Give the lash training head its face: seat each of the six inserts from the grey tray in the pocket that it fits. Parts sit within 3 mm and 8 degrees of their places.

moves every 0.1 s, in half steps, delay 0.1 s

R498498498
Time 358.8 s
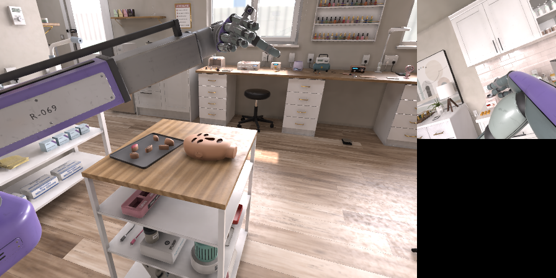C525 R530508377566531431444459428093t515490622i521603619m504605623r487605619l472601598e492514416

Rm500499500
Ri498500500m500485501r500493502l500498501
R500500500i496500500m500461494r500464501l501481507
Ri495500500m501442477r501441485l504457503
Rm502447465r503438464l509439482
Rm502469470r505460461l509450468
Ri499500500m501488483r503483471
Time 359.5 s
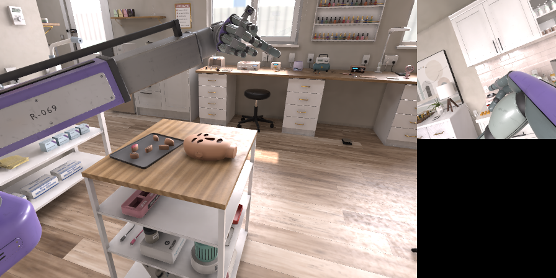C525 R531509377566531431444459428068t515490622i516603619m505543598r490541600l477549597e492514416

Rm501497493l503492483
hold
Rr500499498 B501496500
Rr500500498l501500498 B504486500
B509473500
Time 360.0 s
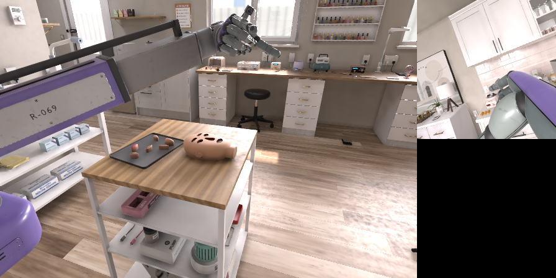C525 R531508377566531431444459428065t515490622i516603619m506537587r491531580l481533572e494514416

Rl501500499 B513461501
B516450501
B518443501
B519441501
B519441501
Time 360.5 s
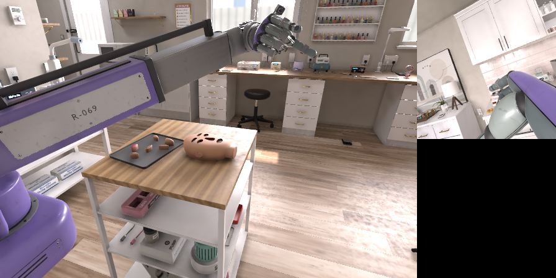C525 R556509376566531431444459428065t515490622i516603619m506537587r491532578l481533571e521514416

B518446500
B515453500
B511464501
B507477501
B503490500
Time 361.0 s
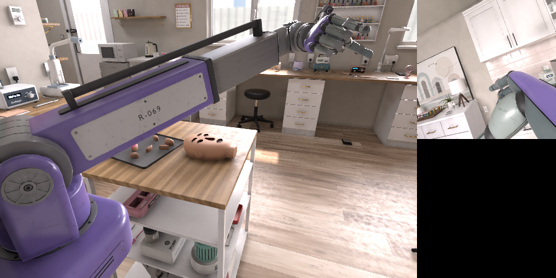C525 R582509375566531431444459428065t515490622i516603619m506537587r491532578l481533571e543514415

hold
hold
hold
R500500498
R498506500500498502500t500504500i500497501
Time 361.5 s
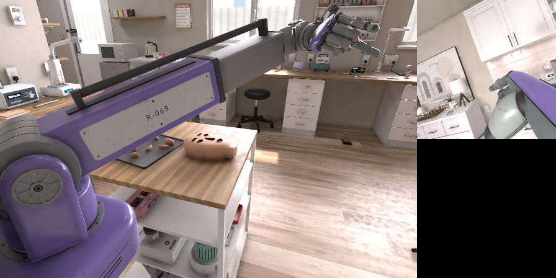C525 R583509375566531432444459428065t515490622i516603619m506537587r491532578l481533571e544514415

R496512499499498504500t500508500i500494502
R496522501497494508500t500510500i499491503
R491530505496490512500t500511500i499490503
R482544514497486522500t500511500i499489502
R471556524500480530500t500512500i500489502
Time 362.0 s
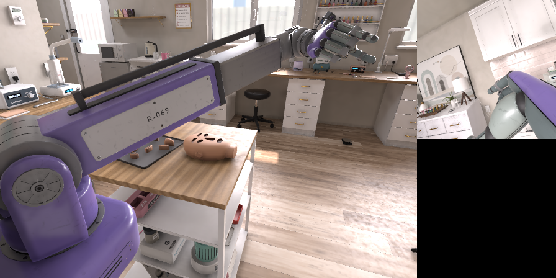C525 R582514376567534434451454426048t515502622i515593621m506537587r491532578l481533571e539519415

R457564537499470538500t500510500i500489501
R445564547498462544500t500507500i500490501
R434562556496456548500t500505500i500490500
R429558563494450548500t500504500i500490500
R423554569492446545500t500505500
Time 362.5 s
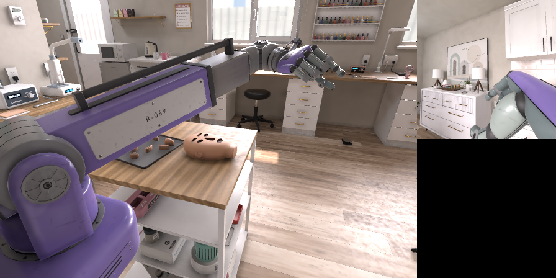C525 R569532389568557454495441420027t515514622i515577623m506537587r491532578l481533571e513526415

R422550571492446543500t500507500i500494500
R424548577491446541500t500508500i500494500
R428546586487444539500t500508500
R437542597485444534500t500503500
R446538606484446530500t500504500
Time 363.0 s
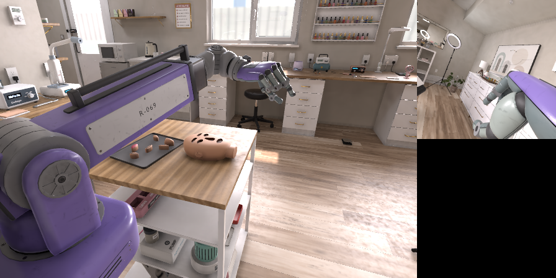C525 R549545410560577477553441438013t515524622i515567623m506537587r491532578l481533571e487529416

R447536610484448528500t500502499i500497500
R443536610485448526500t500509498i501491499m500499498r500499497l501499498
R438534605483448524500t500502500i500501500m499500500r500500499l501500500
R432534602483446522500m500500501
R425536599481446522500t500498501i499505501m500500501r500500501
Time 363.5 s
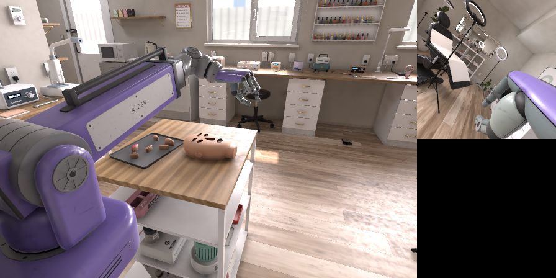C525 R534555438549587489584450480005t515530621i516563622m506536586r491531577l482532570e474530424

R421536597481446520500
R418536590482444516500
R412536585482444514500
R407538581482444514500
R403540578482442512500
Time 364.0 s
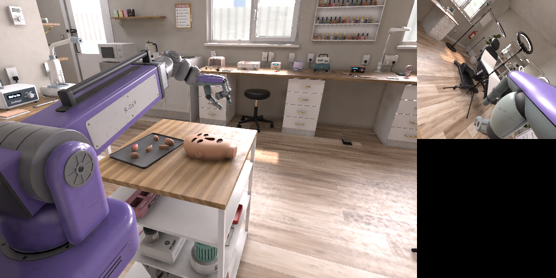C525 R511565461540591493588463531008t515528622i515566623m506536587r491531578l482532570e460533429

R402544572483440510500
R399546566483440508500
R395548561485442506500
R396552555485442506500
R395556549485442504500
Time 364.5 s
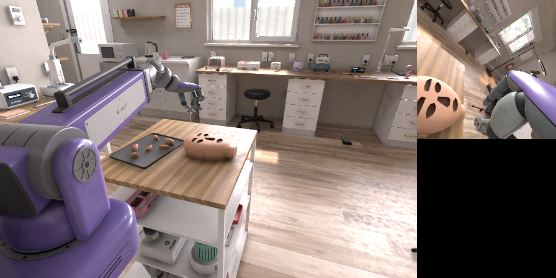C525 R485577479538593498562477575008t515528622i515566623m506536587r491531578l482532570e447539432

R397560547486442502500
R406564556488446502500
R419568568488452502500
R428570571490460503500
R439568563492466501500
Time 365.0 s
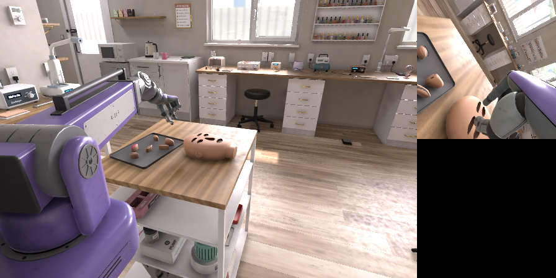C525 R460594494537593503521489597008t515528622i515566623m506536587r491531578l482532570e438550441

R453568548492474501500
R467564536492482501500
R481556524494490503500
R490544513494494501500
R498530504496498501500
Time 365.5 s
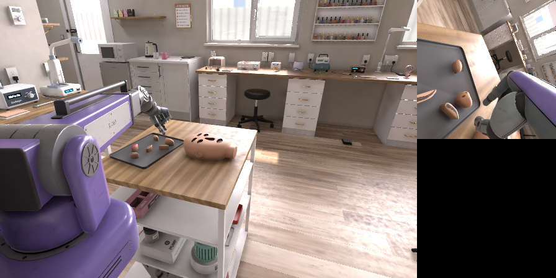C525 R450610504537593503503496600008t515528622i515566623m506536587r491531578l482532570e434561450

R500520502
R500512500498500502500
R500510498
hold
R502500498
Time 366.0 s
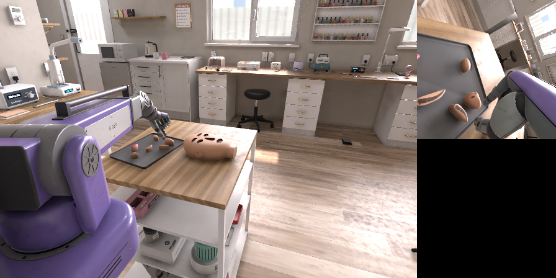C525 R449615504536593500503499600008t515528622i515566623m506536587r491531578l482532570e434564451

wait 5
R502496496
hold
hold
R502498498
hold
hold
R501500496
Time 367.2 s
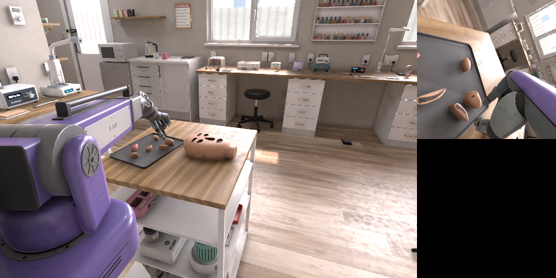C525 R450615504536593500503499600008t515528622i515566623m506536587r491531578l482532570e434564451

R499504496
R499508496
R499510496
R497510496
R497508496
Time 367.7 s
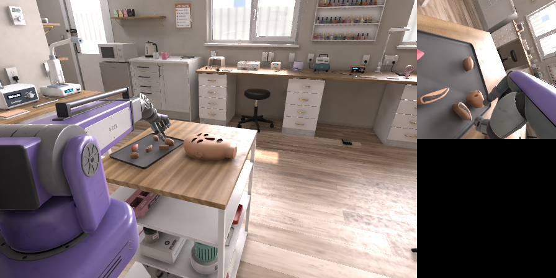C525 R449617503536593500503499600008t515528622i515566623m506536587r491531578l482532570e434566450

R498508498
R498510498
R499510496
R499510496
R499510496
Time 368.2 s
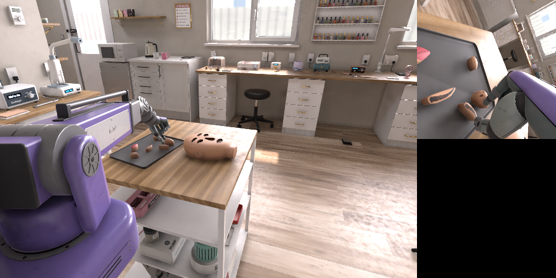C525 R448620503536593500503499600008t515528622i515566623m506536587r491531578l482532570e433568450

R501510496
R501508496
R502508498
R500510500
R502510498
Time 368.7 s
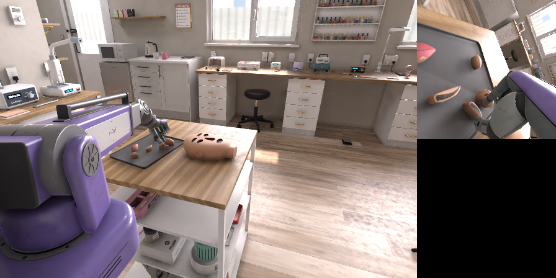C525 R448623503536593500503499600008t515528622i515566623m506536587r491531578l482532570e433571450

R500510498
R502510498
R500510498
R502510498
R500508498
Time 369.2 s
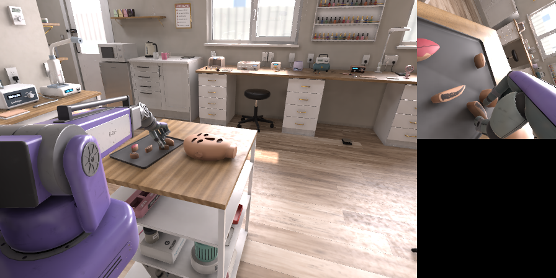C525 R448626503536593500503499600008t515528622i515566623m506536587r491531578l482532570e433573450

hold
hold
R502498498
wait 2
Rt500504500i501496500
Rt500506500i501495499
Rt500506500i501495499
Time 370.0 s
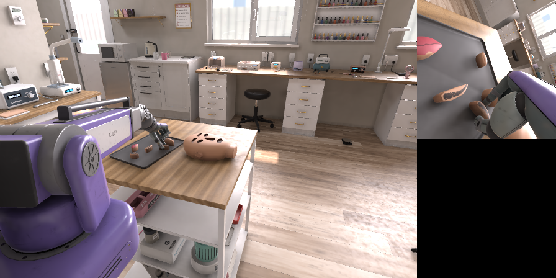C525 R448627503536593500503499600004t515531622i516563622m506536587r491531578l482532570e433574450

Rt500505500
Rt500504500i500502501
Rt500504500i499503501
Rt500504498r500500499
Rt501513495i501490498m500499496r500499496l501499497
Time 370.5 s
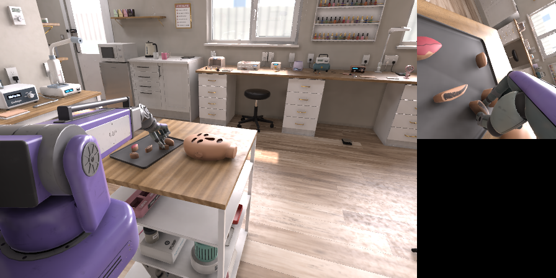C525 R448627503536593500503499600000t515537622i515565623m506536587r491531578l482532570e433574450

Rt502519492i503482495m500498496
Rm500498496r500499496l502499496
Ri503483495m500498496r500499496l502500496
Rt502517493m500498496r500499496l502500496
Rm500498496r500499496l501499496
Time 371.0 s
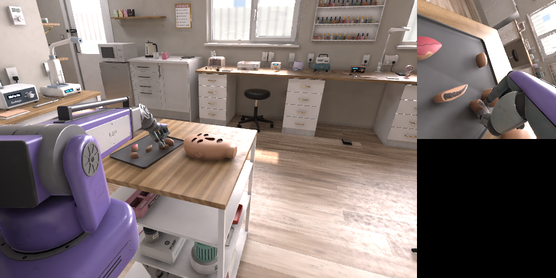C525 R448627503536593500503499600000t515539621i516562622m506534582r492530573l483531564e433574450

Rm500499496r500499496l501499496
Rm501499496r500499496l500499496
Rm501499496r500499496
R502492498m501499496r500499496l500500498
R502484498m500499496r500500496l501501498
R502472498m500499496r500500496
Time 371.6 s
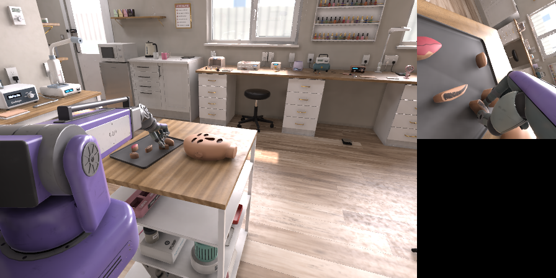C525 R448626503536593500503499600000t515539621i517562622m507533576r492528568l483530559e433573450

R504464499m500499496
R512448498502494500500
R524430499502484500500t503517493m500500497r500500497
R544422500500466500500
R566424501500450500500
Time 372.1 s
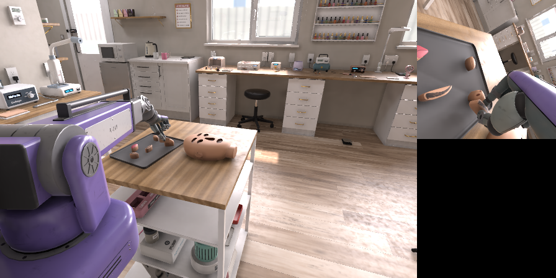C525 R451614503536593504495498600000t515540621i517562622m507532572r492528565l484531557e440561448

R581438500502438502500
R584454503502434502500
R586468503502432502500
R586478503504430502500
R582486503504434502500
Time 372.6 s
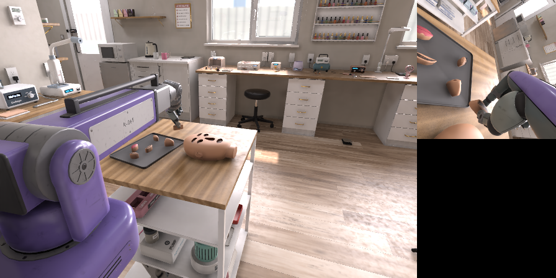C525 R471601505528593522443497582000t516540621i517562622m507532571r492528565l484531557e472553449

R578494504502438502500
R568500503500446502500
R560506502499454504500
R548512502500464502500
R538516501500474502500
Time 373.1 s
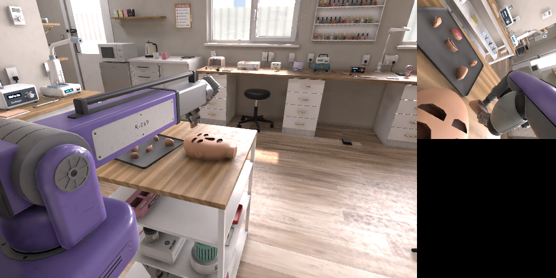C525 R488601506513593534411495546000t516540621i517562622m507532571r492528565l484531557e498553458

R526518499498484500500
R514516500498492500500
R506512499
R502508498
hold
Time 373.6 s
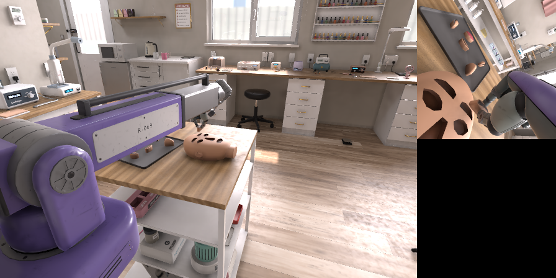C525 R492605507509593535407495536000t516540621i517562622m507532571r492528565l484531557e503557460

R500500498
hold
hold
R500500498
R498504498
R498508498
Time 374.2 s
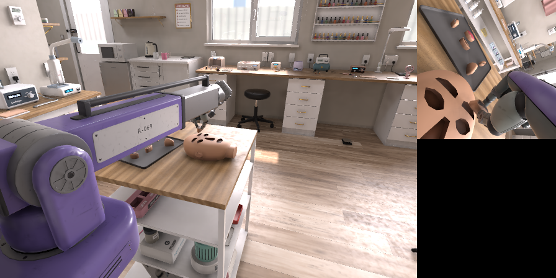C525 R492606507509593535407495537000t516540621i517562622m507532571r492528565l484531557e503557460

R498510498500498500500
R499510496t504517492m500500499
R499510496
R500510498502500498500
R500510498
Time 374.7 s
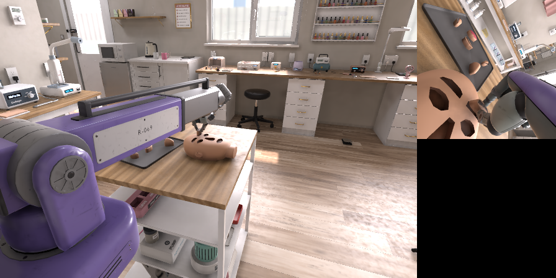C525 R492609507509593535407496536000t517540621i517562622m507532570r492528565l484531557e503560460

R500510498
R500510498
R500510498
R499508496
hold
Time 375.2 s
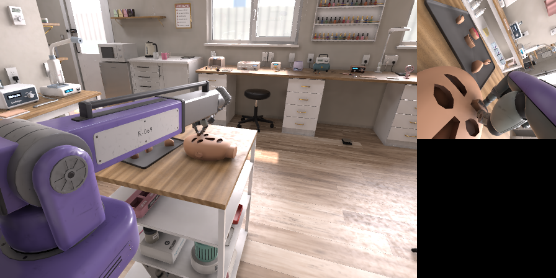C525 R492612507509593535407496536000t516540621i517563622m507532570r492528565l484531557e503563460

R500500498
hold
hold
Rt502510496i501490497r500500499
Rt500502500i500498500r500500499l500500501
Rt500499500i500501500r499500500l500500499
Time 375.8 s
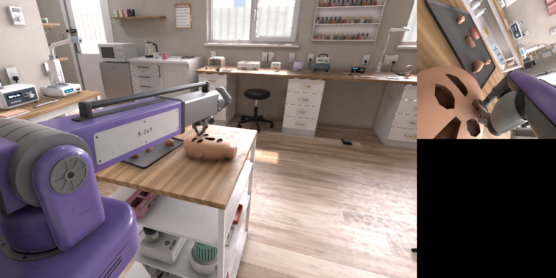C525 R492612507509593535407496536000t516540621i516563622m507532570r492528565l484531557e503563460

Rr499500500l501500500
Rt500498500r500500499l501500500
Rt501498500i500500499r501500500l500500501
Rt501495500i500503500
Rt501494501i500504500
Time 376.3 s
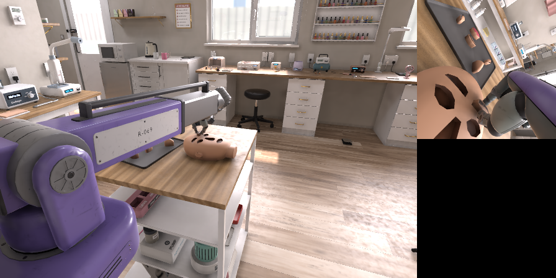C525 R492612507509593535407496536000t515539621i516566623m507532570r493528565l483531556e503563460

Rt501493501
Ri500501500
Rt501492502i500498500
R500496498i500497500
R500492498t501492502i500497500
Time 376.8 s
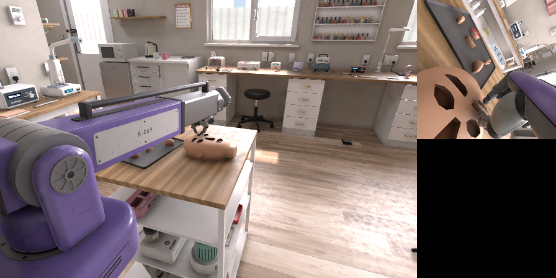C525 R492612507509593535407496536000t516537620i516568623m507532570r493528565l483531557e502563460

R502488496t501492502i500497500
R502484498t501496501i500497500
R500482498t499498500i499499500m500500503r499501504l500500502
R498484498t499498500i499502500m499502511r499501506l500500509
Ri499503500m500502508l500500507
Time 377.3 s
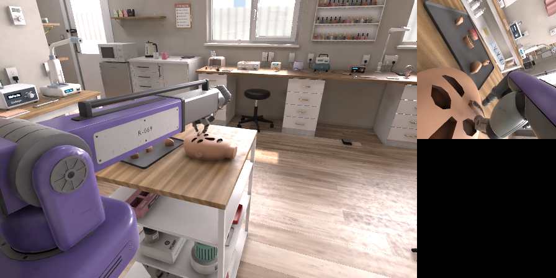C525 R492609507509593535407496536004t516529622i516564623m507532571r493529567l483531558e502560460

Rt499498500i499503500m500501506r499502506l499501509
Rm500501506r499502505
Rm499502508r499502504l500501505
Rt499500500m500501503r500501503l500501503
R500492498t500497500i500504500m500501503r500500502l500501502
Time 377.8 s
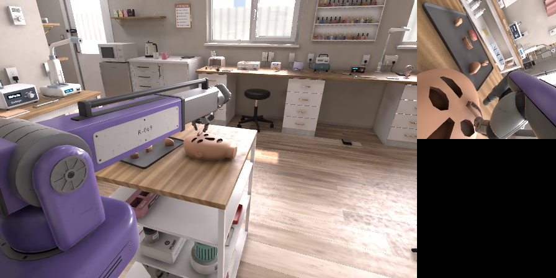C525 R492609507509593535407496536009t515527622i515567623m506535584r491531576l482531568e502560460

R498484498m500501502l500501502
R488478496t500497500
R474476497500498500500
R450478496
R426482494500496500500
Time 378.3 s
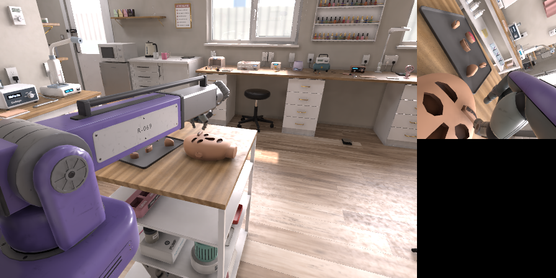C525 R488604506509593535406496535014t515524622i515571623m506536587r491531578l482532570e498556460

R400486491498494500500
R382490491498494500500
R372498490500494500500
R366504489500492500500
R362512488500492500500
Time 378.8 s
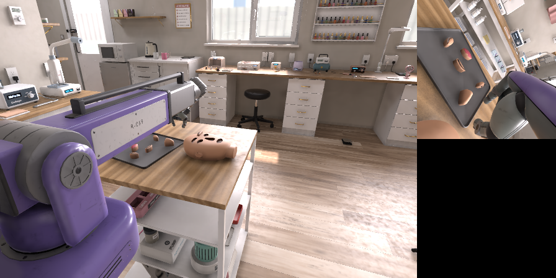C525 R460603504508593535405497531015t515524622i515571623m506536587r491531578l482532570e473554458

R364516489500492500500
R374522490500494500500
R380526491500494500500
R398532491498494502500
R414536491500494502500
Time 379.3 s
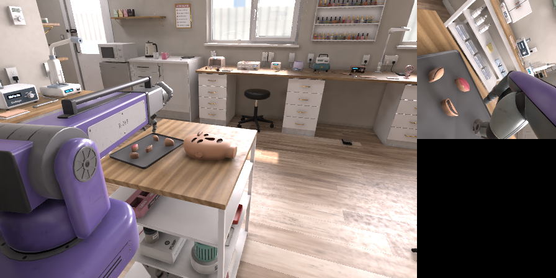C525 R427609502508594535403498525015t515524622i515571623m506536587r491531578l482532570e446559456

R438536494
R458534495500498500500
R476526497
R490520499
R496514498
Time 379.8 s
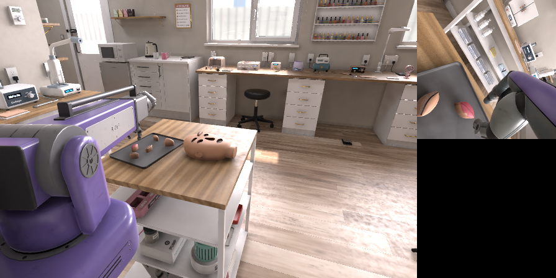C525 R414617501507594534403499523015t515524622i515571623m506536587r491531578l482532570e438566456

R498510498
R500504498
hold
hold
R502506498
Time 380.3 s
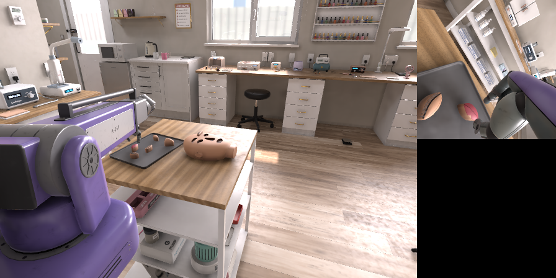C525 R414619501507594534403498523015t515524622i515571623m506536587r491531578l482532570e438568456

R502516496
R502522496
R502524498
R502520498502498500500
R502514498
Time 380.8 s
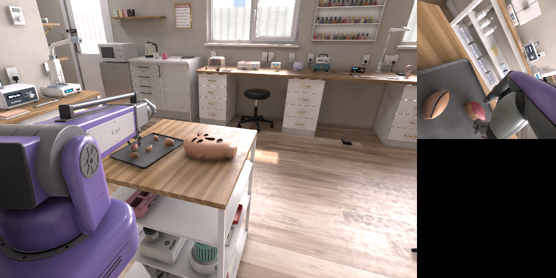C525 R414625501506594535403498523015t515524622i515571623m506536587r491531578l482532570e438572456

R500510498
R500508498
hold
R502500498
hold
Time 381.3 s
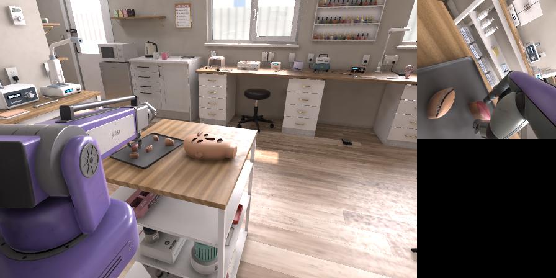C525 R414627501506593535403498522015t515524622i515571623m506536587r491531578l482532570e438574456

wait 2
Rt500504500i501493499
Rt500506500i501491499
Ri501493499
Rt500505500i500499500
Rt500502499i499502500
Rt501509497i501494499m500499498r500499497l501500499
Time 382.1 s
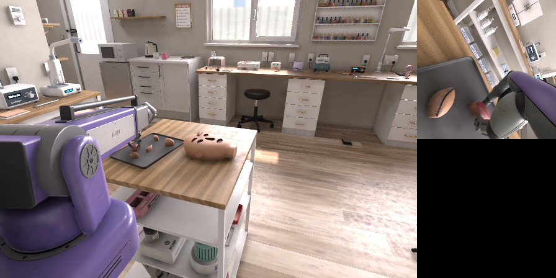C525 R414627501506593535403498522007t515529622i516565623m506536587r491531578l482532570e438574456

Rt501514495i502486497m500498496r500499496l501499496
Rt502515495i503483496r500499496l502499496
Rt501515495i502483496m500498496r500499496l502499496
Rm500498496r500499496l502500496
Rm500498496r500499496l501499496
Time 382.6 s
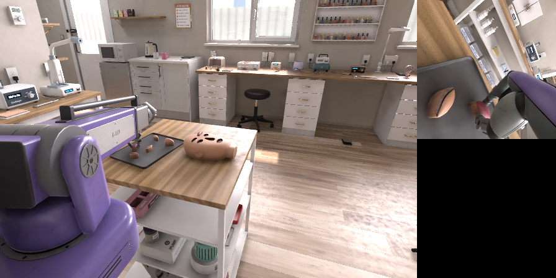C525 R414627501506593535403498522003t515531621i516564622m506534582r492530574l483531565e438574456

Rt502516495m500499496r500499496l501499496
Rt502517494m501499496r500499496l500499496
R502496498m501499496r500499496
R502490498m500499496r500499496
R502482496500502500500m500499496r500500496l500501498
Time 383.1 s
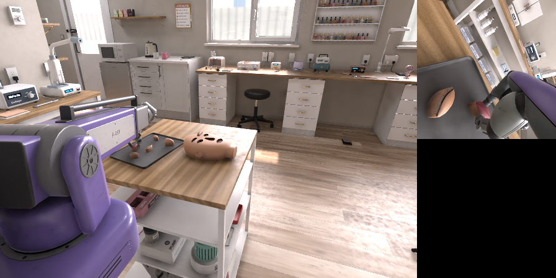C525 R414626501506593535403498522002t515530622i516563622m507532575r492528568l483530559e438574456

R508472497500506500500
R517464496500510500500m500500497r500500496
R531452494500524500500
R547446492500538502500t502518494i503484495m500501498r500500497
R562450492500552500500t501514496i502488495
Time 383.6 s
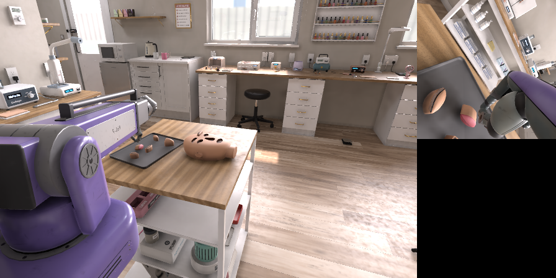C525 R420617500511594533408498538000t516542618i517553620m507531571r492528565l483531557e440566451

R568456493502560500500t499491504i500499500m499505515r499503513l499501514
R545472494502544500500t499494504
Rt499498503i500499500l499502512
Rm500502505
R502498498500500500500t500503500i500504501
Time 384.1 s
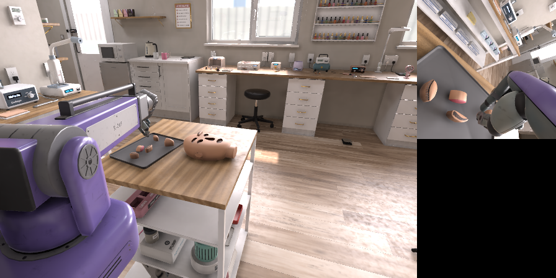C525 R429611499520594529422497563000t515538622i517552620m506536586r491531578l482532570e442561445

R502492498t500498500i499507502
R500486498500502500500t500494499i499509502
R498484498500508500500t500491500i498510502
R498486498498514498500t500489499i499511501
R496490499494524497500t500489500i499511501
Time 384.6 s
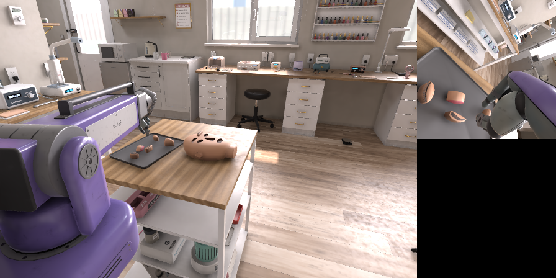C525 R429609499522594527426498567005t515531622i516565623m506536587r491532578l481532570e440559445

R494492501492536497500
R494494503490548497500
R494496503488558496500
R494498503488564498500
R494500503488568500500
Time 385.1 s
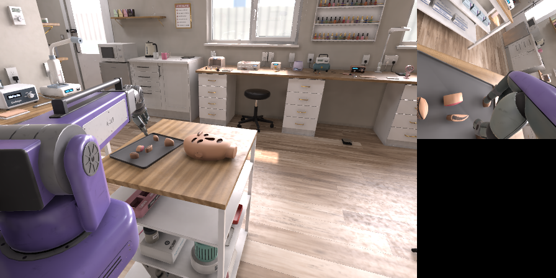C525 R428608499531595506460507592016t515523622i515572623m506536587r491532578l481532570e428556447

R494500503488570502500
R496500503487568506500
R496500503491570509500
R498502502493570509500
R498502502495568509500
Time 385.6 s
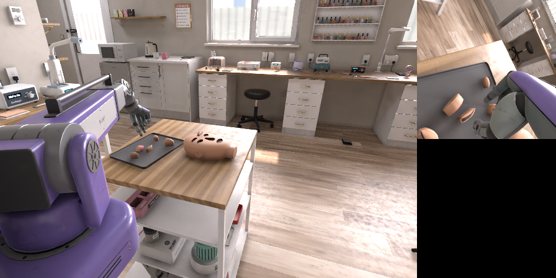C525 R426609500520596481519515597016t515523622i515572623m506536587r491532578l481532570e418554457

R498502500496570512500
R498504500498570512500
R498506498502570512500
R498506498505568511500
R498506498507568509500
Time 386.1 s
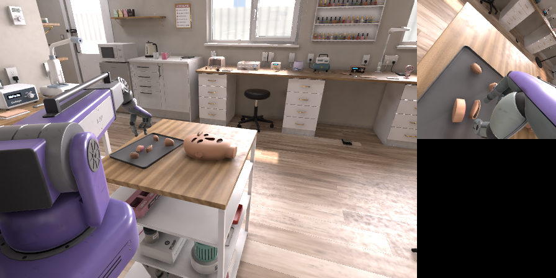C525 R424610500495597476570520568016t515523622i515572623m506536587r491532578l481532570e414554465

R496508498507568507500
R495510495507570505500
R495510495510566503500
R497512496510562501500
R497512496508554499500
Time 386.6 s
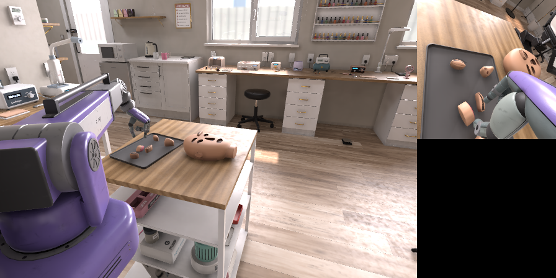C525 R423614499481598492596521519016t515523622i515572623m506536587r491532578l481532570e411557470

R496514498506548499500
R496516498504538499500
R496518498502528498500
R498516498502518498500
R500516498502510500500
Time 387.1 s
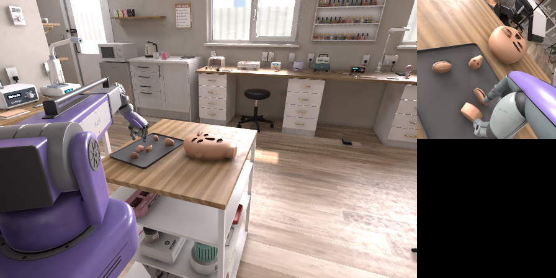C525 R421618500481598502598519489016t515523622i515572623m506536587r491532578l481532570e408561473

R501512496500506500500
R500510498
R500506498
hold
hold
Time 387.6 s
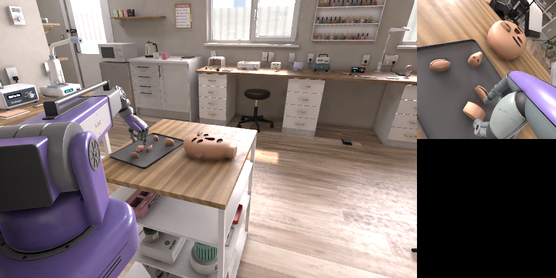C525 R421621499481598502597519487016t515523622i515572623m506536587r491532578l481532570e408564474

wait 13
R502502498
R502506498
R502510500500500498500
R500510500
R500510500
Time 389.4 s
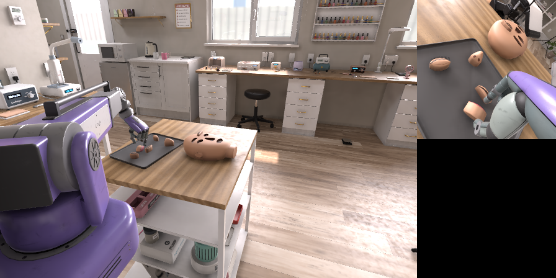C525 R422623500482598502597518487016t515523622i515572623m506536587r491532578l481532570e407566474

R500510498
R502510498
R500510498
R500510498
R500510498
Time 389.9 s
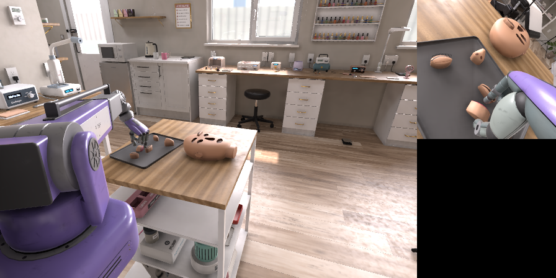C525 R421626500482598502597518487016t515523622i515572623m506536587r491532578l481532570e407568474

R502508498
R502504498
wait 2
R500498498
hold
Rt500504500i500492499
Rt500506500i500491499
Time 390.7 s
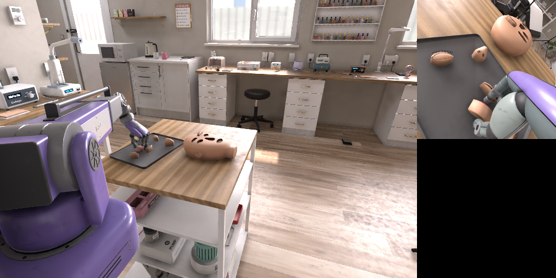C525 R421628500482598502597518487016t515523622i515572623m506536587r491532578l481532570e407570474

hold
Rt500505500i500497500
Rt500504499i500499500m500500499l501500500
Rt501508497i501494499m500498496r500499496l501499497
Rt501508497i501492498l502499496
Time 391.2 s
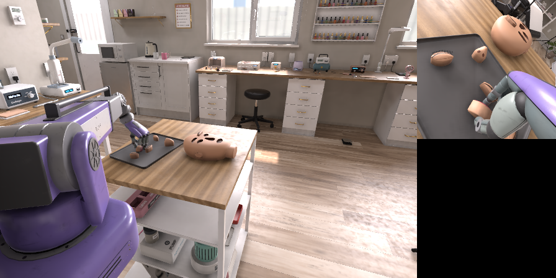C525 R421628500482598502597518487008t515528622i515566623m506536586r491531578l482532569e407570474

Rt501509497i502489498m500498496r500499496
Rm500498496r500499496l502500496
Rm500498496r500499496l501500496
Ri501490498m500499496r500499496
Rm500499496r500499496l501499496
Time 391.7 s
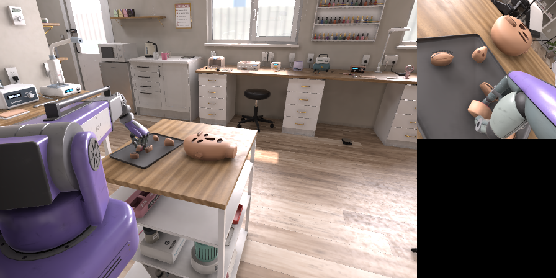C525 R421628500482598502597518487005t515529621i516565623m506533579r491530572l483531563e407570474

R502492498t501509498m501499496r500499496l501500496
R500484498500498498500i501491498m501499496r500499496
R500472498m500499496r500499496l500500497
R498464498501498494500m500499496r500500496
R494462501499494480500
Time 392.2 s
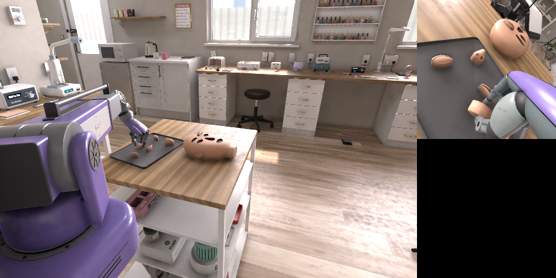C525 R421623500484599502598516488005t515529622i515565622m507532574r492528567l483531557e406566474

R486466502496490465500m500500497r500500497
R479476503496486451500
R475486503500484441500m500501498r500500497
R473494505500482437500
R475500503502482438500
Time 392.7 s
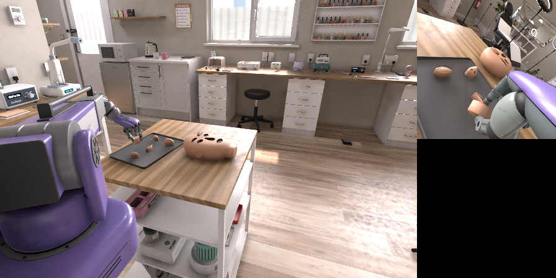C525 R418618501526597501597474500005t515529622i515565622m507532570r492528565l483531557e386572473

R480504501503484444500
R482508502504486452500
R488516500505490464500
R492524499503492474500
R496524499502494486500
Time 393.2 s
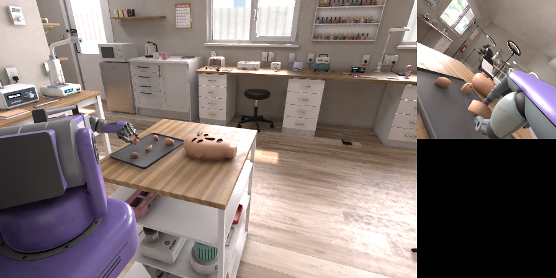C525 R415620502559580508580440508005t515529622i515565622m507533570r492528565l483531556e373590469

R498520500501498494500
R502516498
R502510498
R502504498
hold
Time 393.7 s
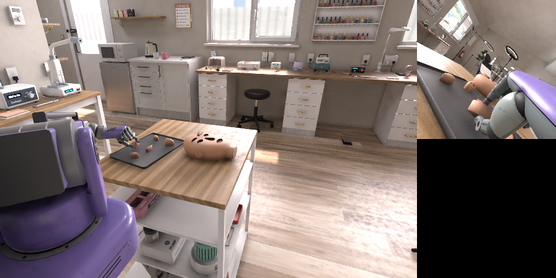C525 R414624502561578509578438509005t515529622i515565622m507533570r492528565l483531556e372595469

hold
hold
R502500498499500506500
R502502498497500510500
R502502498496500512500
R502502500497500510500
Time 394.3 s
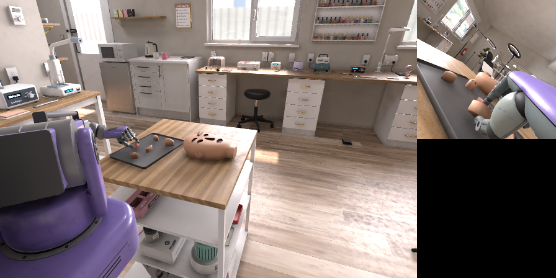C525 R414625502557582508581442510005t515529622i515565622m507533570r492528565l483531556e374593469

R502504498
R502506498
hold
hold
hold
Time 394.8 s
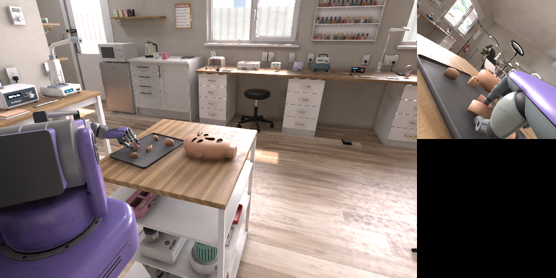C525 R415626502555583507582444510005t515529622i515565622m507533570r492528565l483531556e374593470

hold
R500500498
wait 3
R502500500
hold
hold
R500500498
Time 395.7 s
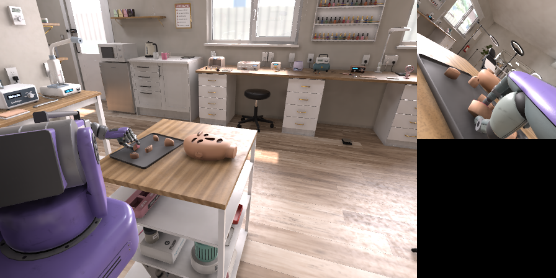C525 R414627502555583507582444510005t515529622i515565623m507533570r492528565l483531556e374593470

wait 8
Rt499493500i501500500r500500501l502500500
Rt500491501i501500500r500500499
Ri500499500r500500499
Rt500491501i499499500r500500499
Rt501491501
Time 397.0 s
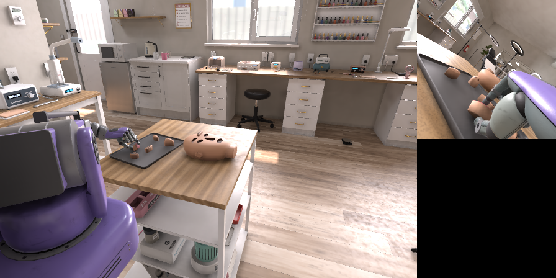C525 R414627502555583507582444510008t515526622i516566623m507533570r492528565l484531556e374593470

hold
hold
Rt501491501
hold
hold
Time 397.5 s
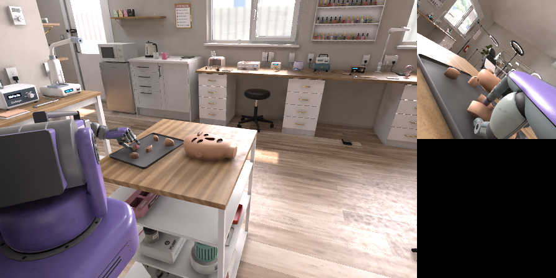C525 R414627502555583507582444510010t516524621i515566623m507533570r492528565l484531556e374593470

R502500498499500504500t500492500
R502500498499500506500
R502498498499500508500
R500498498499500508500
R500498498499500508500t499494501
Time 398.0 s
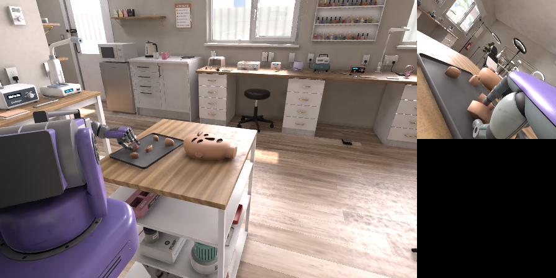C525 R414627502551586507585449511013t516521620i515566623m507533570r492528565l484531556e375591470

R502498500499500508500t499494501
R502496500499498508500t498494501
R500496498499498508500t498493501
R500496498499500506500t497493501
R500498498499500506500t497494501
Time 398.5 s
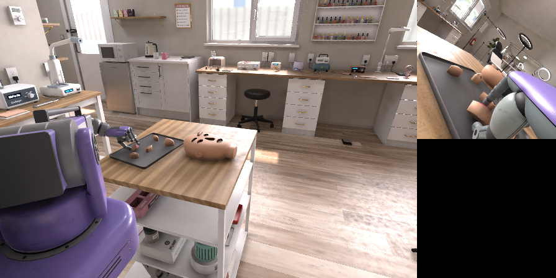C525 R414626502545589506588454512017t515517621i515566623m507533570r492528565l484531556e377588469

R500498498499500508500t497494501
R500498498499500508500
R500496498499500506500t498494501
R498496498499500506500
Rt499497500
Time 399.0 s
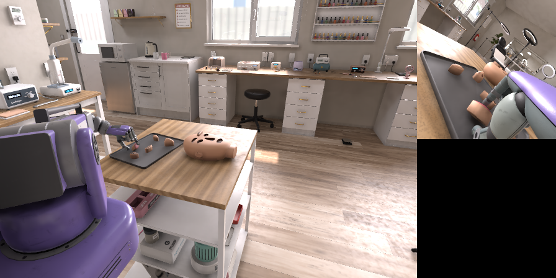C525 R413626502540592505591460512021t512513622i515566623m507533570r492528565l484531556e378585469

R498496500499500504500t500500499
R496496499t501503499
R496496498t502503499
R496496498t501501500
R496496498
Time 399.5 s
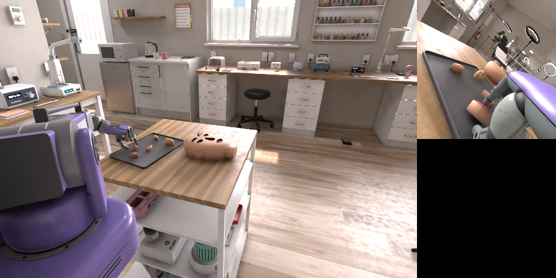C525 R412626502538592505591461512019t513515621i515566623m507533570r492528565l484531556e377584469

R496494498
R498492498t500499500
R500486498t500499500
R500480498
R500474498t500499500
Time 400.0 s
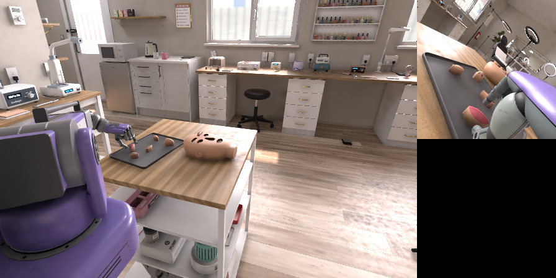C525 R411623502538592505591461512020t513514622i515565623m507533570r492528565l484531556e377582469

R500474498
R500482498
hold
R502496498
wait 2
Rt501499500i500504500m500500506r500500503l500500502
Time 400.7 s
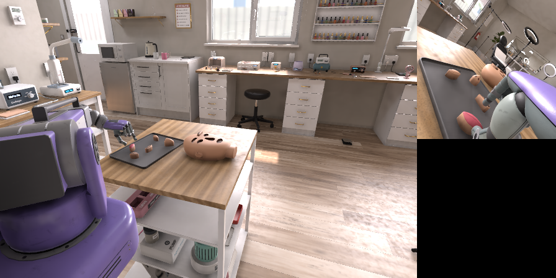C525 R411620502538592505591461512021t513513622i515565623m507533570r492528565l484531556e377579469

Ri500507500m500501505r499502509l499500508
Rt502495500i500510500m499502511
Rt501492500i500513500m499501505l499501511
Rt501490500i500513500m500501504r500501503l499501507
Rt501489500i500513499m500501503r500501503l499501505
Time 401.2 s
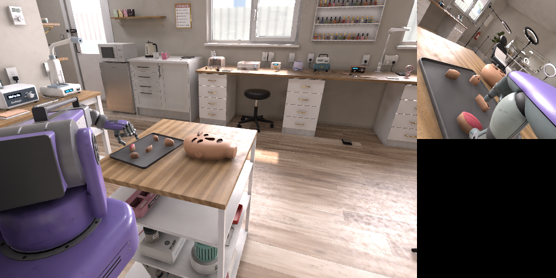C525 R411620502538592505591461512036t515506622i515580623m506534580r491530575l483531567e377579469

Rt500489500i500512499r500501502
Rt500489500i500511498m500502506l500501502
Rt500492500i500511498r500500501l500501502
Rt500495500i500510497m500501504
Rt500497500i500509497
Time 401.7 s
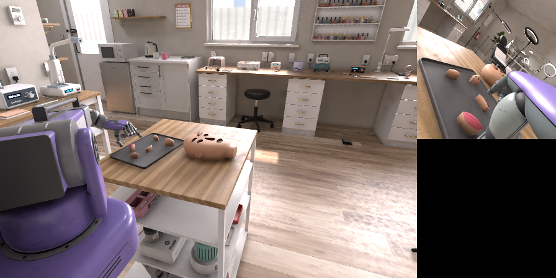C525 R411620502538592505591461512060t515492622i515597620m507536586r491531578l482532570e377579469

hold
Rt500503500i500497501
R500492498t500507500i500492502
R500486500t500510500i500489503
R500482500494502501500t500511500i500490502
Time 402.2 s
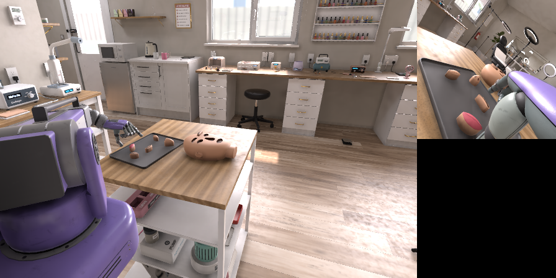C525 R411618502538592505591461512054t515497622i515595621m507536587r491531578l482532570e377578469

R502482500488504502500t500511500i500492502
R502486502477508505500t500511500i500492501
R501490504471512508500t500510500i500492501
R501496506465514518500t500508500i500490500
R503498506466514526500t500507500i500489500
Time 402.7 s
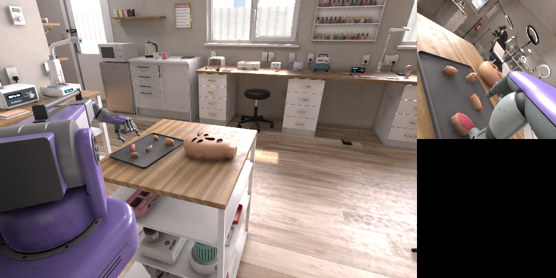C525 R411616502532593483595470512032t515512622i515582623m507536587r491531578l482532570e378573480

R503498504472512531500t500505500
R504500502480510532500t500505500i500495500
R504502501488508527500t500506500i500497500
R504504501495508522500t500504500i500499500
R502506500498506514500t500501499i500496500m500500499r500500499
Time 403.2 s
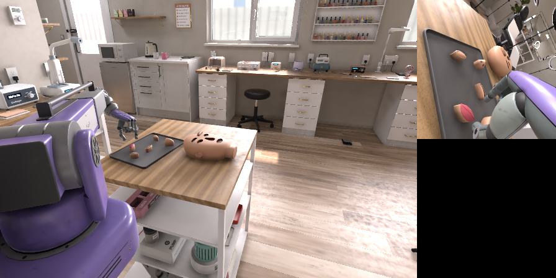C525 R411617502507594466600495507019t515520622i515573623m507536587r491531578l482532570e387567490

R502510498499502508500t500497500i500501500m499500500
R502510498t500499500i500499500
R502506498t500504500
R500502498t500507499i500494500m500500499r500500499
R500500498t500501500i499501500m501500500r500500499
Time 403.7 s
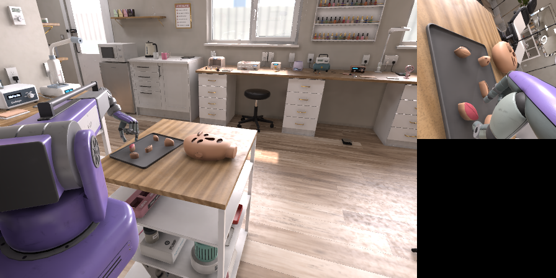C525 R411619502504594465600498506016t515522622i516571623m506536587r491531578l482532570e388568490

Rt500500501i499501500r500500499
Rt500500501r500499500
Rr500499500
R500502498r499500500
R500510498r500501500
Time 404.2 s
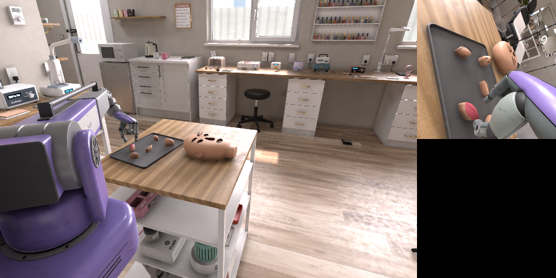C525 R411620502504594465600498506015t515523622i515572623m507536587r491531578l482532570e388569490

R501518496
R502524496502500500500r500500499
R502524498
R502518498
R500512498
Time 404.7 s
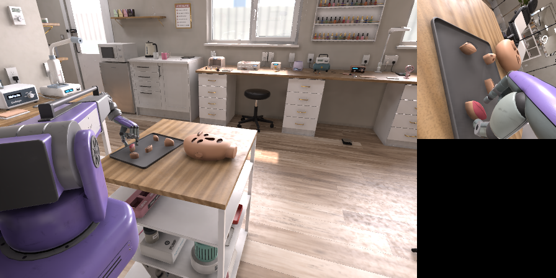C525 R411625502504594466600498506015t515523622i515572623m507536587r491532578l482532570e388574490

R500508498
R500506498
hold
hold
hold
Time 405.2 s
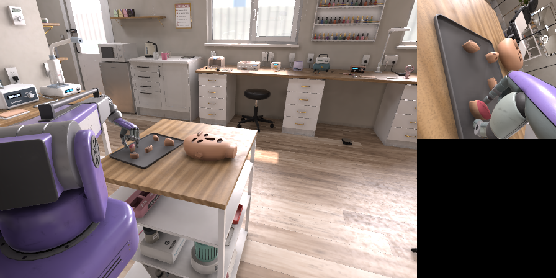C525 R411627502504594466600498506015t515523622i515572623m507536587r491532578l482532570e388575490

Rt500505500i500497500
Rt500506500i500495500
Rt500506500i501495500
Rt500505500i501494500
Rt500505499i501495499
Rt500505499i501495499
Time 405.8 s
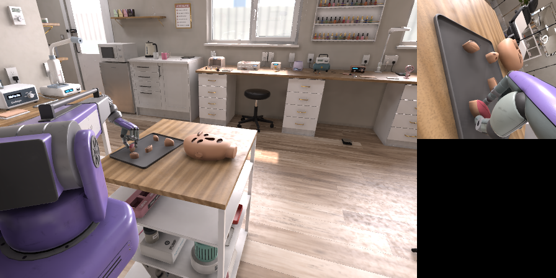C525 R411627502504594466600498506006t515530623i516566623m507536587r491532578l482532570e388575490

Rt501506498i501494499m500500499
Rt501513495i501487497m500498496r500499496l501499497
Rt502518493i502481495l502499496
Rm500498496r500499496
Rm500498496r500499496l502500496
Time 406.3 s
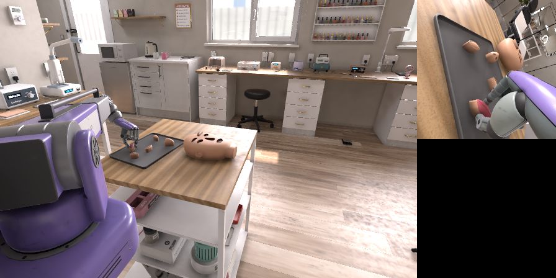C525 R411627502504594466600498506002t515532622i515564622m507534583r491531575l483531566e388575490

Rm500498496r500499496l501500496
Rm500499496r500499496
Rm500499496r500499496l501499496
Rm500499496r500499496l501500496
Rm500499496r500499496
R502490498m500499496r500499496l500500497
R504482499m500499496r500500496
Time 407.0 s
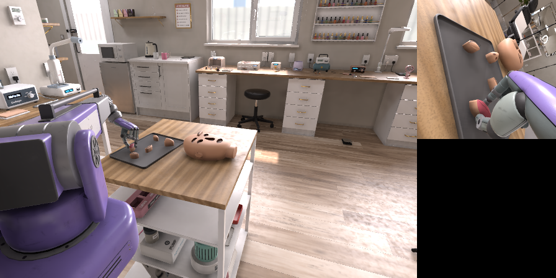C525 R411627502504594466600498506001t515532622i515564622m507532575r491529568l484531558e388575490

R508472497500496500500
R517464496500492500500m500500497r500500497
R535454492500478500500
R556448491500464500500m500501498r500500497
R574450485500448500500
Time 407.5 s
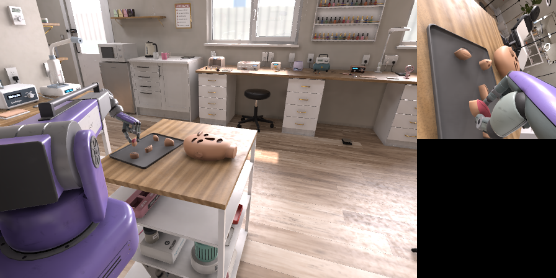C525 R418618502508594467598499520001t515532622i515564622m507532571r492528565l483531557e393566485

R585454485500438500500
R587462483500432500500
R591466484502430500500
R591472484502428500500
R591476484502428498500
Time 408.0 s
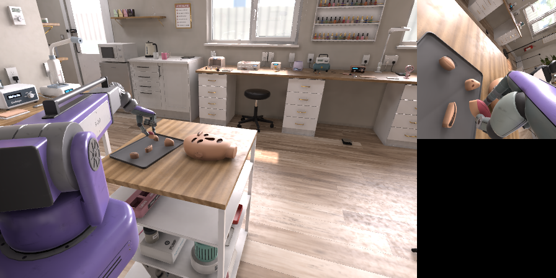C525 R440608499525594476570500571001t515532622i515564622m507532570r492528565l483531556e415558463

R589480481502426498500
R589482481502426500500
R591484482502428502500
R591486484502428502500
R591488482502428500500
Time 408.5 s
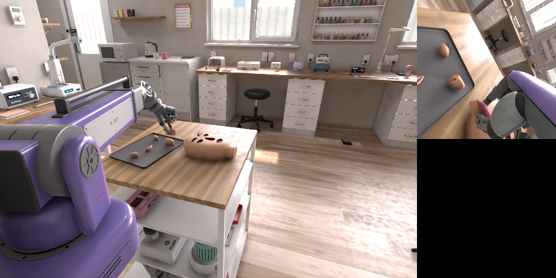C525 R463604496534594496513500599001t515532622i515564622m507532570r492528565l483531556e444555445

R593488482502428500500
R595490482502428502500
R595492484502428502500
R595494486502428502500
R595494486502428502500
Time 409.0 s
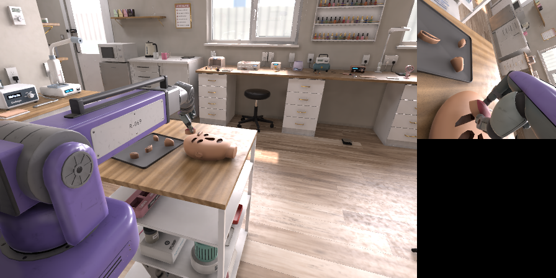C525 R486602492530594517451499587001t515532622i515564622m507532570r492528565l483531556e478553438

R593496486502430502500
R589498485502434502500
R580502488500444502500
R572504489500452502500
R558506491498462502500
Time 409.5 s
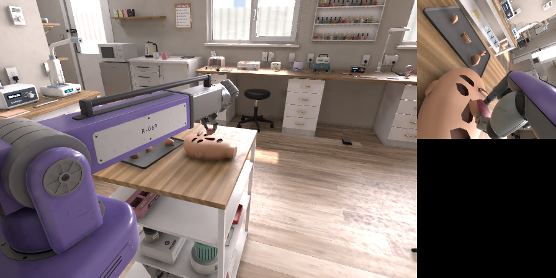C525 R507602490516594531414498550001t515532622i515564622m507532570r492528565l483531556e510554443

R545508492498472502500
R531508494498482502500
R519508496500490502500
R510508497500494500500
R504508499
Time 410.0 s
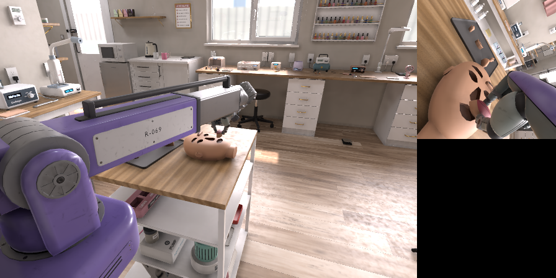C525 R514605489510594533407497536001t515532622i515564622m507532570r492528565l483531556e521556446

hold
R500500498
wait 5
R498498500
hold
R498498498
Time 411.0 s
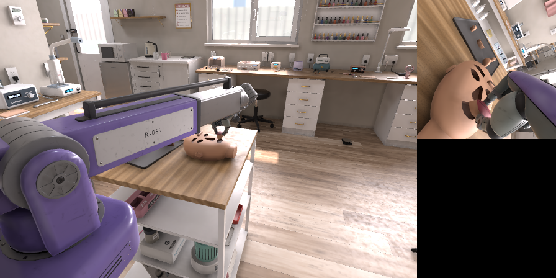C525 R514606489510594533407498536001t515532622i515564622m507532570r492528565l483531556e521556446

hold
hold
Rt501516494i503481495
R500500498
R500506498
R500510498
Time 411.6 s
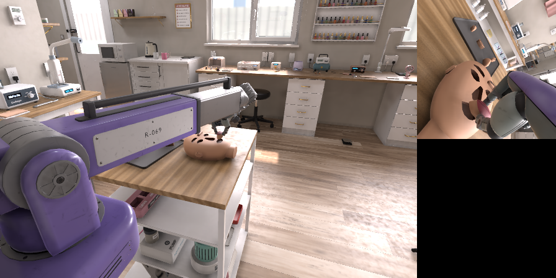C525 R514606489510594533407498536001t515532622i515564622m507532570r492528565l483531556e521557446

R498510498
R498510498500500502500
R498510498
R500510498
R500510498
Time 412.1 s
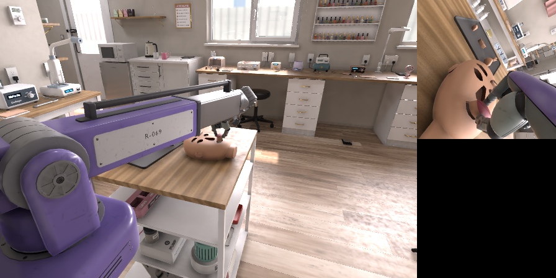C525 R514609489509594532407497536001t515532622i515564622m507532570r492528565l483531556e521560446

R500510498
R500510498
R500508498
R500506498
R498504498
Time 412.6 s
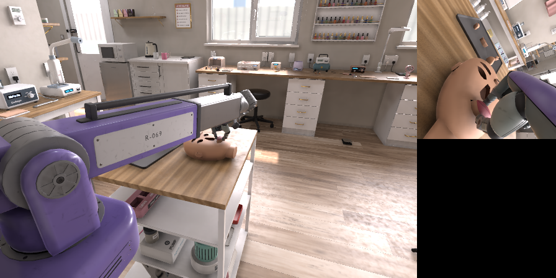C525 R514612489509594532407497536001t515532622i515564622m507532570r492528565l483531556e522562446

hold
hold
Rt502515495i503484496
Rt501507498i501493499r500500499
Rt500499500i500501500r500501500l501500500
Rr499500500l500500499
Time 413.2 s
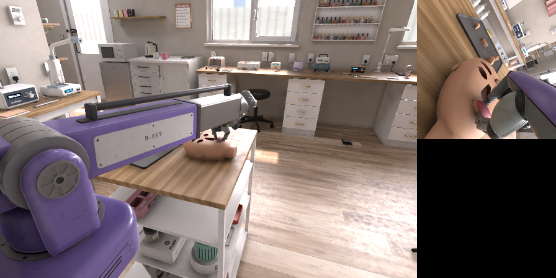C525 R514612489509594533407497536003t515530622i516564623m507532570r492528565l483531556e522562446

Ri500501500r500500499l499500500
Rt500500499i500501500r500500499l500500501
Rt500499500i500502500l500500501
Rt500494500i500507500m500500503r500500502l501500502
Rt500492500i500509500r500500505l500499505
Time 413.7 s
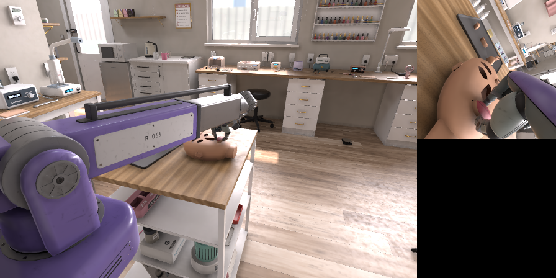C525 R514612489509594533407497536006t515528622i515566623m507532571r492529565l483531556e522562446

Rt500495500i500511500m500502510r500502509l500500509
R500500500i500506500m500501507l500500506
Ri500503499r500502506l500502508
Rm499501506r499501505l500502507
Ri500499499
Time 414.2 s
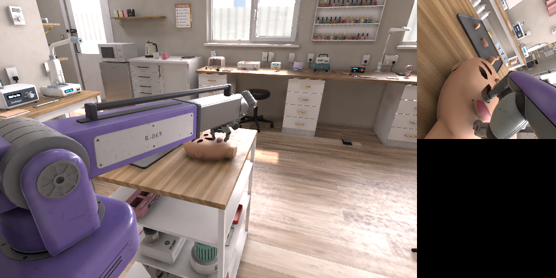C525 R514613489509594532407497536017t515522622i515575623m507533580r492531576l482531567e521562446

Ri500498500l500501502
Ri500497501m500501503l500501502
Rm500501502
hold
Rm500502502
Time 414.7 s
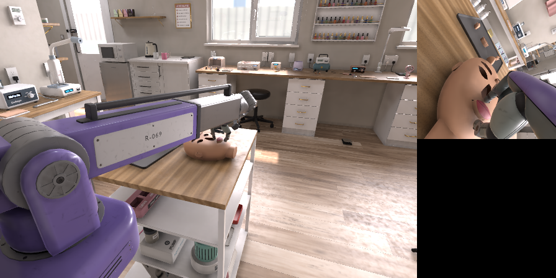C525 R514612489509594532407497536016t515523622i515573623m506535585r491531579l482532570e521562446

R500496498
R500494498i499498499m500501501
R500490498i499499499
R500486498
R500484498i500501500
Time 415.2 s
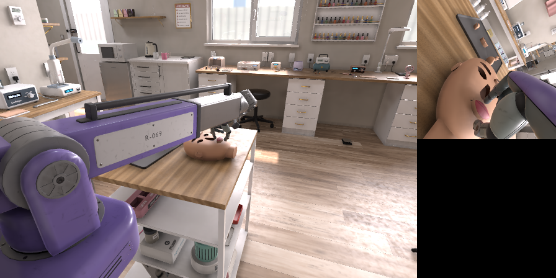C525 R514611489509594532407497536016t515522622i515571622m506536587r491531579l482532570e522561446

R500484498
R500486498
hold
hold
hold
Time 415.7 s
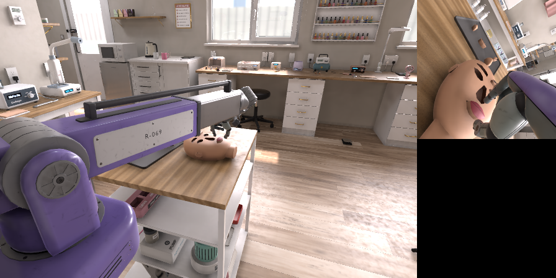C525 R514609489509594532407497536017t515523622i515572623m506536587r491531579l482532570e522559446

R498492500t500502500
R496486499i500501500
R488480496502502500500t501508499i501495500m500499498r500500498l501500499
R476476495502508500500t500501500i500499500m500499500r500500499l500500501
R452474496500516500500t500503499i500499500
R430476495500524500500t500497500m500501501
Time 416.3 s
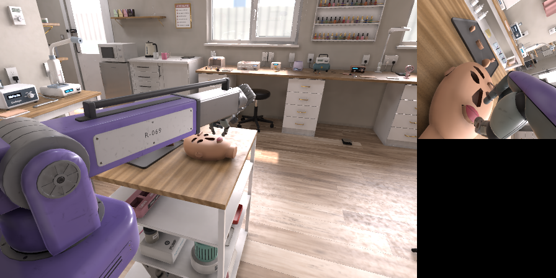C525 R511605489510594533408497539010t515527622i515570623m506536586r491531578l482532570e516555444

R406480494500534498500
R390484492500544498500
R376490490500550500500
R370494489502554500500
R366500491502556500500
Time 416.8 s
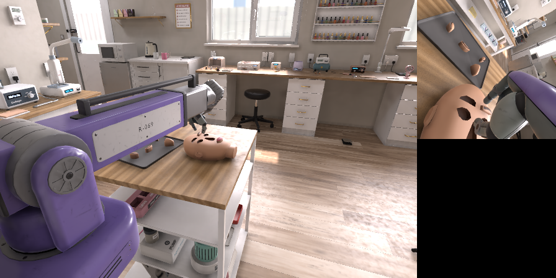C525 R485601487522594526428498569014t515525622i515570623m506537587r491531578l482532570e481552434

R368504493500556500500
R370508493500554500500
R368512493500556500500
R370518491500556500500
R376522494502554498500
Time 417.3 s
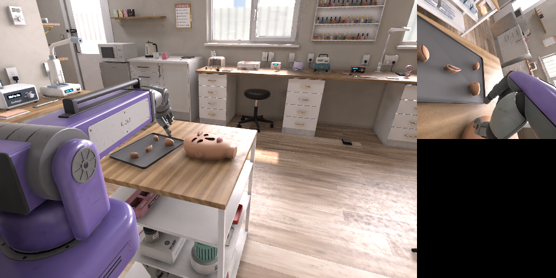C525 R451604485532594512469499595014t515525622i515571623m506537587r491531578l482532570e441555428

R386526493502548498500
R398530495500542500500
R414534495500536502500
R432536495500528502500
R452534496500518500500
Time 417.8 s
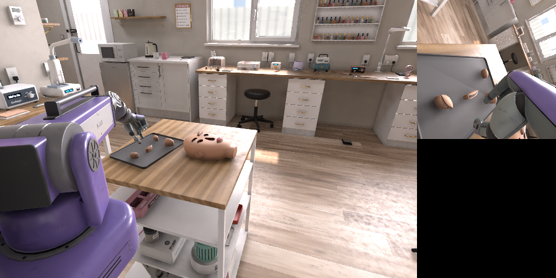C525 R425612483535594499507498600014t515525622i515571623m506537587r491531578l482532570e412561431

R468530496500510500500
R484524498500506500500
R492518499
R498512500
R500508498
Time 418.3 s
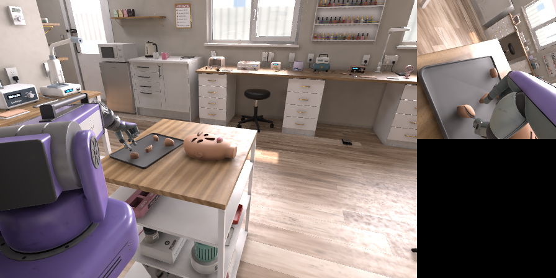C525 R418618482535594497514498599014t515525622i515571623m506537587r491531578l482532570e407567432

R502504498500500502500
R502500498
hold
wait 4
R504498499
hold
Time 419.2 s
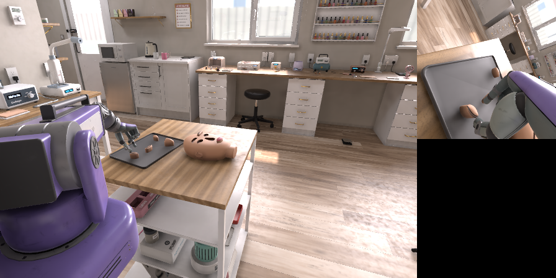C525 R418619482534594496514498599014t515525622i515571623m506537587r491531578l482532570e407567432

hold
hold
R500508500
R500516500
R500522498
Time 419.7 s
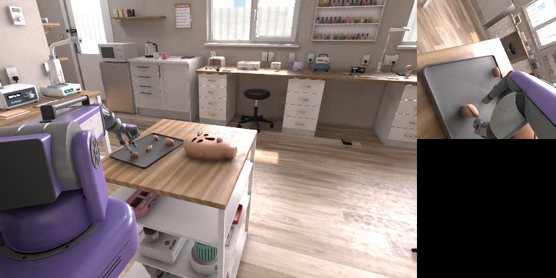C525 R418621482534594496514498599014t515525622i515571623m506537587r491531578l482532570e407568432

R500526498
R500522498
R502516498
R502510498
R502508498
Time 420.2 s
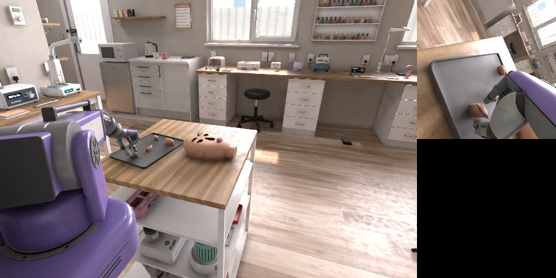C525 R418626482534594496514498599014t515525622i515571623m506537587r491531578l482532570e407573432

hold
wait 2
Rt500503500i500499500
Rt500504500i500498500
hold
Rt500504500i500497500
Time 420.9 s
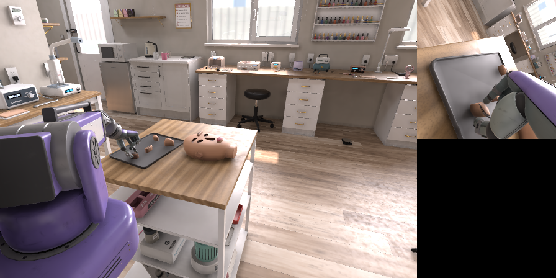C525 R418627482534594496514498599011t516527622i515569623m506537587r491531578l482532570e407573432

Ri500497500
Rt499503501i500497500
Rt499503501i500496500
Rt500504500i501496499
Rt500501500i500499500
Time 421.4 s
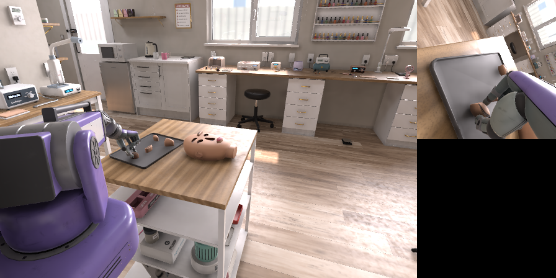C525 R418627482534594496514498599005t515531623i515566623m506537587r491531578l482532570e407573432

Rt501508497i501493499m500499498r500500498l501500499
Rt502514495i502486497m500498496r500499496l502499497
Rt502518493i503480495m500498496l502499496
Ri503481495m500498496r500499496l502499496
Rt502518493i503481495m500498496r500499496l502499496
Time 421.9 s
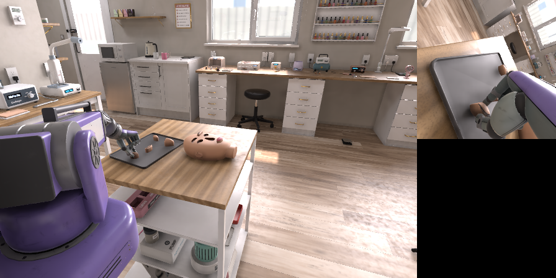C525 R418627482534594496514498599001t515533622i516564622m506535583r491531575l483531566e407573432

Rm500498496r500499496l501499496
Rm500499496r500499496l501499496
Rm500499496r500499496l501500497
Rm500499496r500499496l501500497
R502492500m500499496r500499496
R502484500m501499496r500499496l500500498
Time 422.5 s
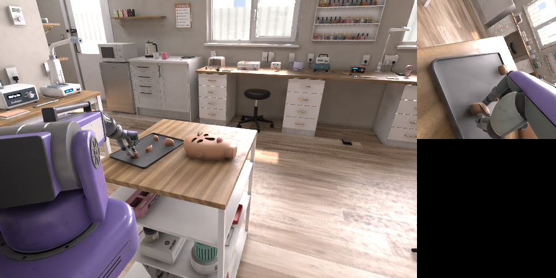C525 R418626482534594496514498599000t515533622i516564623m506532576r491529569l484530560e407573432

R506474501m501499496r500500496l500501499
R514466502500496500500
R529452506500488500500m500500497r500500496l500501499
R547440510500480500500
R573436515500470500500
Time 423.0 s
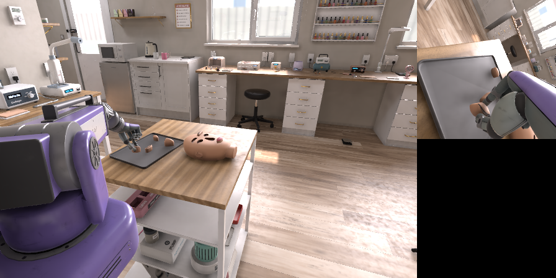C525 R424616484535594499507499600000t515533622i516564623m507532571r492528565l483531557e413565432

R596440520500458500500
R614446527502448500500
R623452528502442500500
R627462531502438500500
R629470531502436500500
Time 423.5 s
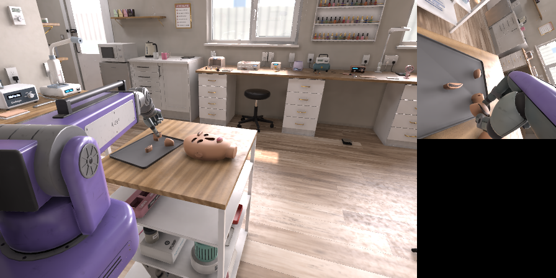C525 R452604492531594514462499593000t515533622i516564623m507532570r492528565l483531557e447554435

R629478531502436500500
R631482531502436500500
R625490530500438500500
R614496527500444500500
R600502523500454500500
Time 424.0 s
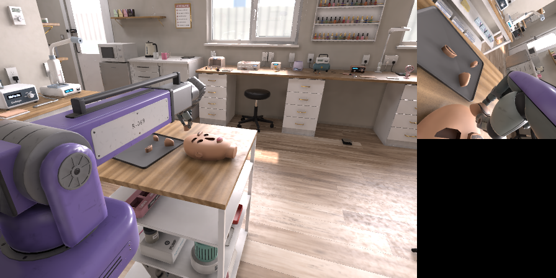C525 R483600500519594529420498560000t515533622i516564623m507532570r492528565l483531557e487552449

R584508521500462500500
R564512516500472500500
R547514510500482500500
R529512506500490500500
R516512502
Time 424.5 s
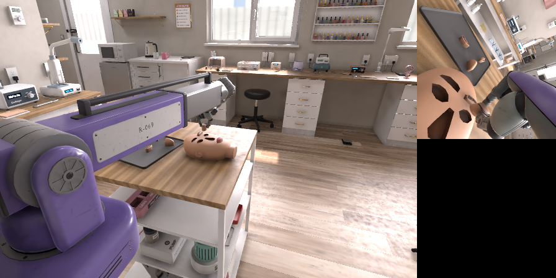C525 R498603505511594533408497540000t515533622i516564623m507532570r492528565l483531557e507555459

R506510499500498500500t503517493m500501499r500501498
R502508498
hold
hold
hold
hold
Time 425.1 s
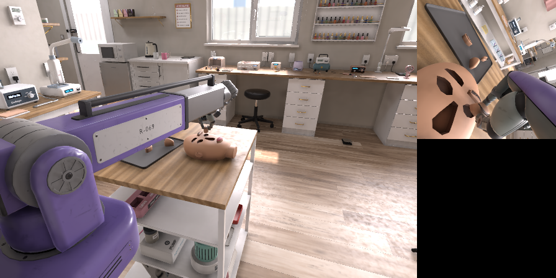C525 R499605505511594533408497539000t516533622i516564623m507533570r492529564l483531557e508556459

hold
hold
R498498498
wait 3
R501500496
R501504496500498498500
R501508496
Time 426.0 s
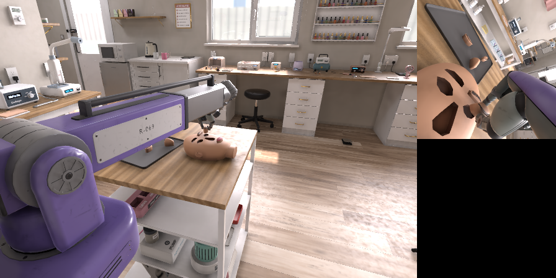C525 R499606505512594533408498539000t516533622i516564623m507533570r492529564l483531557e508557459

R500510498
R500510498
R500510498
R500510498500498500500
R500510498
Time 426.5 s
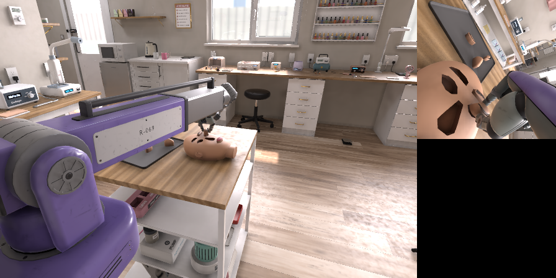C525 R499609505512594533407498538000t516533622i516564623m507533570r492529564l483531557e508559459

R500510498
R500508498
R500506498
hold
hold
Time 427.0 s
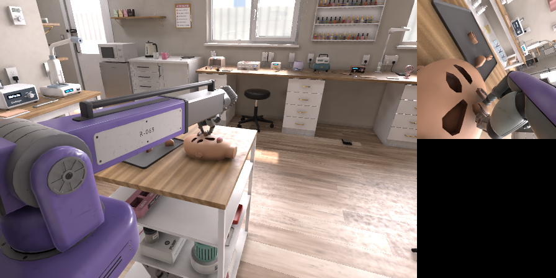C525 R499612505511594533407498537000t516533622i516564623m507533570r492529564l483531557e508562460

hold
Rt502510497i501488498r500500499
Rt500502500i500498500r500500499
Rt500499500i500501500r499500500
Rr499500500
Rt500500499i500501500r500500499
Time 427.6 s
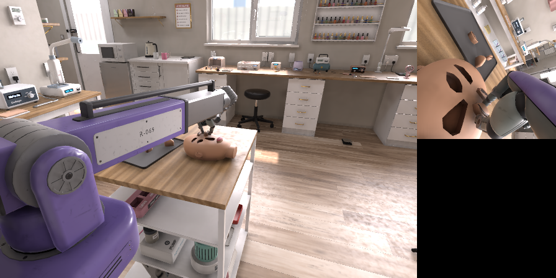C525 R499612505511594533407498537003t516531622i516565623m507533570r492529565l483531557e508561459

Rt500500499i500501500r500500499
Rt500497499i500504500
Rt500494500i500506500m500502505r500500504l500500502
Rt499495500i499504500m499501510r500499506l500500509
Ri499501500m499500510r500501509l500500507
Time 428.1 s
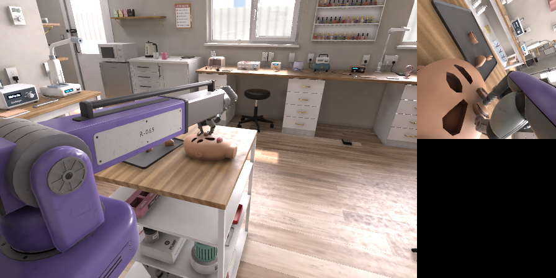C525 R499611505511594533407498537009t516527621i516569623m507534572r492529566l483531558e508561459

R500498498i499501500m499502509l500501509
R500496498m500503505
R500490498t500500501m500503505r500501503l500501506
R500486498r499501503l500501502
R500484498l500501502
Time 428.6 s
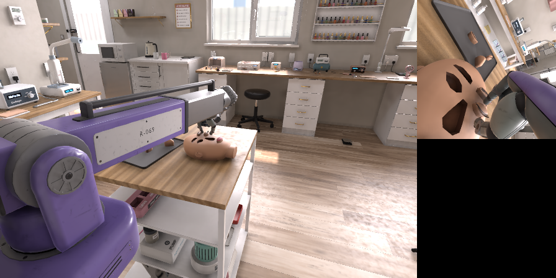C525 R499611505511594533407498537013t515525622i515570623m506536584r492530576l482531568e508560459

R500484498m500500502l500501502
R500486498r500501501
hold
R500496498
hold
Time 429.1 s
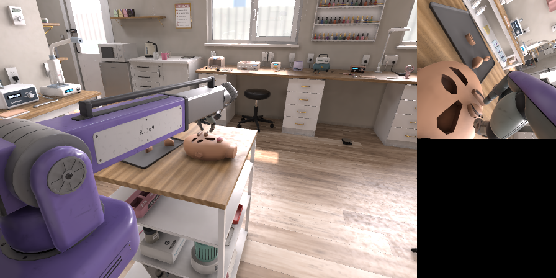C525 R499608505511594533407498538013t515525622i515570623m506536586r491532579l482532570e508558459

hold
R500490498
R500482498
R500476498
R500472498
R500466498
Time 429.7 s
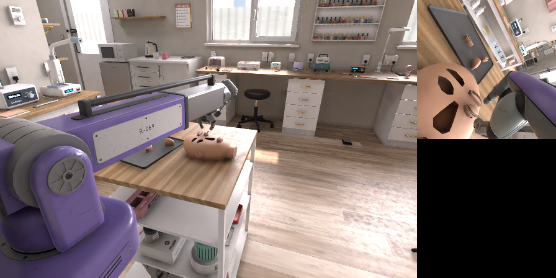C525 R499604505511594533407498537013t515525622i515570623m506536586r491532579l482532570e508555459

R500464498
R500470498
R500476498
R500484498
hold
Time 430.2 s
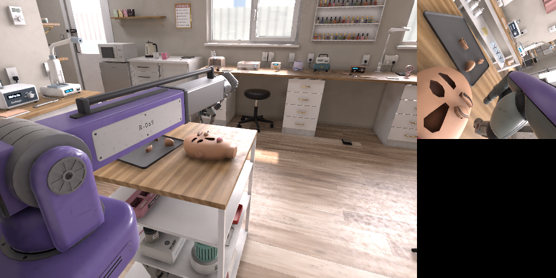C525 R499597505512594533407498537013t515525622i515570623m506536586r491532579l482532570e508549459

hold
hold
B500502500
B500509500
R498498498 B501519500
B502529500
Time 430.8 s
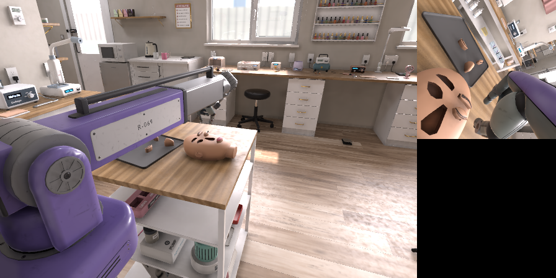C525 R496597506511594533407498537013t515525622i515570623m506536586r491532579l482532570e504549461

B502538499
B503546499
B503554500
B503560500
B503565499
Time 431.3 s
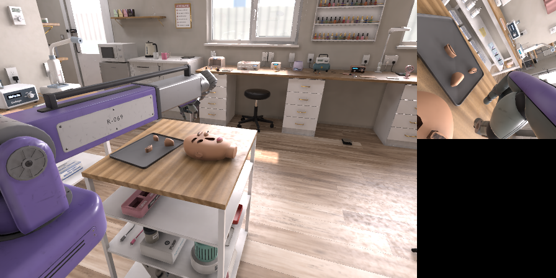C525 R473597516511594533407498538013t515525622i515570623m506536586r491532579l482532570e481549470

B504569499
B504571499
B504571499
B504571499
B504569500
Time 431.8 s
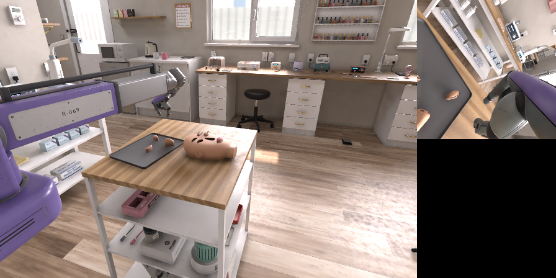C525 R440597530512594533408498538013t515525622i515570623m506536586r491532579l482532570e448549485

B503564500
B503558499
B503551499
B502544500
B502535500
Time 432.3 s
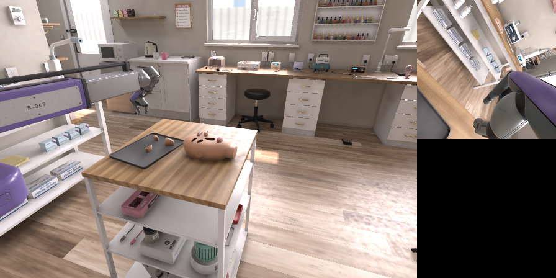C525 R413597542512594533408498538013t515525622i515570623m506536586r491532579l482532570e422549496

B501526500
B501515500
hold
hold
hold
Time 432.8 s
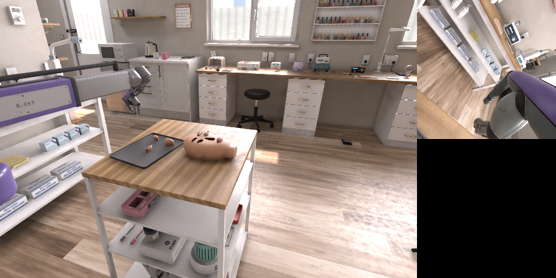C525 R407597544512594533408498538013t515525622i515570623m506536586r491532579l482532570e415549499

hold
hold
hold
R501492496t500502500
R503484494t500503500i500497500
R506482485t501506499i501496500r500500499
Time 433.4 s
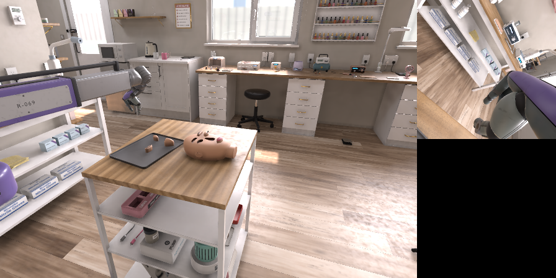C525 R407597544512594533408498538012t515526622i515570623m506536586r491532579l482532570e415548499

R514486474t500502500i500500501
R522492454500502500500i500499500
R531500435500504500500
R541508417500504500500
R549518405500504500500
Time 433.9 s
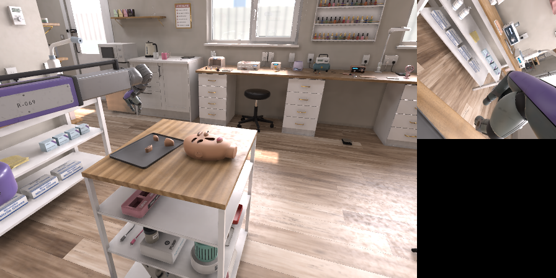C525 R412595534512594533408498540008t515529622i515567623m506536586r491532578l482532570e420548486

R554528396500506500500
R554538392498506500500
R547544403498506500500
R541550417498504500500
R533554434
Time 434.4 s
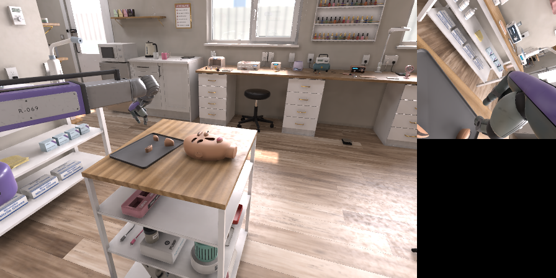C525 R425604509514594533410498544008t515529622i515567623m506536586r491532578l482532570e428556463

R527554449498502500500
R516546468
R509538479
R505526491
R503520494
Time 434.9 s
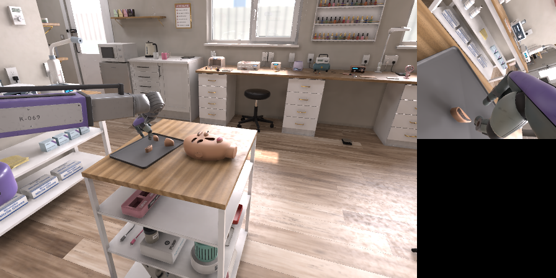C525 R430616499514594532411498545008t515529622i515567623m506536586r491532578l482532570e432566457

R500512498
R498508498
hold
hold
hold
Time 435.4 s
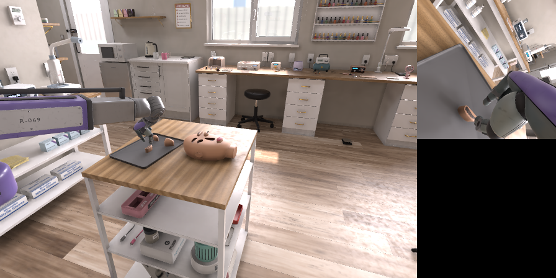C525 R430619498514594531411498545008t515529622i515567623m506536586r491532578l482532570e432567456

hold
R500500500
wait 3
R502506498
R506516499
R508524499
R506526499
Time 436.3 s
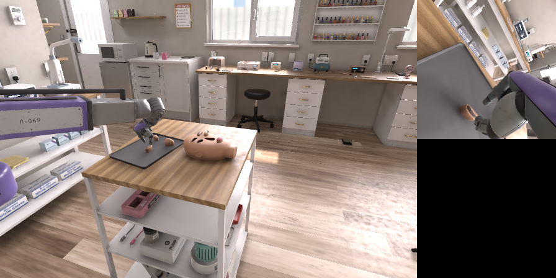C525 R431621499514594531411498545008t515529622i515567623m506536586r491532578l482532570e433570457

R502522498500502500500
R500516498
R500512498
R500508498
R500504500
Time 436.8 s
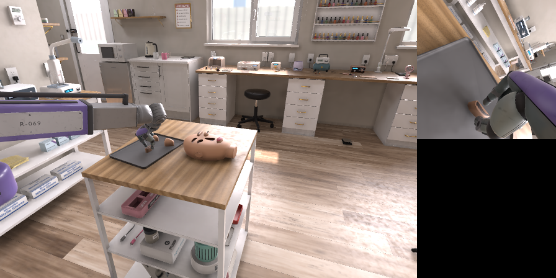C525 R432627498514594531411498546008t515529622i515567623m506536586r491532578l482532570e433574457

hold
hold
hold
Rt500504500i501496500
Rt500506499i501494499
hold
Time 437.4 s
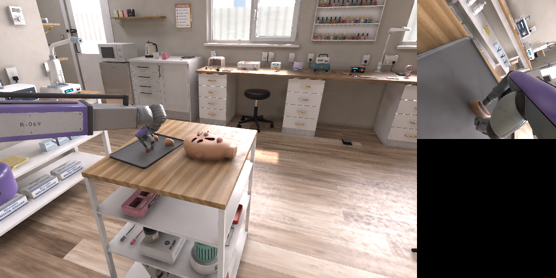C525 R432627499514594531411498546003t515532622i516564622m506536586r491532578l482532570e433574457

Rt500505500i500496500
Ri500502500
Rt500501500i499505500
Rt500504498i500499500m500500499r500499499l501500500
Rt501514495i501487497m500498496r500499496l501499497
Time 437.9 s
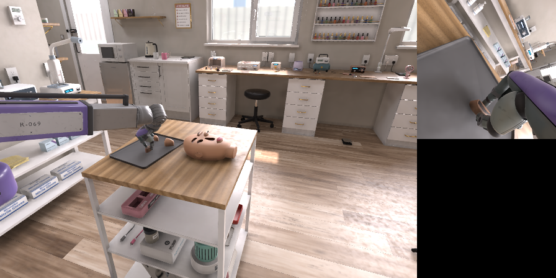C525 R432627499514594531411498546000t515536622i515564623m506536586r491532578l482532570e433574457

Rt502519493i503480495l502499496
Ri503483495m500498496r500499496
Rt502519492m500498496r500499496l502499496
Rm500498496r500499496l501499496
Rt503520492m500499496r500499496
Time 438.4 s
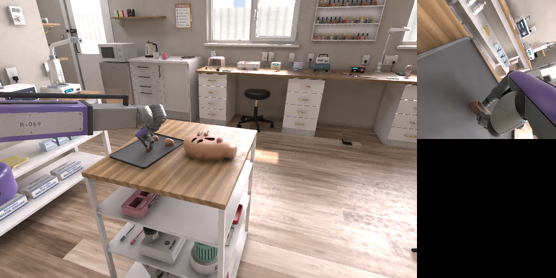C525 R432627499514594531411498546000t515537622i517560622m506533580r492530573l483531564e433574457

Rm500499496r500499496l501499496
Rm500499496r500499496
R500498498t503519492m500499496r500499496l501500497
R500492498m500499496r500499496
R500484498
R502474498500504498500m500500497r500500496l500501499
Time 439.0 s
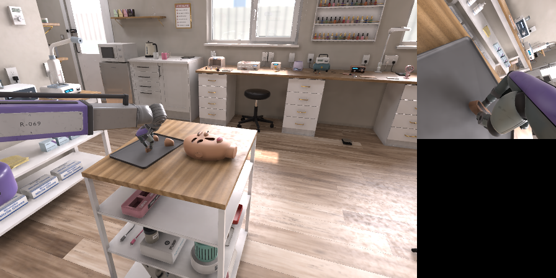C525 R432626499514594531411498546000t515537622i517560622m506532574r492528568l484530559e433573457

R508466499500510500500
R516456498500524500500
R525452497500536500500m500501498r500500497l500501499
R529454494500550500500
R533460494500560500500
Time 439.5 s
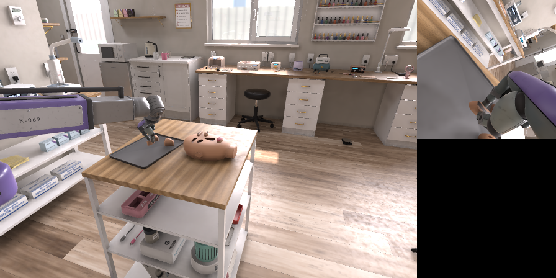C525 R437615498521594526425498566000t515537622i517560622m507533570r492528565l483531556e431564453

R535466494500566498500
R537468497502570498500
R537474497502570498500
R539478497500570498500t504520492
R538480499500570498500
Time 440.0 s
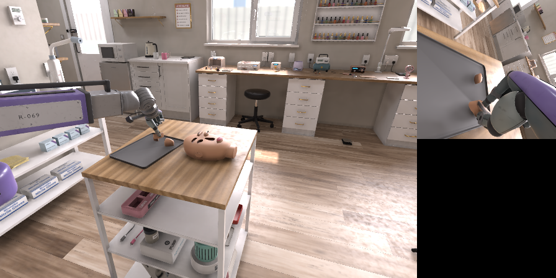C525 R447608497532594509476498597000t515537622i517560622m507533570r492528564l483531556e423558449

R536480499500570498500
R539484497500572498500
R538486499500572498500
R538488499498570498500
R538488499499570496500
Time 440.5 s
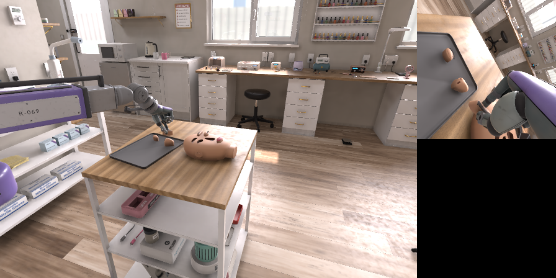C525 R457605496531594489537499593000t516537622i517560622m507533570r492528564l483531556e417555456

R541488497499570496500
R541488497498572498500
R541490497498572498500
R541492497498570498500
R541494495498570498500
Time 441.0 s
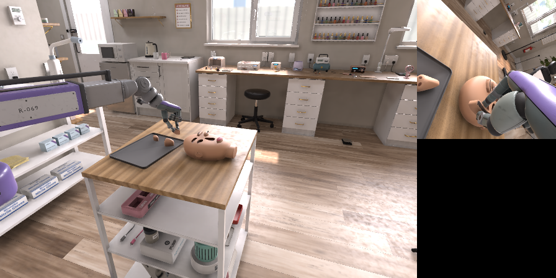C525 R467602495519594472584499554000t516537622i517560622m507533570r492528564l483531556e420553471

R543496495498570498500
R543496495498570500500
R543498495498570500500
R541498495498568500500t504521491i502486496
R539500495498562500500
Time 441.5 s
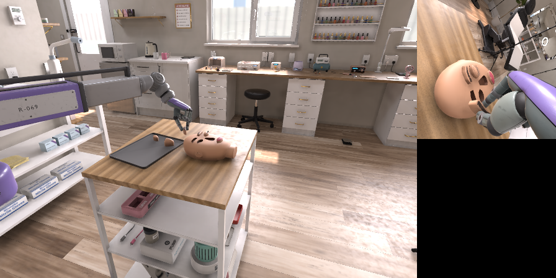C525 R477602493500594466600499496000t516537622i517560622m507533570r492528564l483531556e433553488

R535502494498554500500
R529504494498546500500
R525506493498536500500
R519506494498526500500
R513508496498516500500
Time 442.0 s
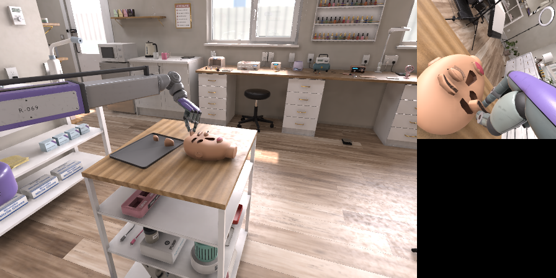C525 R484603492488594468591498459000t517538622i517560622m507533570r492528564l483531556e447554498

R508508497500510500500
R504508499500506500500
R502506498
R500504498
hold
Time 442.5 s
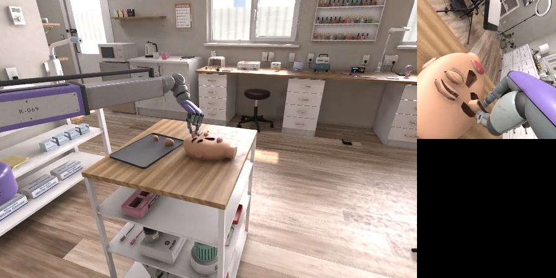C525 R485605492486594468589498454000t517538622i517560622m507533570r492528564l483531556e449556499

hold
hold
R498500500500498502500
R498504500
R498508498500496502500
R498510498502496502500
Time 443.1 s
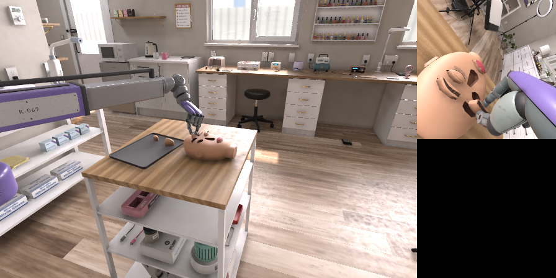C525 R485607492485594468590499456000t517538622i517560622m507533570r492528564l483531556e449557499

R498510498502496502500
R500510498500496502500
R500510498
R498510498
R498510498
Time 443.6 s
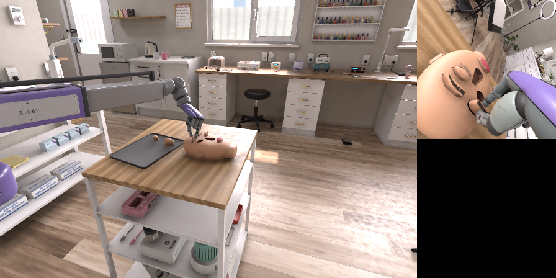C525 R485610492485593467591500458000t517538622i517560622m507533570r492528564l483531556e449560498

R498510498
R500510498t503521490i501487496
R500506500
R500502500
hold
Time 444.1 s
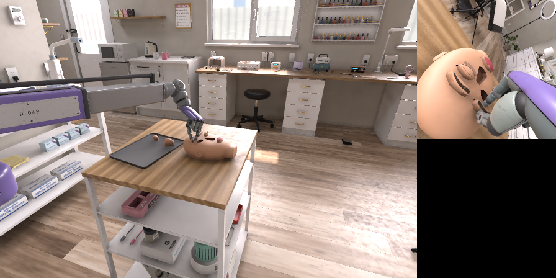C525 R485612493485593467591500458000t516538622i516561622m507533570r492528564l483531556e449562498

hold
Rt503517492i502489497
Rt501507498i500496499
Rt500499500i500499500r500499500
Ri500499500r500500501
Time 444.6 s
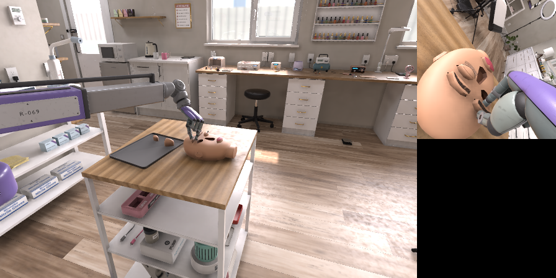C525 R485612493485593467591500458000t516538622i516562622m507533570r492528564l483531556e449562498

Rt500499500i500499500r500501500
Rt501499500i500501500r500501500
Rt501497499i500502500m500500501
R498498498t500492500i499506501m500500504r500500503l500500502
Rt500491500i499508501m500501506l500499506
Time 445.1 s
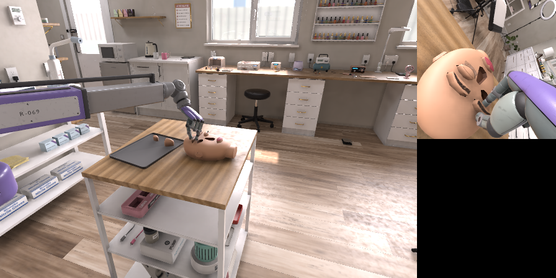C525 R485612492485593467591500458000t516533622i516564622m507533572r492529565l483531557e449562498

Rt499494500i499508501m500502510r499502509l499500510
Rt499498500i499503500m500502507l499501510
R500496498i500498500m500502505r499501506
R500492498m500501506r500501503l500501505
R500488498m500501506r500501503l500501504
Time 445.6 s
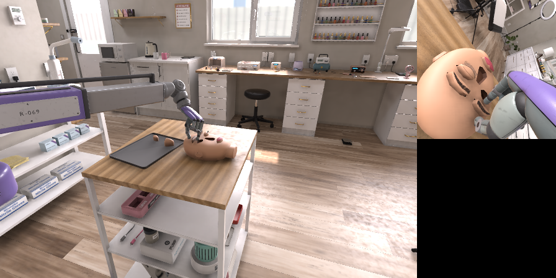C525 R485612492485593467591500458009t515527622i515569623m507535582r491530576l482532568e449562498

R498484498l500501502
R498484498l500500502
R498484498
hold
hold
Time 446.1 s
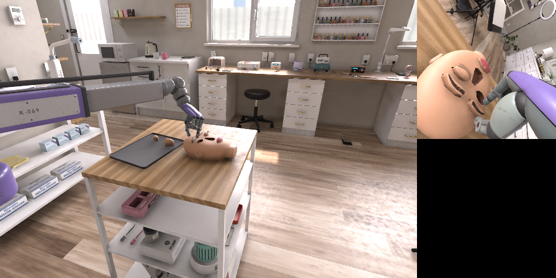C525 R485609492485593467591500458009t515527622i515568623m507536586r491532578l481532570e449559498

hold
R498490500t500497500i500502500
R498482502502498502500i500503500
R489478505503494504500
R480476512505490509500
R467478522510480515500
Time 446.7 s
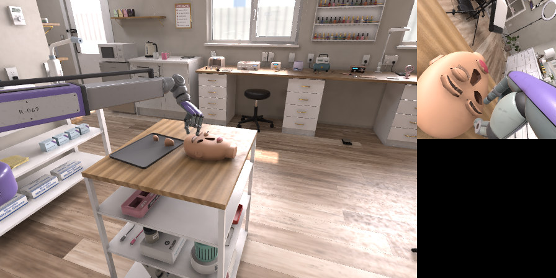C525 R483606493484593468592503461013t515525622i515570623m507536586r491532578l481532571e448555498

R456482531515472522500
R445488535523464527500
R438490540530456530500
R434496544537452529500
R432500546543450526500
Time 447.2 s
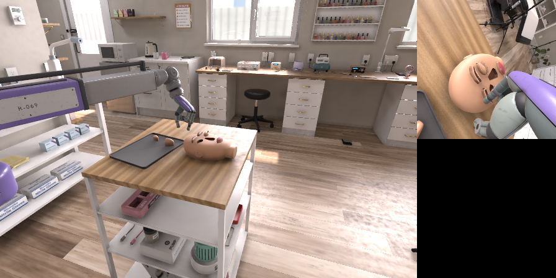C525 R470603503472593478596527493014t515524622i515571623m507536586r491532578l481532571e441547492

R429504547546450520500
R428508545549448512500
R428512545550448506500
R430516545550450500500
R432522544549454496500
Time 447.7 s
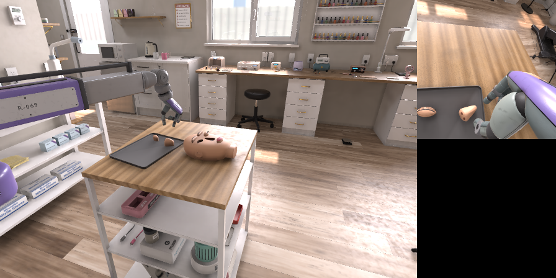C525 R452605516465594500583531547014t515524622i515571623m507536586r491532578l481532571e431551479

R434528540543456491500
R439532536538462487500
R448536532530468486500
R461536523521478491500
R474536517515486494500
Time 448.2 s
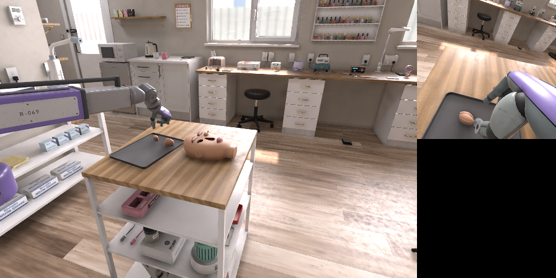C525 R437613526471594518562504578014t515524622i515571623m507536586r491532578l481532571e421564473

R485528508508492497500
R492522503504496499500
R496514499
R500510500
R500504498
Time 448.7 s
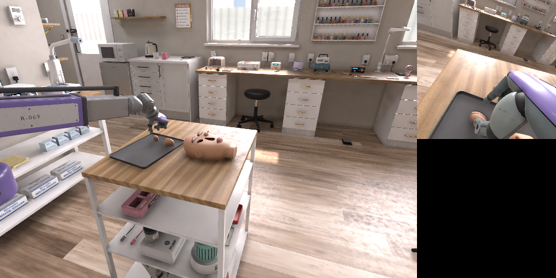C525 R434619528472593522558499581014t515524622i515571623m507536586r491532578l481532571e420570473

hold
hold
hold
R500506498
R500516498
R500522498
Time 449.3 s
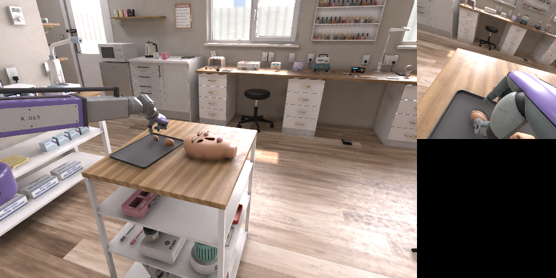C525 R434621528472593522558499581014t515524622i515571623m507536586r491532578l481532571e420572473

R500524498
R500522498
R500516500
R500510500500500498500
R500506498
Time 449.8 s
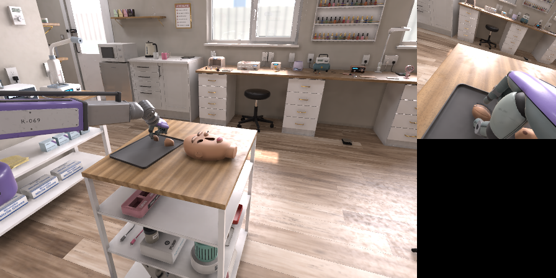C525 R434626528472593522558499581014t515524622i515571623m507536586r491532578l481532571e420576473

R498504498
hold
hold
hold
Rt500505500i500493499
Rt500506500i501492499
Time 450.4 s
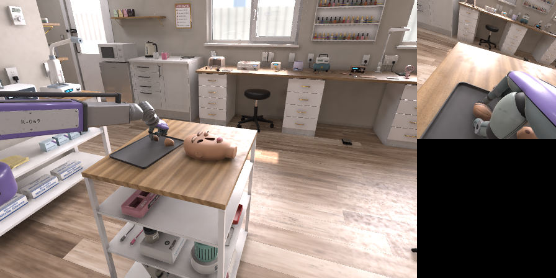C525 R434627528472594522558498581013t515525622i515570623m507536586r491532578l481532571e419577473

Rt500506500
Rt500505500i500498500
R500498498t500501499i499503500
Rt501507497i501496499m500500499r500499498l501500499
Rt501513495i502488497m500498496r500499496l502499496
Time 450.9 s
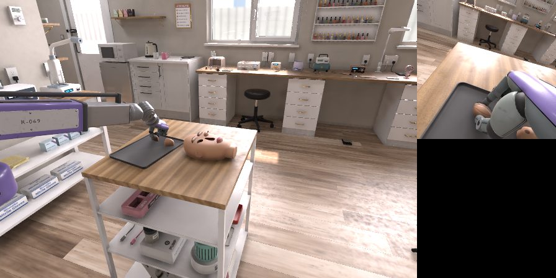C525 R434627528472594522558498581005t515531622i515566622m507536586r491532578l482532570e419577473

Rt502517494i503484496
Rt501515495m500498496r500499496l502499496
Rm500498496r500499496l502500496
Rm500498496r500499496l501500496
Rt502514495m500499496r500499496l501499496
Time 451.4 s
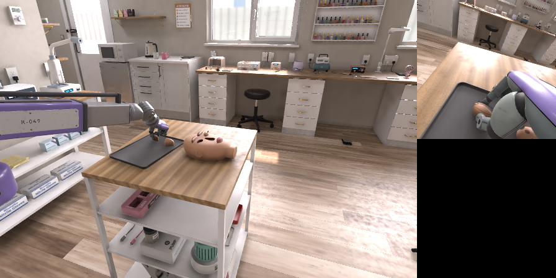C525 R434627528472594522558498581001t515533621i517564622m507533580r492530572l483531563e419577473

Rm500499496r500499496l501499496
R500496498m500499496r500499496
R500492498m500499496r500499496
R500484498m500499496r500499496l500501499
R502476496500502500500
R507466493500504500500m500500497r500500496l500501499
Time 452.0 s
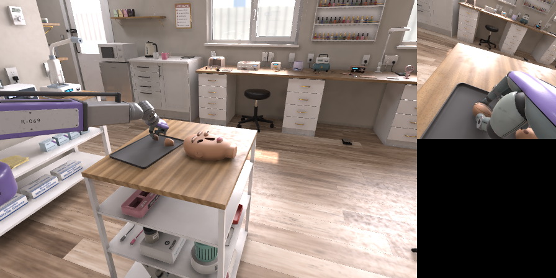C525 R434625528472594522558498581000t515533621i517564622m507531574r492528567l483530559e419574473

R518454486500510500500
R529444478500518500500
R547436464500532500500t503514495m500501498r500500497l500500499
R565436450500544500500
R581442438502556498500
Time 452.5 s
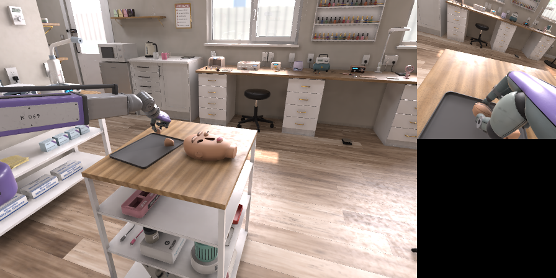C525 R442612523476594526571498570001t516533621i517564622m507532571r492528565l483531557e421563467

R587450435500562498500
R590460431500566498500
R587470433501568496500
R589478433499568496500
R589484435499568496500
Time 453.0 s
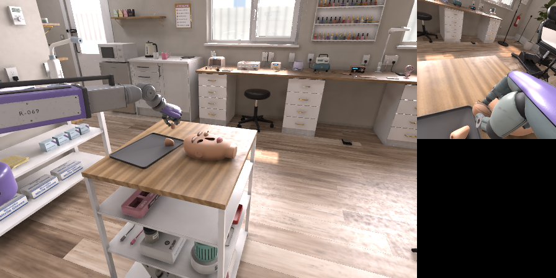C525 R465602506495593536598497522001t517533621i517564622m507533570r492528564l483531556e425555461

R582492440498562498500
R574498445498556498500
R567502450498550498500
R558508457499542496500
R545512467498530498500
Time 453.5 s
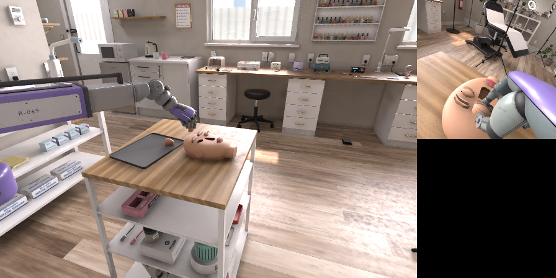C525 R485601492513593533596496473001t517533621i517564622m507533570r492528564l483531556e434555462

R531514478498520498500
R520514486498512500500
R511514491498506500500
R505512495
R501508496
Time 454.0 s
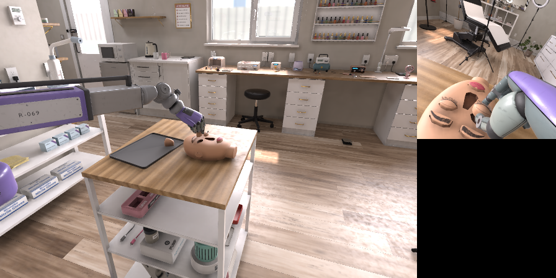C525 R492604488518594530592495461001t517533621i517564622m507533570r492528564l483531556e438559463

R500504498
hold
hold
hold
R498500500
R498504500
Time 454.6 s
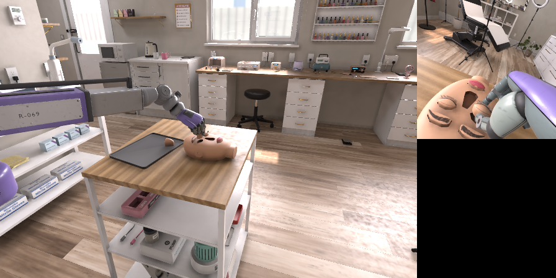C525 R492606488518594530592495461001t517533621i517564622m507533570r492528564l483531556e438559463

R498508498500498500500
R498510498
R498512498500498500500
R500512500500498500500
R500510498
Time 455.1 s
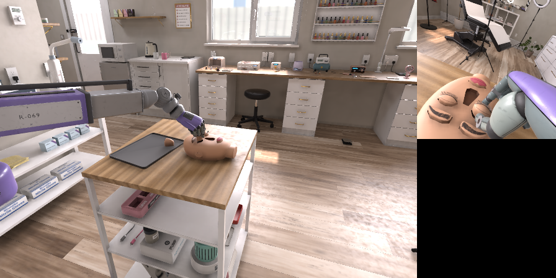C525 R492609488517594530592495462001t517533621i517564622m507533570r492528564l483531556e438562463

R498510498
R498510498
R500510500
R500508500
R498504500
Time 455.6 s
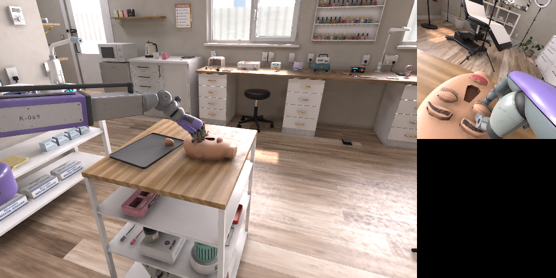C525 R492612488517594530592495462001t517533621i517564622m507533570r492528564l483531556e438564463

hold
R498500498
hold
hold
Rt501511496i501488497
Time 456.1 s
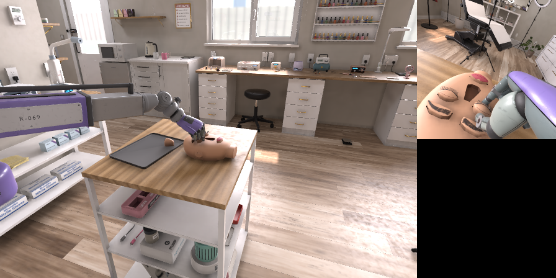C525 R492612488517594530592495462001t517533621i517564622m507533570r492528564l483531556e438565463

Rt500504499i500495499r500500499
Rt500499500i500501500r500501500
Rr499500500
Rt500499500r499500500
Rt500498500i501500500r500499500
Rt500497500i500501500
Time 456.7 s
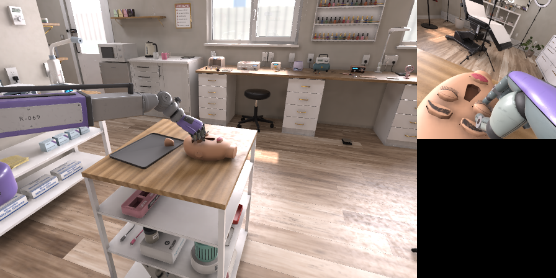C525 R491612488517594530592495462002t517532621i517567623m507533570r492528564l483531556e438565463

Rt500496500r500500499
Ri500501500
Rt500495501
Rt499495501i500499500
R500496500
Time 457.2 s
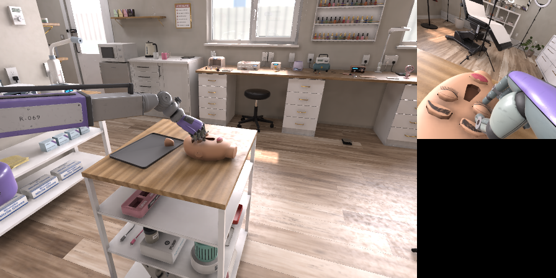C525 R492612488517594530592495462004t517531620i517568623m507533570r492528564l483531556e438565463

R500492500t499495502i500498500
R498488500t499495502i500498500
R498486500i500498500
R498484500
R500484500t500498500
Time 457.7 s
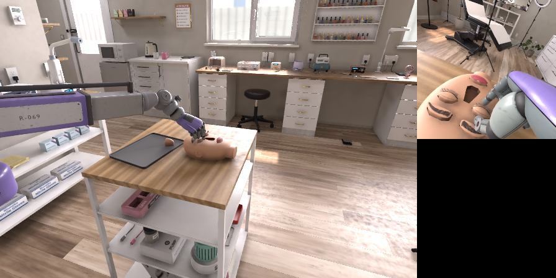C525 R491610488517594530592495462007t516527622i517566623m507533570r492528564l483531556e438562463

Ri499502500m500500503r500500503l500501504
R500496498t500498499i499504500m500501510r499502507l500500505
Rt499498500i498505500m500501507r499502509l500501510
Rm499503511r500501505l500500505
Rr500501503l500501507
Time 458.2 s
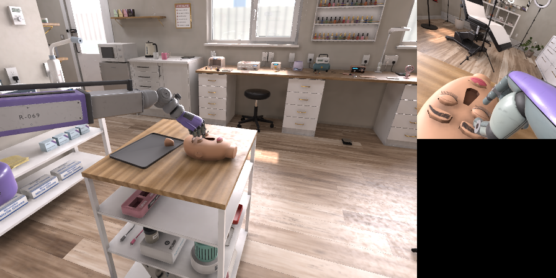C525 R492608488517594530592495462012t516524622i515569623m507533578r491530572l482531563e438562463

R498496500t500496500i500505500m500502507r500501503l500501506
R498488500m500501503
R496482501500502500500t500497500m500501503r500501503
R487476506500508500500r500500502l500501502
R476476513500518500500r500500501
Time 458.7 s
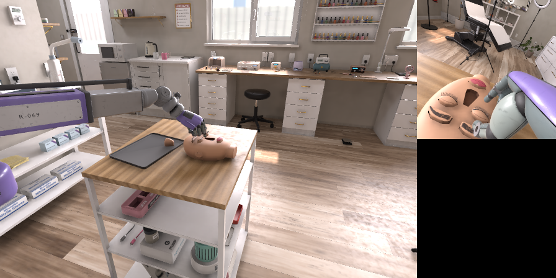C525 R491606488518594530592495461020t515521622i515575623m506536586r492531577l482532569e437559464

R463478523502530500500
R451486532502542500500
R441492539500552502500
R434496544500560502500
R429502547502566500500
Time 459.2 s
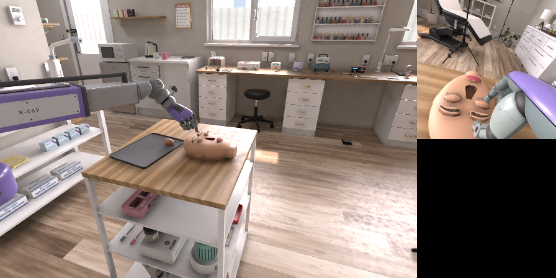C525 R480602495526594524574496433020t515520622i515575623m506536587r492531578l482532570e427556483

R427508549502568500500
R427516551502568502500
R431520548500566502500
R436526544500562502500
R443532539502556502500
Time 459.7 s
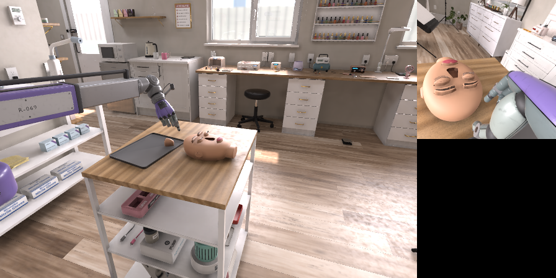C525 R462606507536593506524497403020t515520622i515575623m506536587r492531578l482532570e421560510

R449538536502548502500
R458540529500538502500
R471540518500526502500
R483534510502514500500
R491524505502506500500
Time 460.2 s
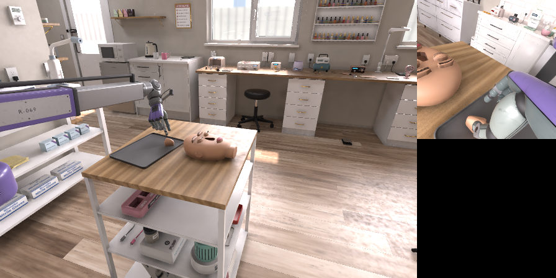C525 R451616514536593495490498400020t515520622i515575623m506536587r492531578l482532570e421568523

R496516501
R498512498
R500508498
R500502498
hold
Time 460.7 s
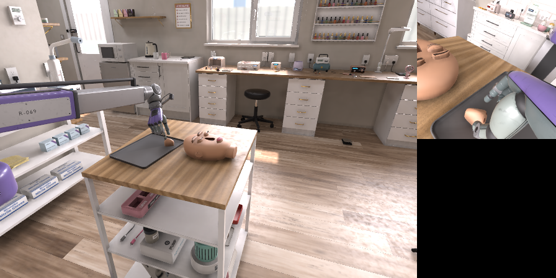C525 R451619515536593495489499401020t515520622i515575623m506536587r492531578l482532570e420571523

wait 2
R500506498
R501516496500500502500
R501522496
R501524496
R500520498
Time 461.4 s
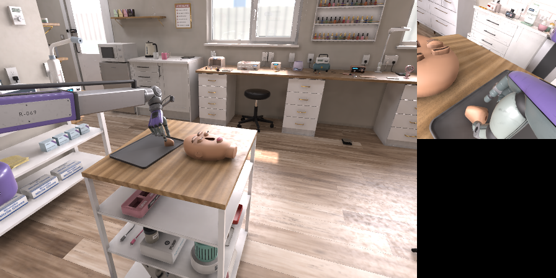C525 R451623514535594494489498401020t515520622i515575623m506536587r492531578l482532570e421575523

R500516498
R500512498
R500508498
hold
hold
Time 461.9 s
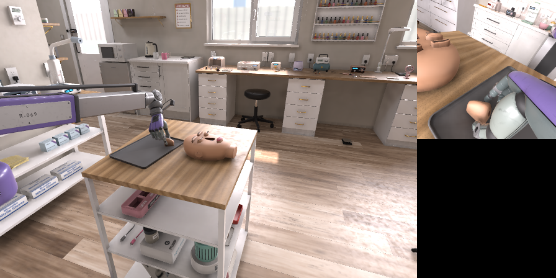C525 R451627514535593494489498401020t515520622i515575623m506536587r492531578l482532570e421578523

R498498498
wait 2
Rt500504500i500499500
Rt500505500i500497500
Rt500505500
Rt500505500i500497500
Rt500504500i500497500
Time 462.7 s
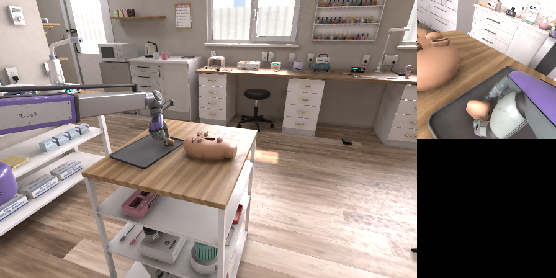C525 R450627514535593495489498401013t515526622i515572623m506536587r492531578l482532570e421578523

Rt500504500
Rt500499500
Rt500505499i500497500m500500499r500500499
Rt501510497i501492499m500498496r500499496l501499496
Rt501509497i501494499l502499496
Rt501509498i501492499m500498496r500499496
Ri500491499m500498496r500499496l502500496
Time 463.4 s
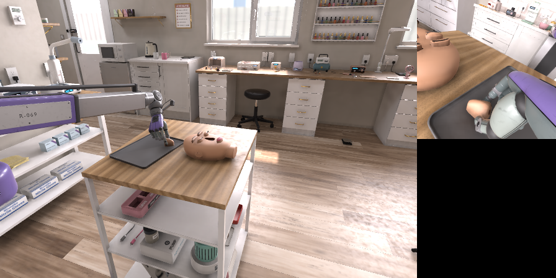C525 R450627514535594495489498401008t516529622i516571623m506534583r492530575l483531566e421578523

Rt500508498m500498496r500499496l501499496
Rt500509498m500499496r500499496
Rt500510497i501490498m500499496r500499496l501499496
R500496498t501510497m500499496r500499496
R500490498t501511497i502490498m500499496r500499496l501500497
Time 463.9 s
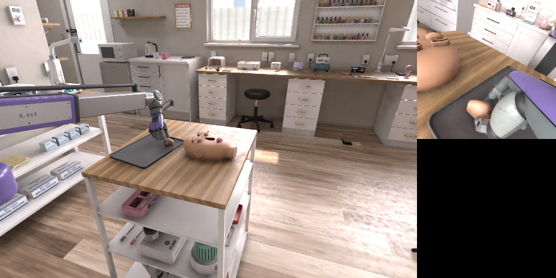C525 R450627514535594495489498401007t515529622i515570623m506532577r492529569l484530560e421578523

R500482498m500499496r500499496
R502472496i501489499m500499496r500500496l500501498
R504462497500496500500t501512496m500500497
R513446492500486500500i501488498m500500497r500500497l500501499
R522432487500472500500i502487497m500501498r500500497
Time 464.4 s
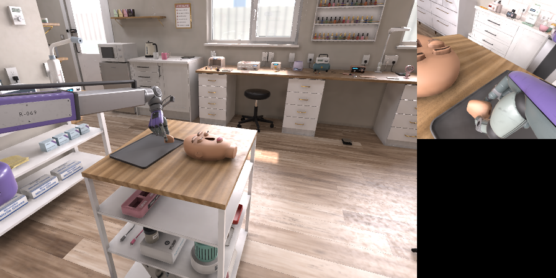C525 R452619514535594496493498400006t515529622i515571623m507532572r492528566l483531557e421571522

R533432480500454500500m500501498
R541442477500442500500t502514495i502485497
R545454476500434498500t502516495i502484497
R545462478500430498500t502518494i502482497r499501498
R545468476500428498500i502482496
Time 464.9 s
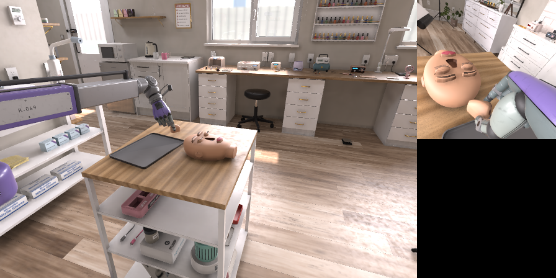C525 R462606510532594513542498409007t515529622i516570623m507532570r492528564l483531556e418559505

R547474476500428498500t502517494
R547478476502428498500
R545482478502428500500
R545484478502428500500
R547486478502428498500
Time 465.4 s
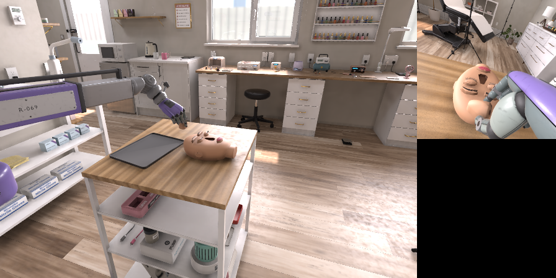C525 R473601505517594530588499452007t515529622i515570623m507533570r492529564l483531556e423554481

R547488478502428498500
R547490478502428500500
R547492480502428500500
R549494480502428500500
R549496480502428500500
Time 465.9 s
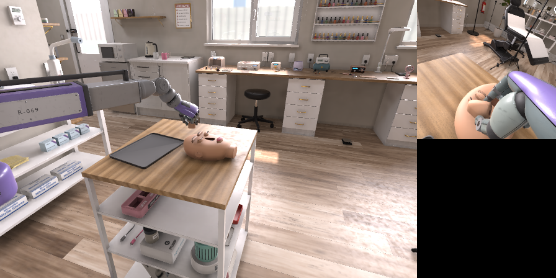C525 R485599500496594534599499513007t515529622i515570623m507533570r492529564l483531556e441552460

R549498480502428500500
R549498482502428500500
R549500482504428501500
R546504484504432501500
R544506484502438502500
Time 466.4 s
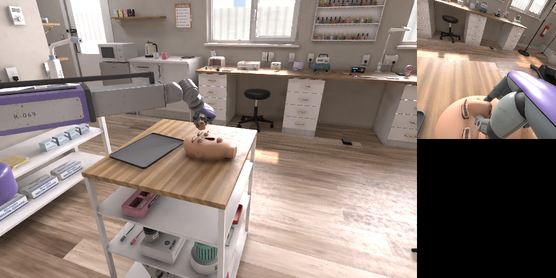C525 R496599496477594526573499568007t515529622i515570623m507533570r492529564l483531556e468553448

R538508487502446502500
R534510488502452502500
R528514489502462500500
R521516493500472500500
R515516494500484500500
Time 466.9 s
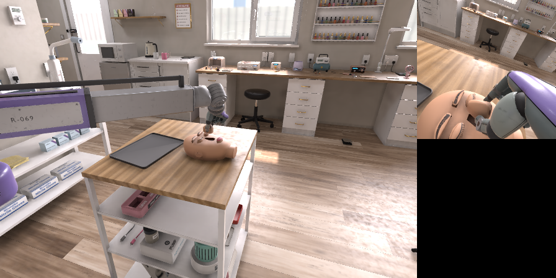C525 R504602493469594516542499591007t515529622i515570623m507533570r492529564l483531556e489556447

R509514495500490502500
R502510498
R500508500
hold
hold
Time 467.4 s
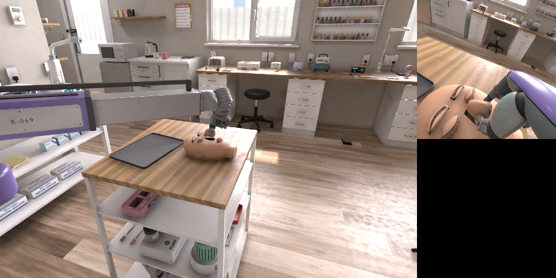C525 R505606492467593514538499593007t515529622i515570623m507533570r492529564l483531556e492559447

hold
R498500498500500498500
R498504500
R496508499
R496510499
R498510500
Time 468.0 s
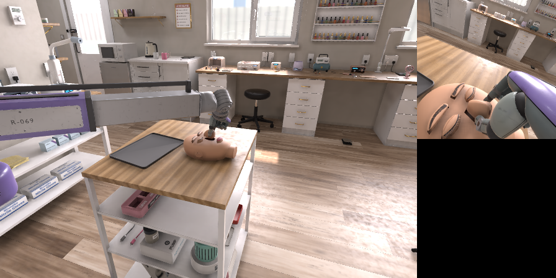C525 R505607492468594514538499593007t515529622i515570623m507533570r492529564l483531556e491560447

R498510500
R498510500
R498510498500502500500
R498508498
R498508500
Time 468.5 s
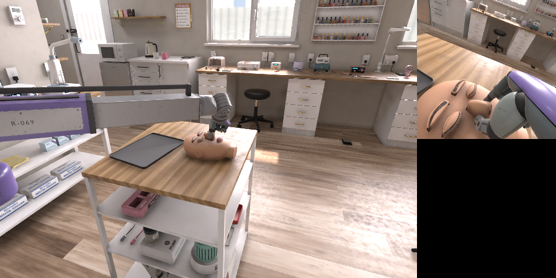C525 R505611492468594514538499592007t515529622i515570623m507533570r492529564l483531556e491563447

R498508500
hold
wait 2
Rt500509497i501490498r500500499
Rt500501500i500499500r500500499l500500501
Rt500499500i500501500r499500500l499500500
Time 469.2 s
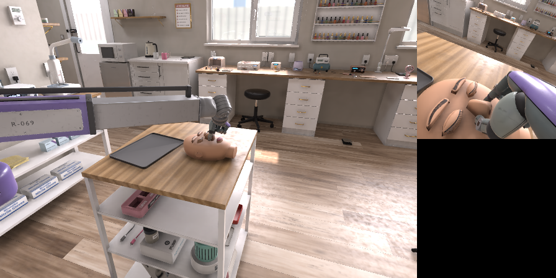C525 R505612492468594514538499592007t515530621i515571623m507533570r492529564l483531556e491564447

Rr499500500l501500500
R500500500t500499500r500500499l501500500
Rt500499500i500501500r501500500l501500500
Rt500496500i500504500
Rt499495500i500505500
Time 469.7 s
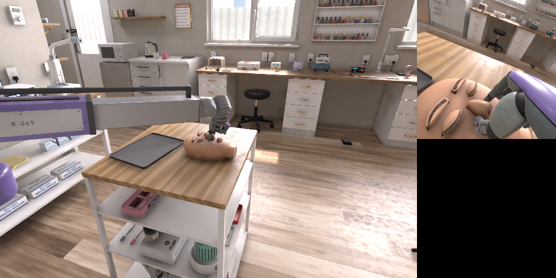C525 R505612493468594514538499592010t516527622i515573623m507533570r492529564l483531556e491564447

Rt499495500i500502500
Ri500499500
Rt500499500i500497500
R498494498t500501500i500497500
R498490498
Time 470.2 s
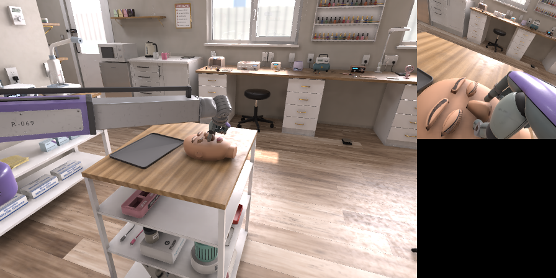C525 R505612493468594514538499592016t515522622i515574623m507533570r492529564l483531556e491564447

R498486500t500498500i500499500m500500503r499500503l500499504
R498484500t500497500i500501500m500502511r499501506l500499507
R498482500i500502500m500501508l500500506
R498484498t500498500i500502500m500500508l500501509
Rm500502507r500502507
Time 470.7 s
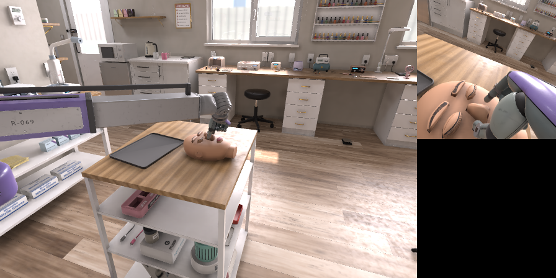C525 R505608492468594514538499592019t515520622i515575623m507533579r492530571l482531563e491561447

Ri500501500m500503507r500501507l500501505
Rr500501504l500502504
Rm499501503r500500502l500501502
Rt500498500i500502500m499501502l500501503
R498492500t500494500i500505500
R498484500t500491500i500509500
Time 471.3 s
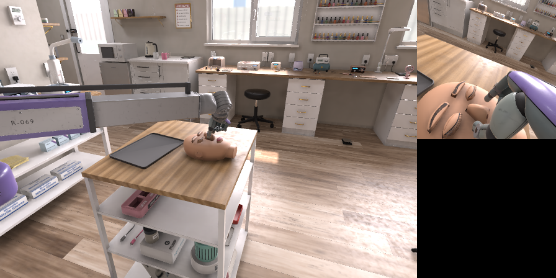C525 R505608492468594514538499592022t515519622i515577623m506536586r492531578l482532569e491561447

R498474500t500489500i500510499
R498464498
R491448493500500498500t500496500i500504500
R480434485500502498500
R457430470499506496500
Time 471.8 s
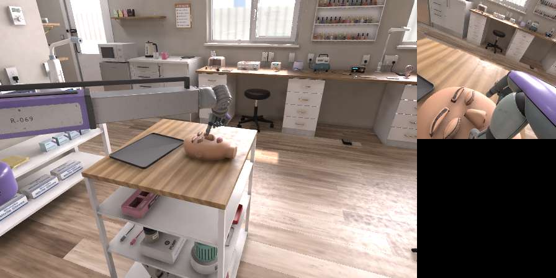C525 R504599492469594514539499592039t515508622i515588622m506537587r492531578l482532570e489551446

R435436455499510494500
R419450443499510494500
R415460441497510494500
R423472444497510494500
R430478451497510494500
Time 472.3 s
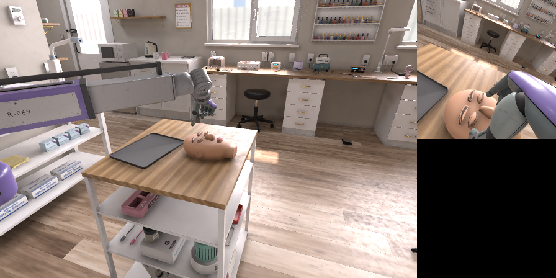C525 R487586479476596515546498589039t515508622i516588622m506537587r492531578l482532570e464541433

R445486461499508496500
R457490470498506498500
R470494480
R480494485498502500500
R489496491
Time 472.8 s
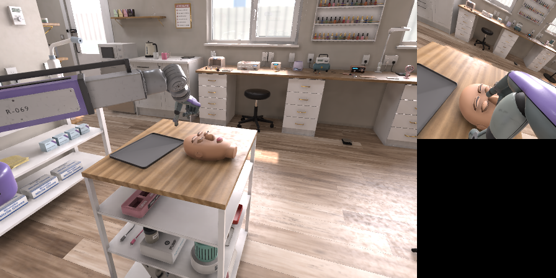C525 R476583471480597516551497586039t515508622i516588622m506537587r492531578l482532570e452539426

R495498495
hold
hold
hold
hold
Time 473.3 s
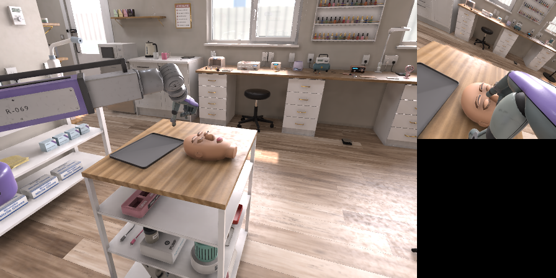C525 R475583470480597515552497586039t515508622i516588622m506537587r492531578l482532570e451538426

hold
hold
hold
hold
hold
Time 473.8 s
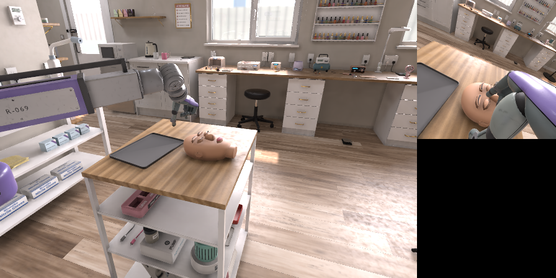C525 R475583470480597515552497586039t515508622i516588622m506537587r492531578l482532570e451538426

done
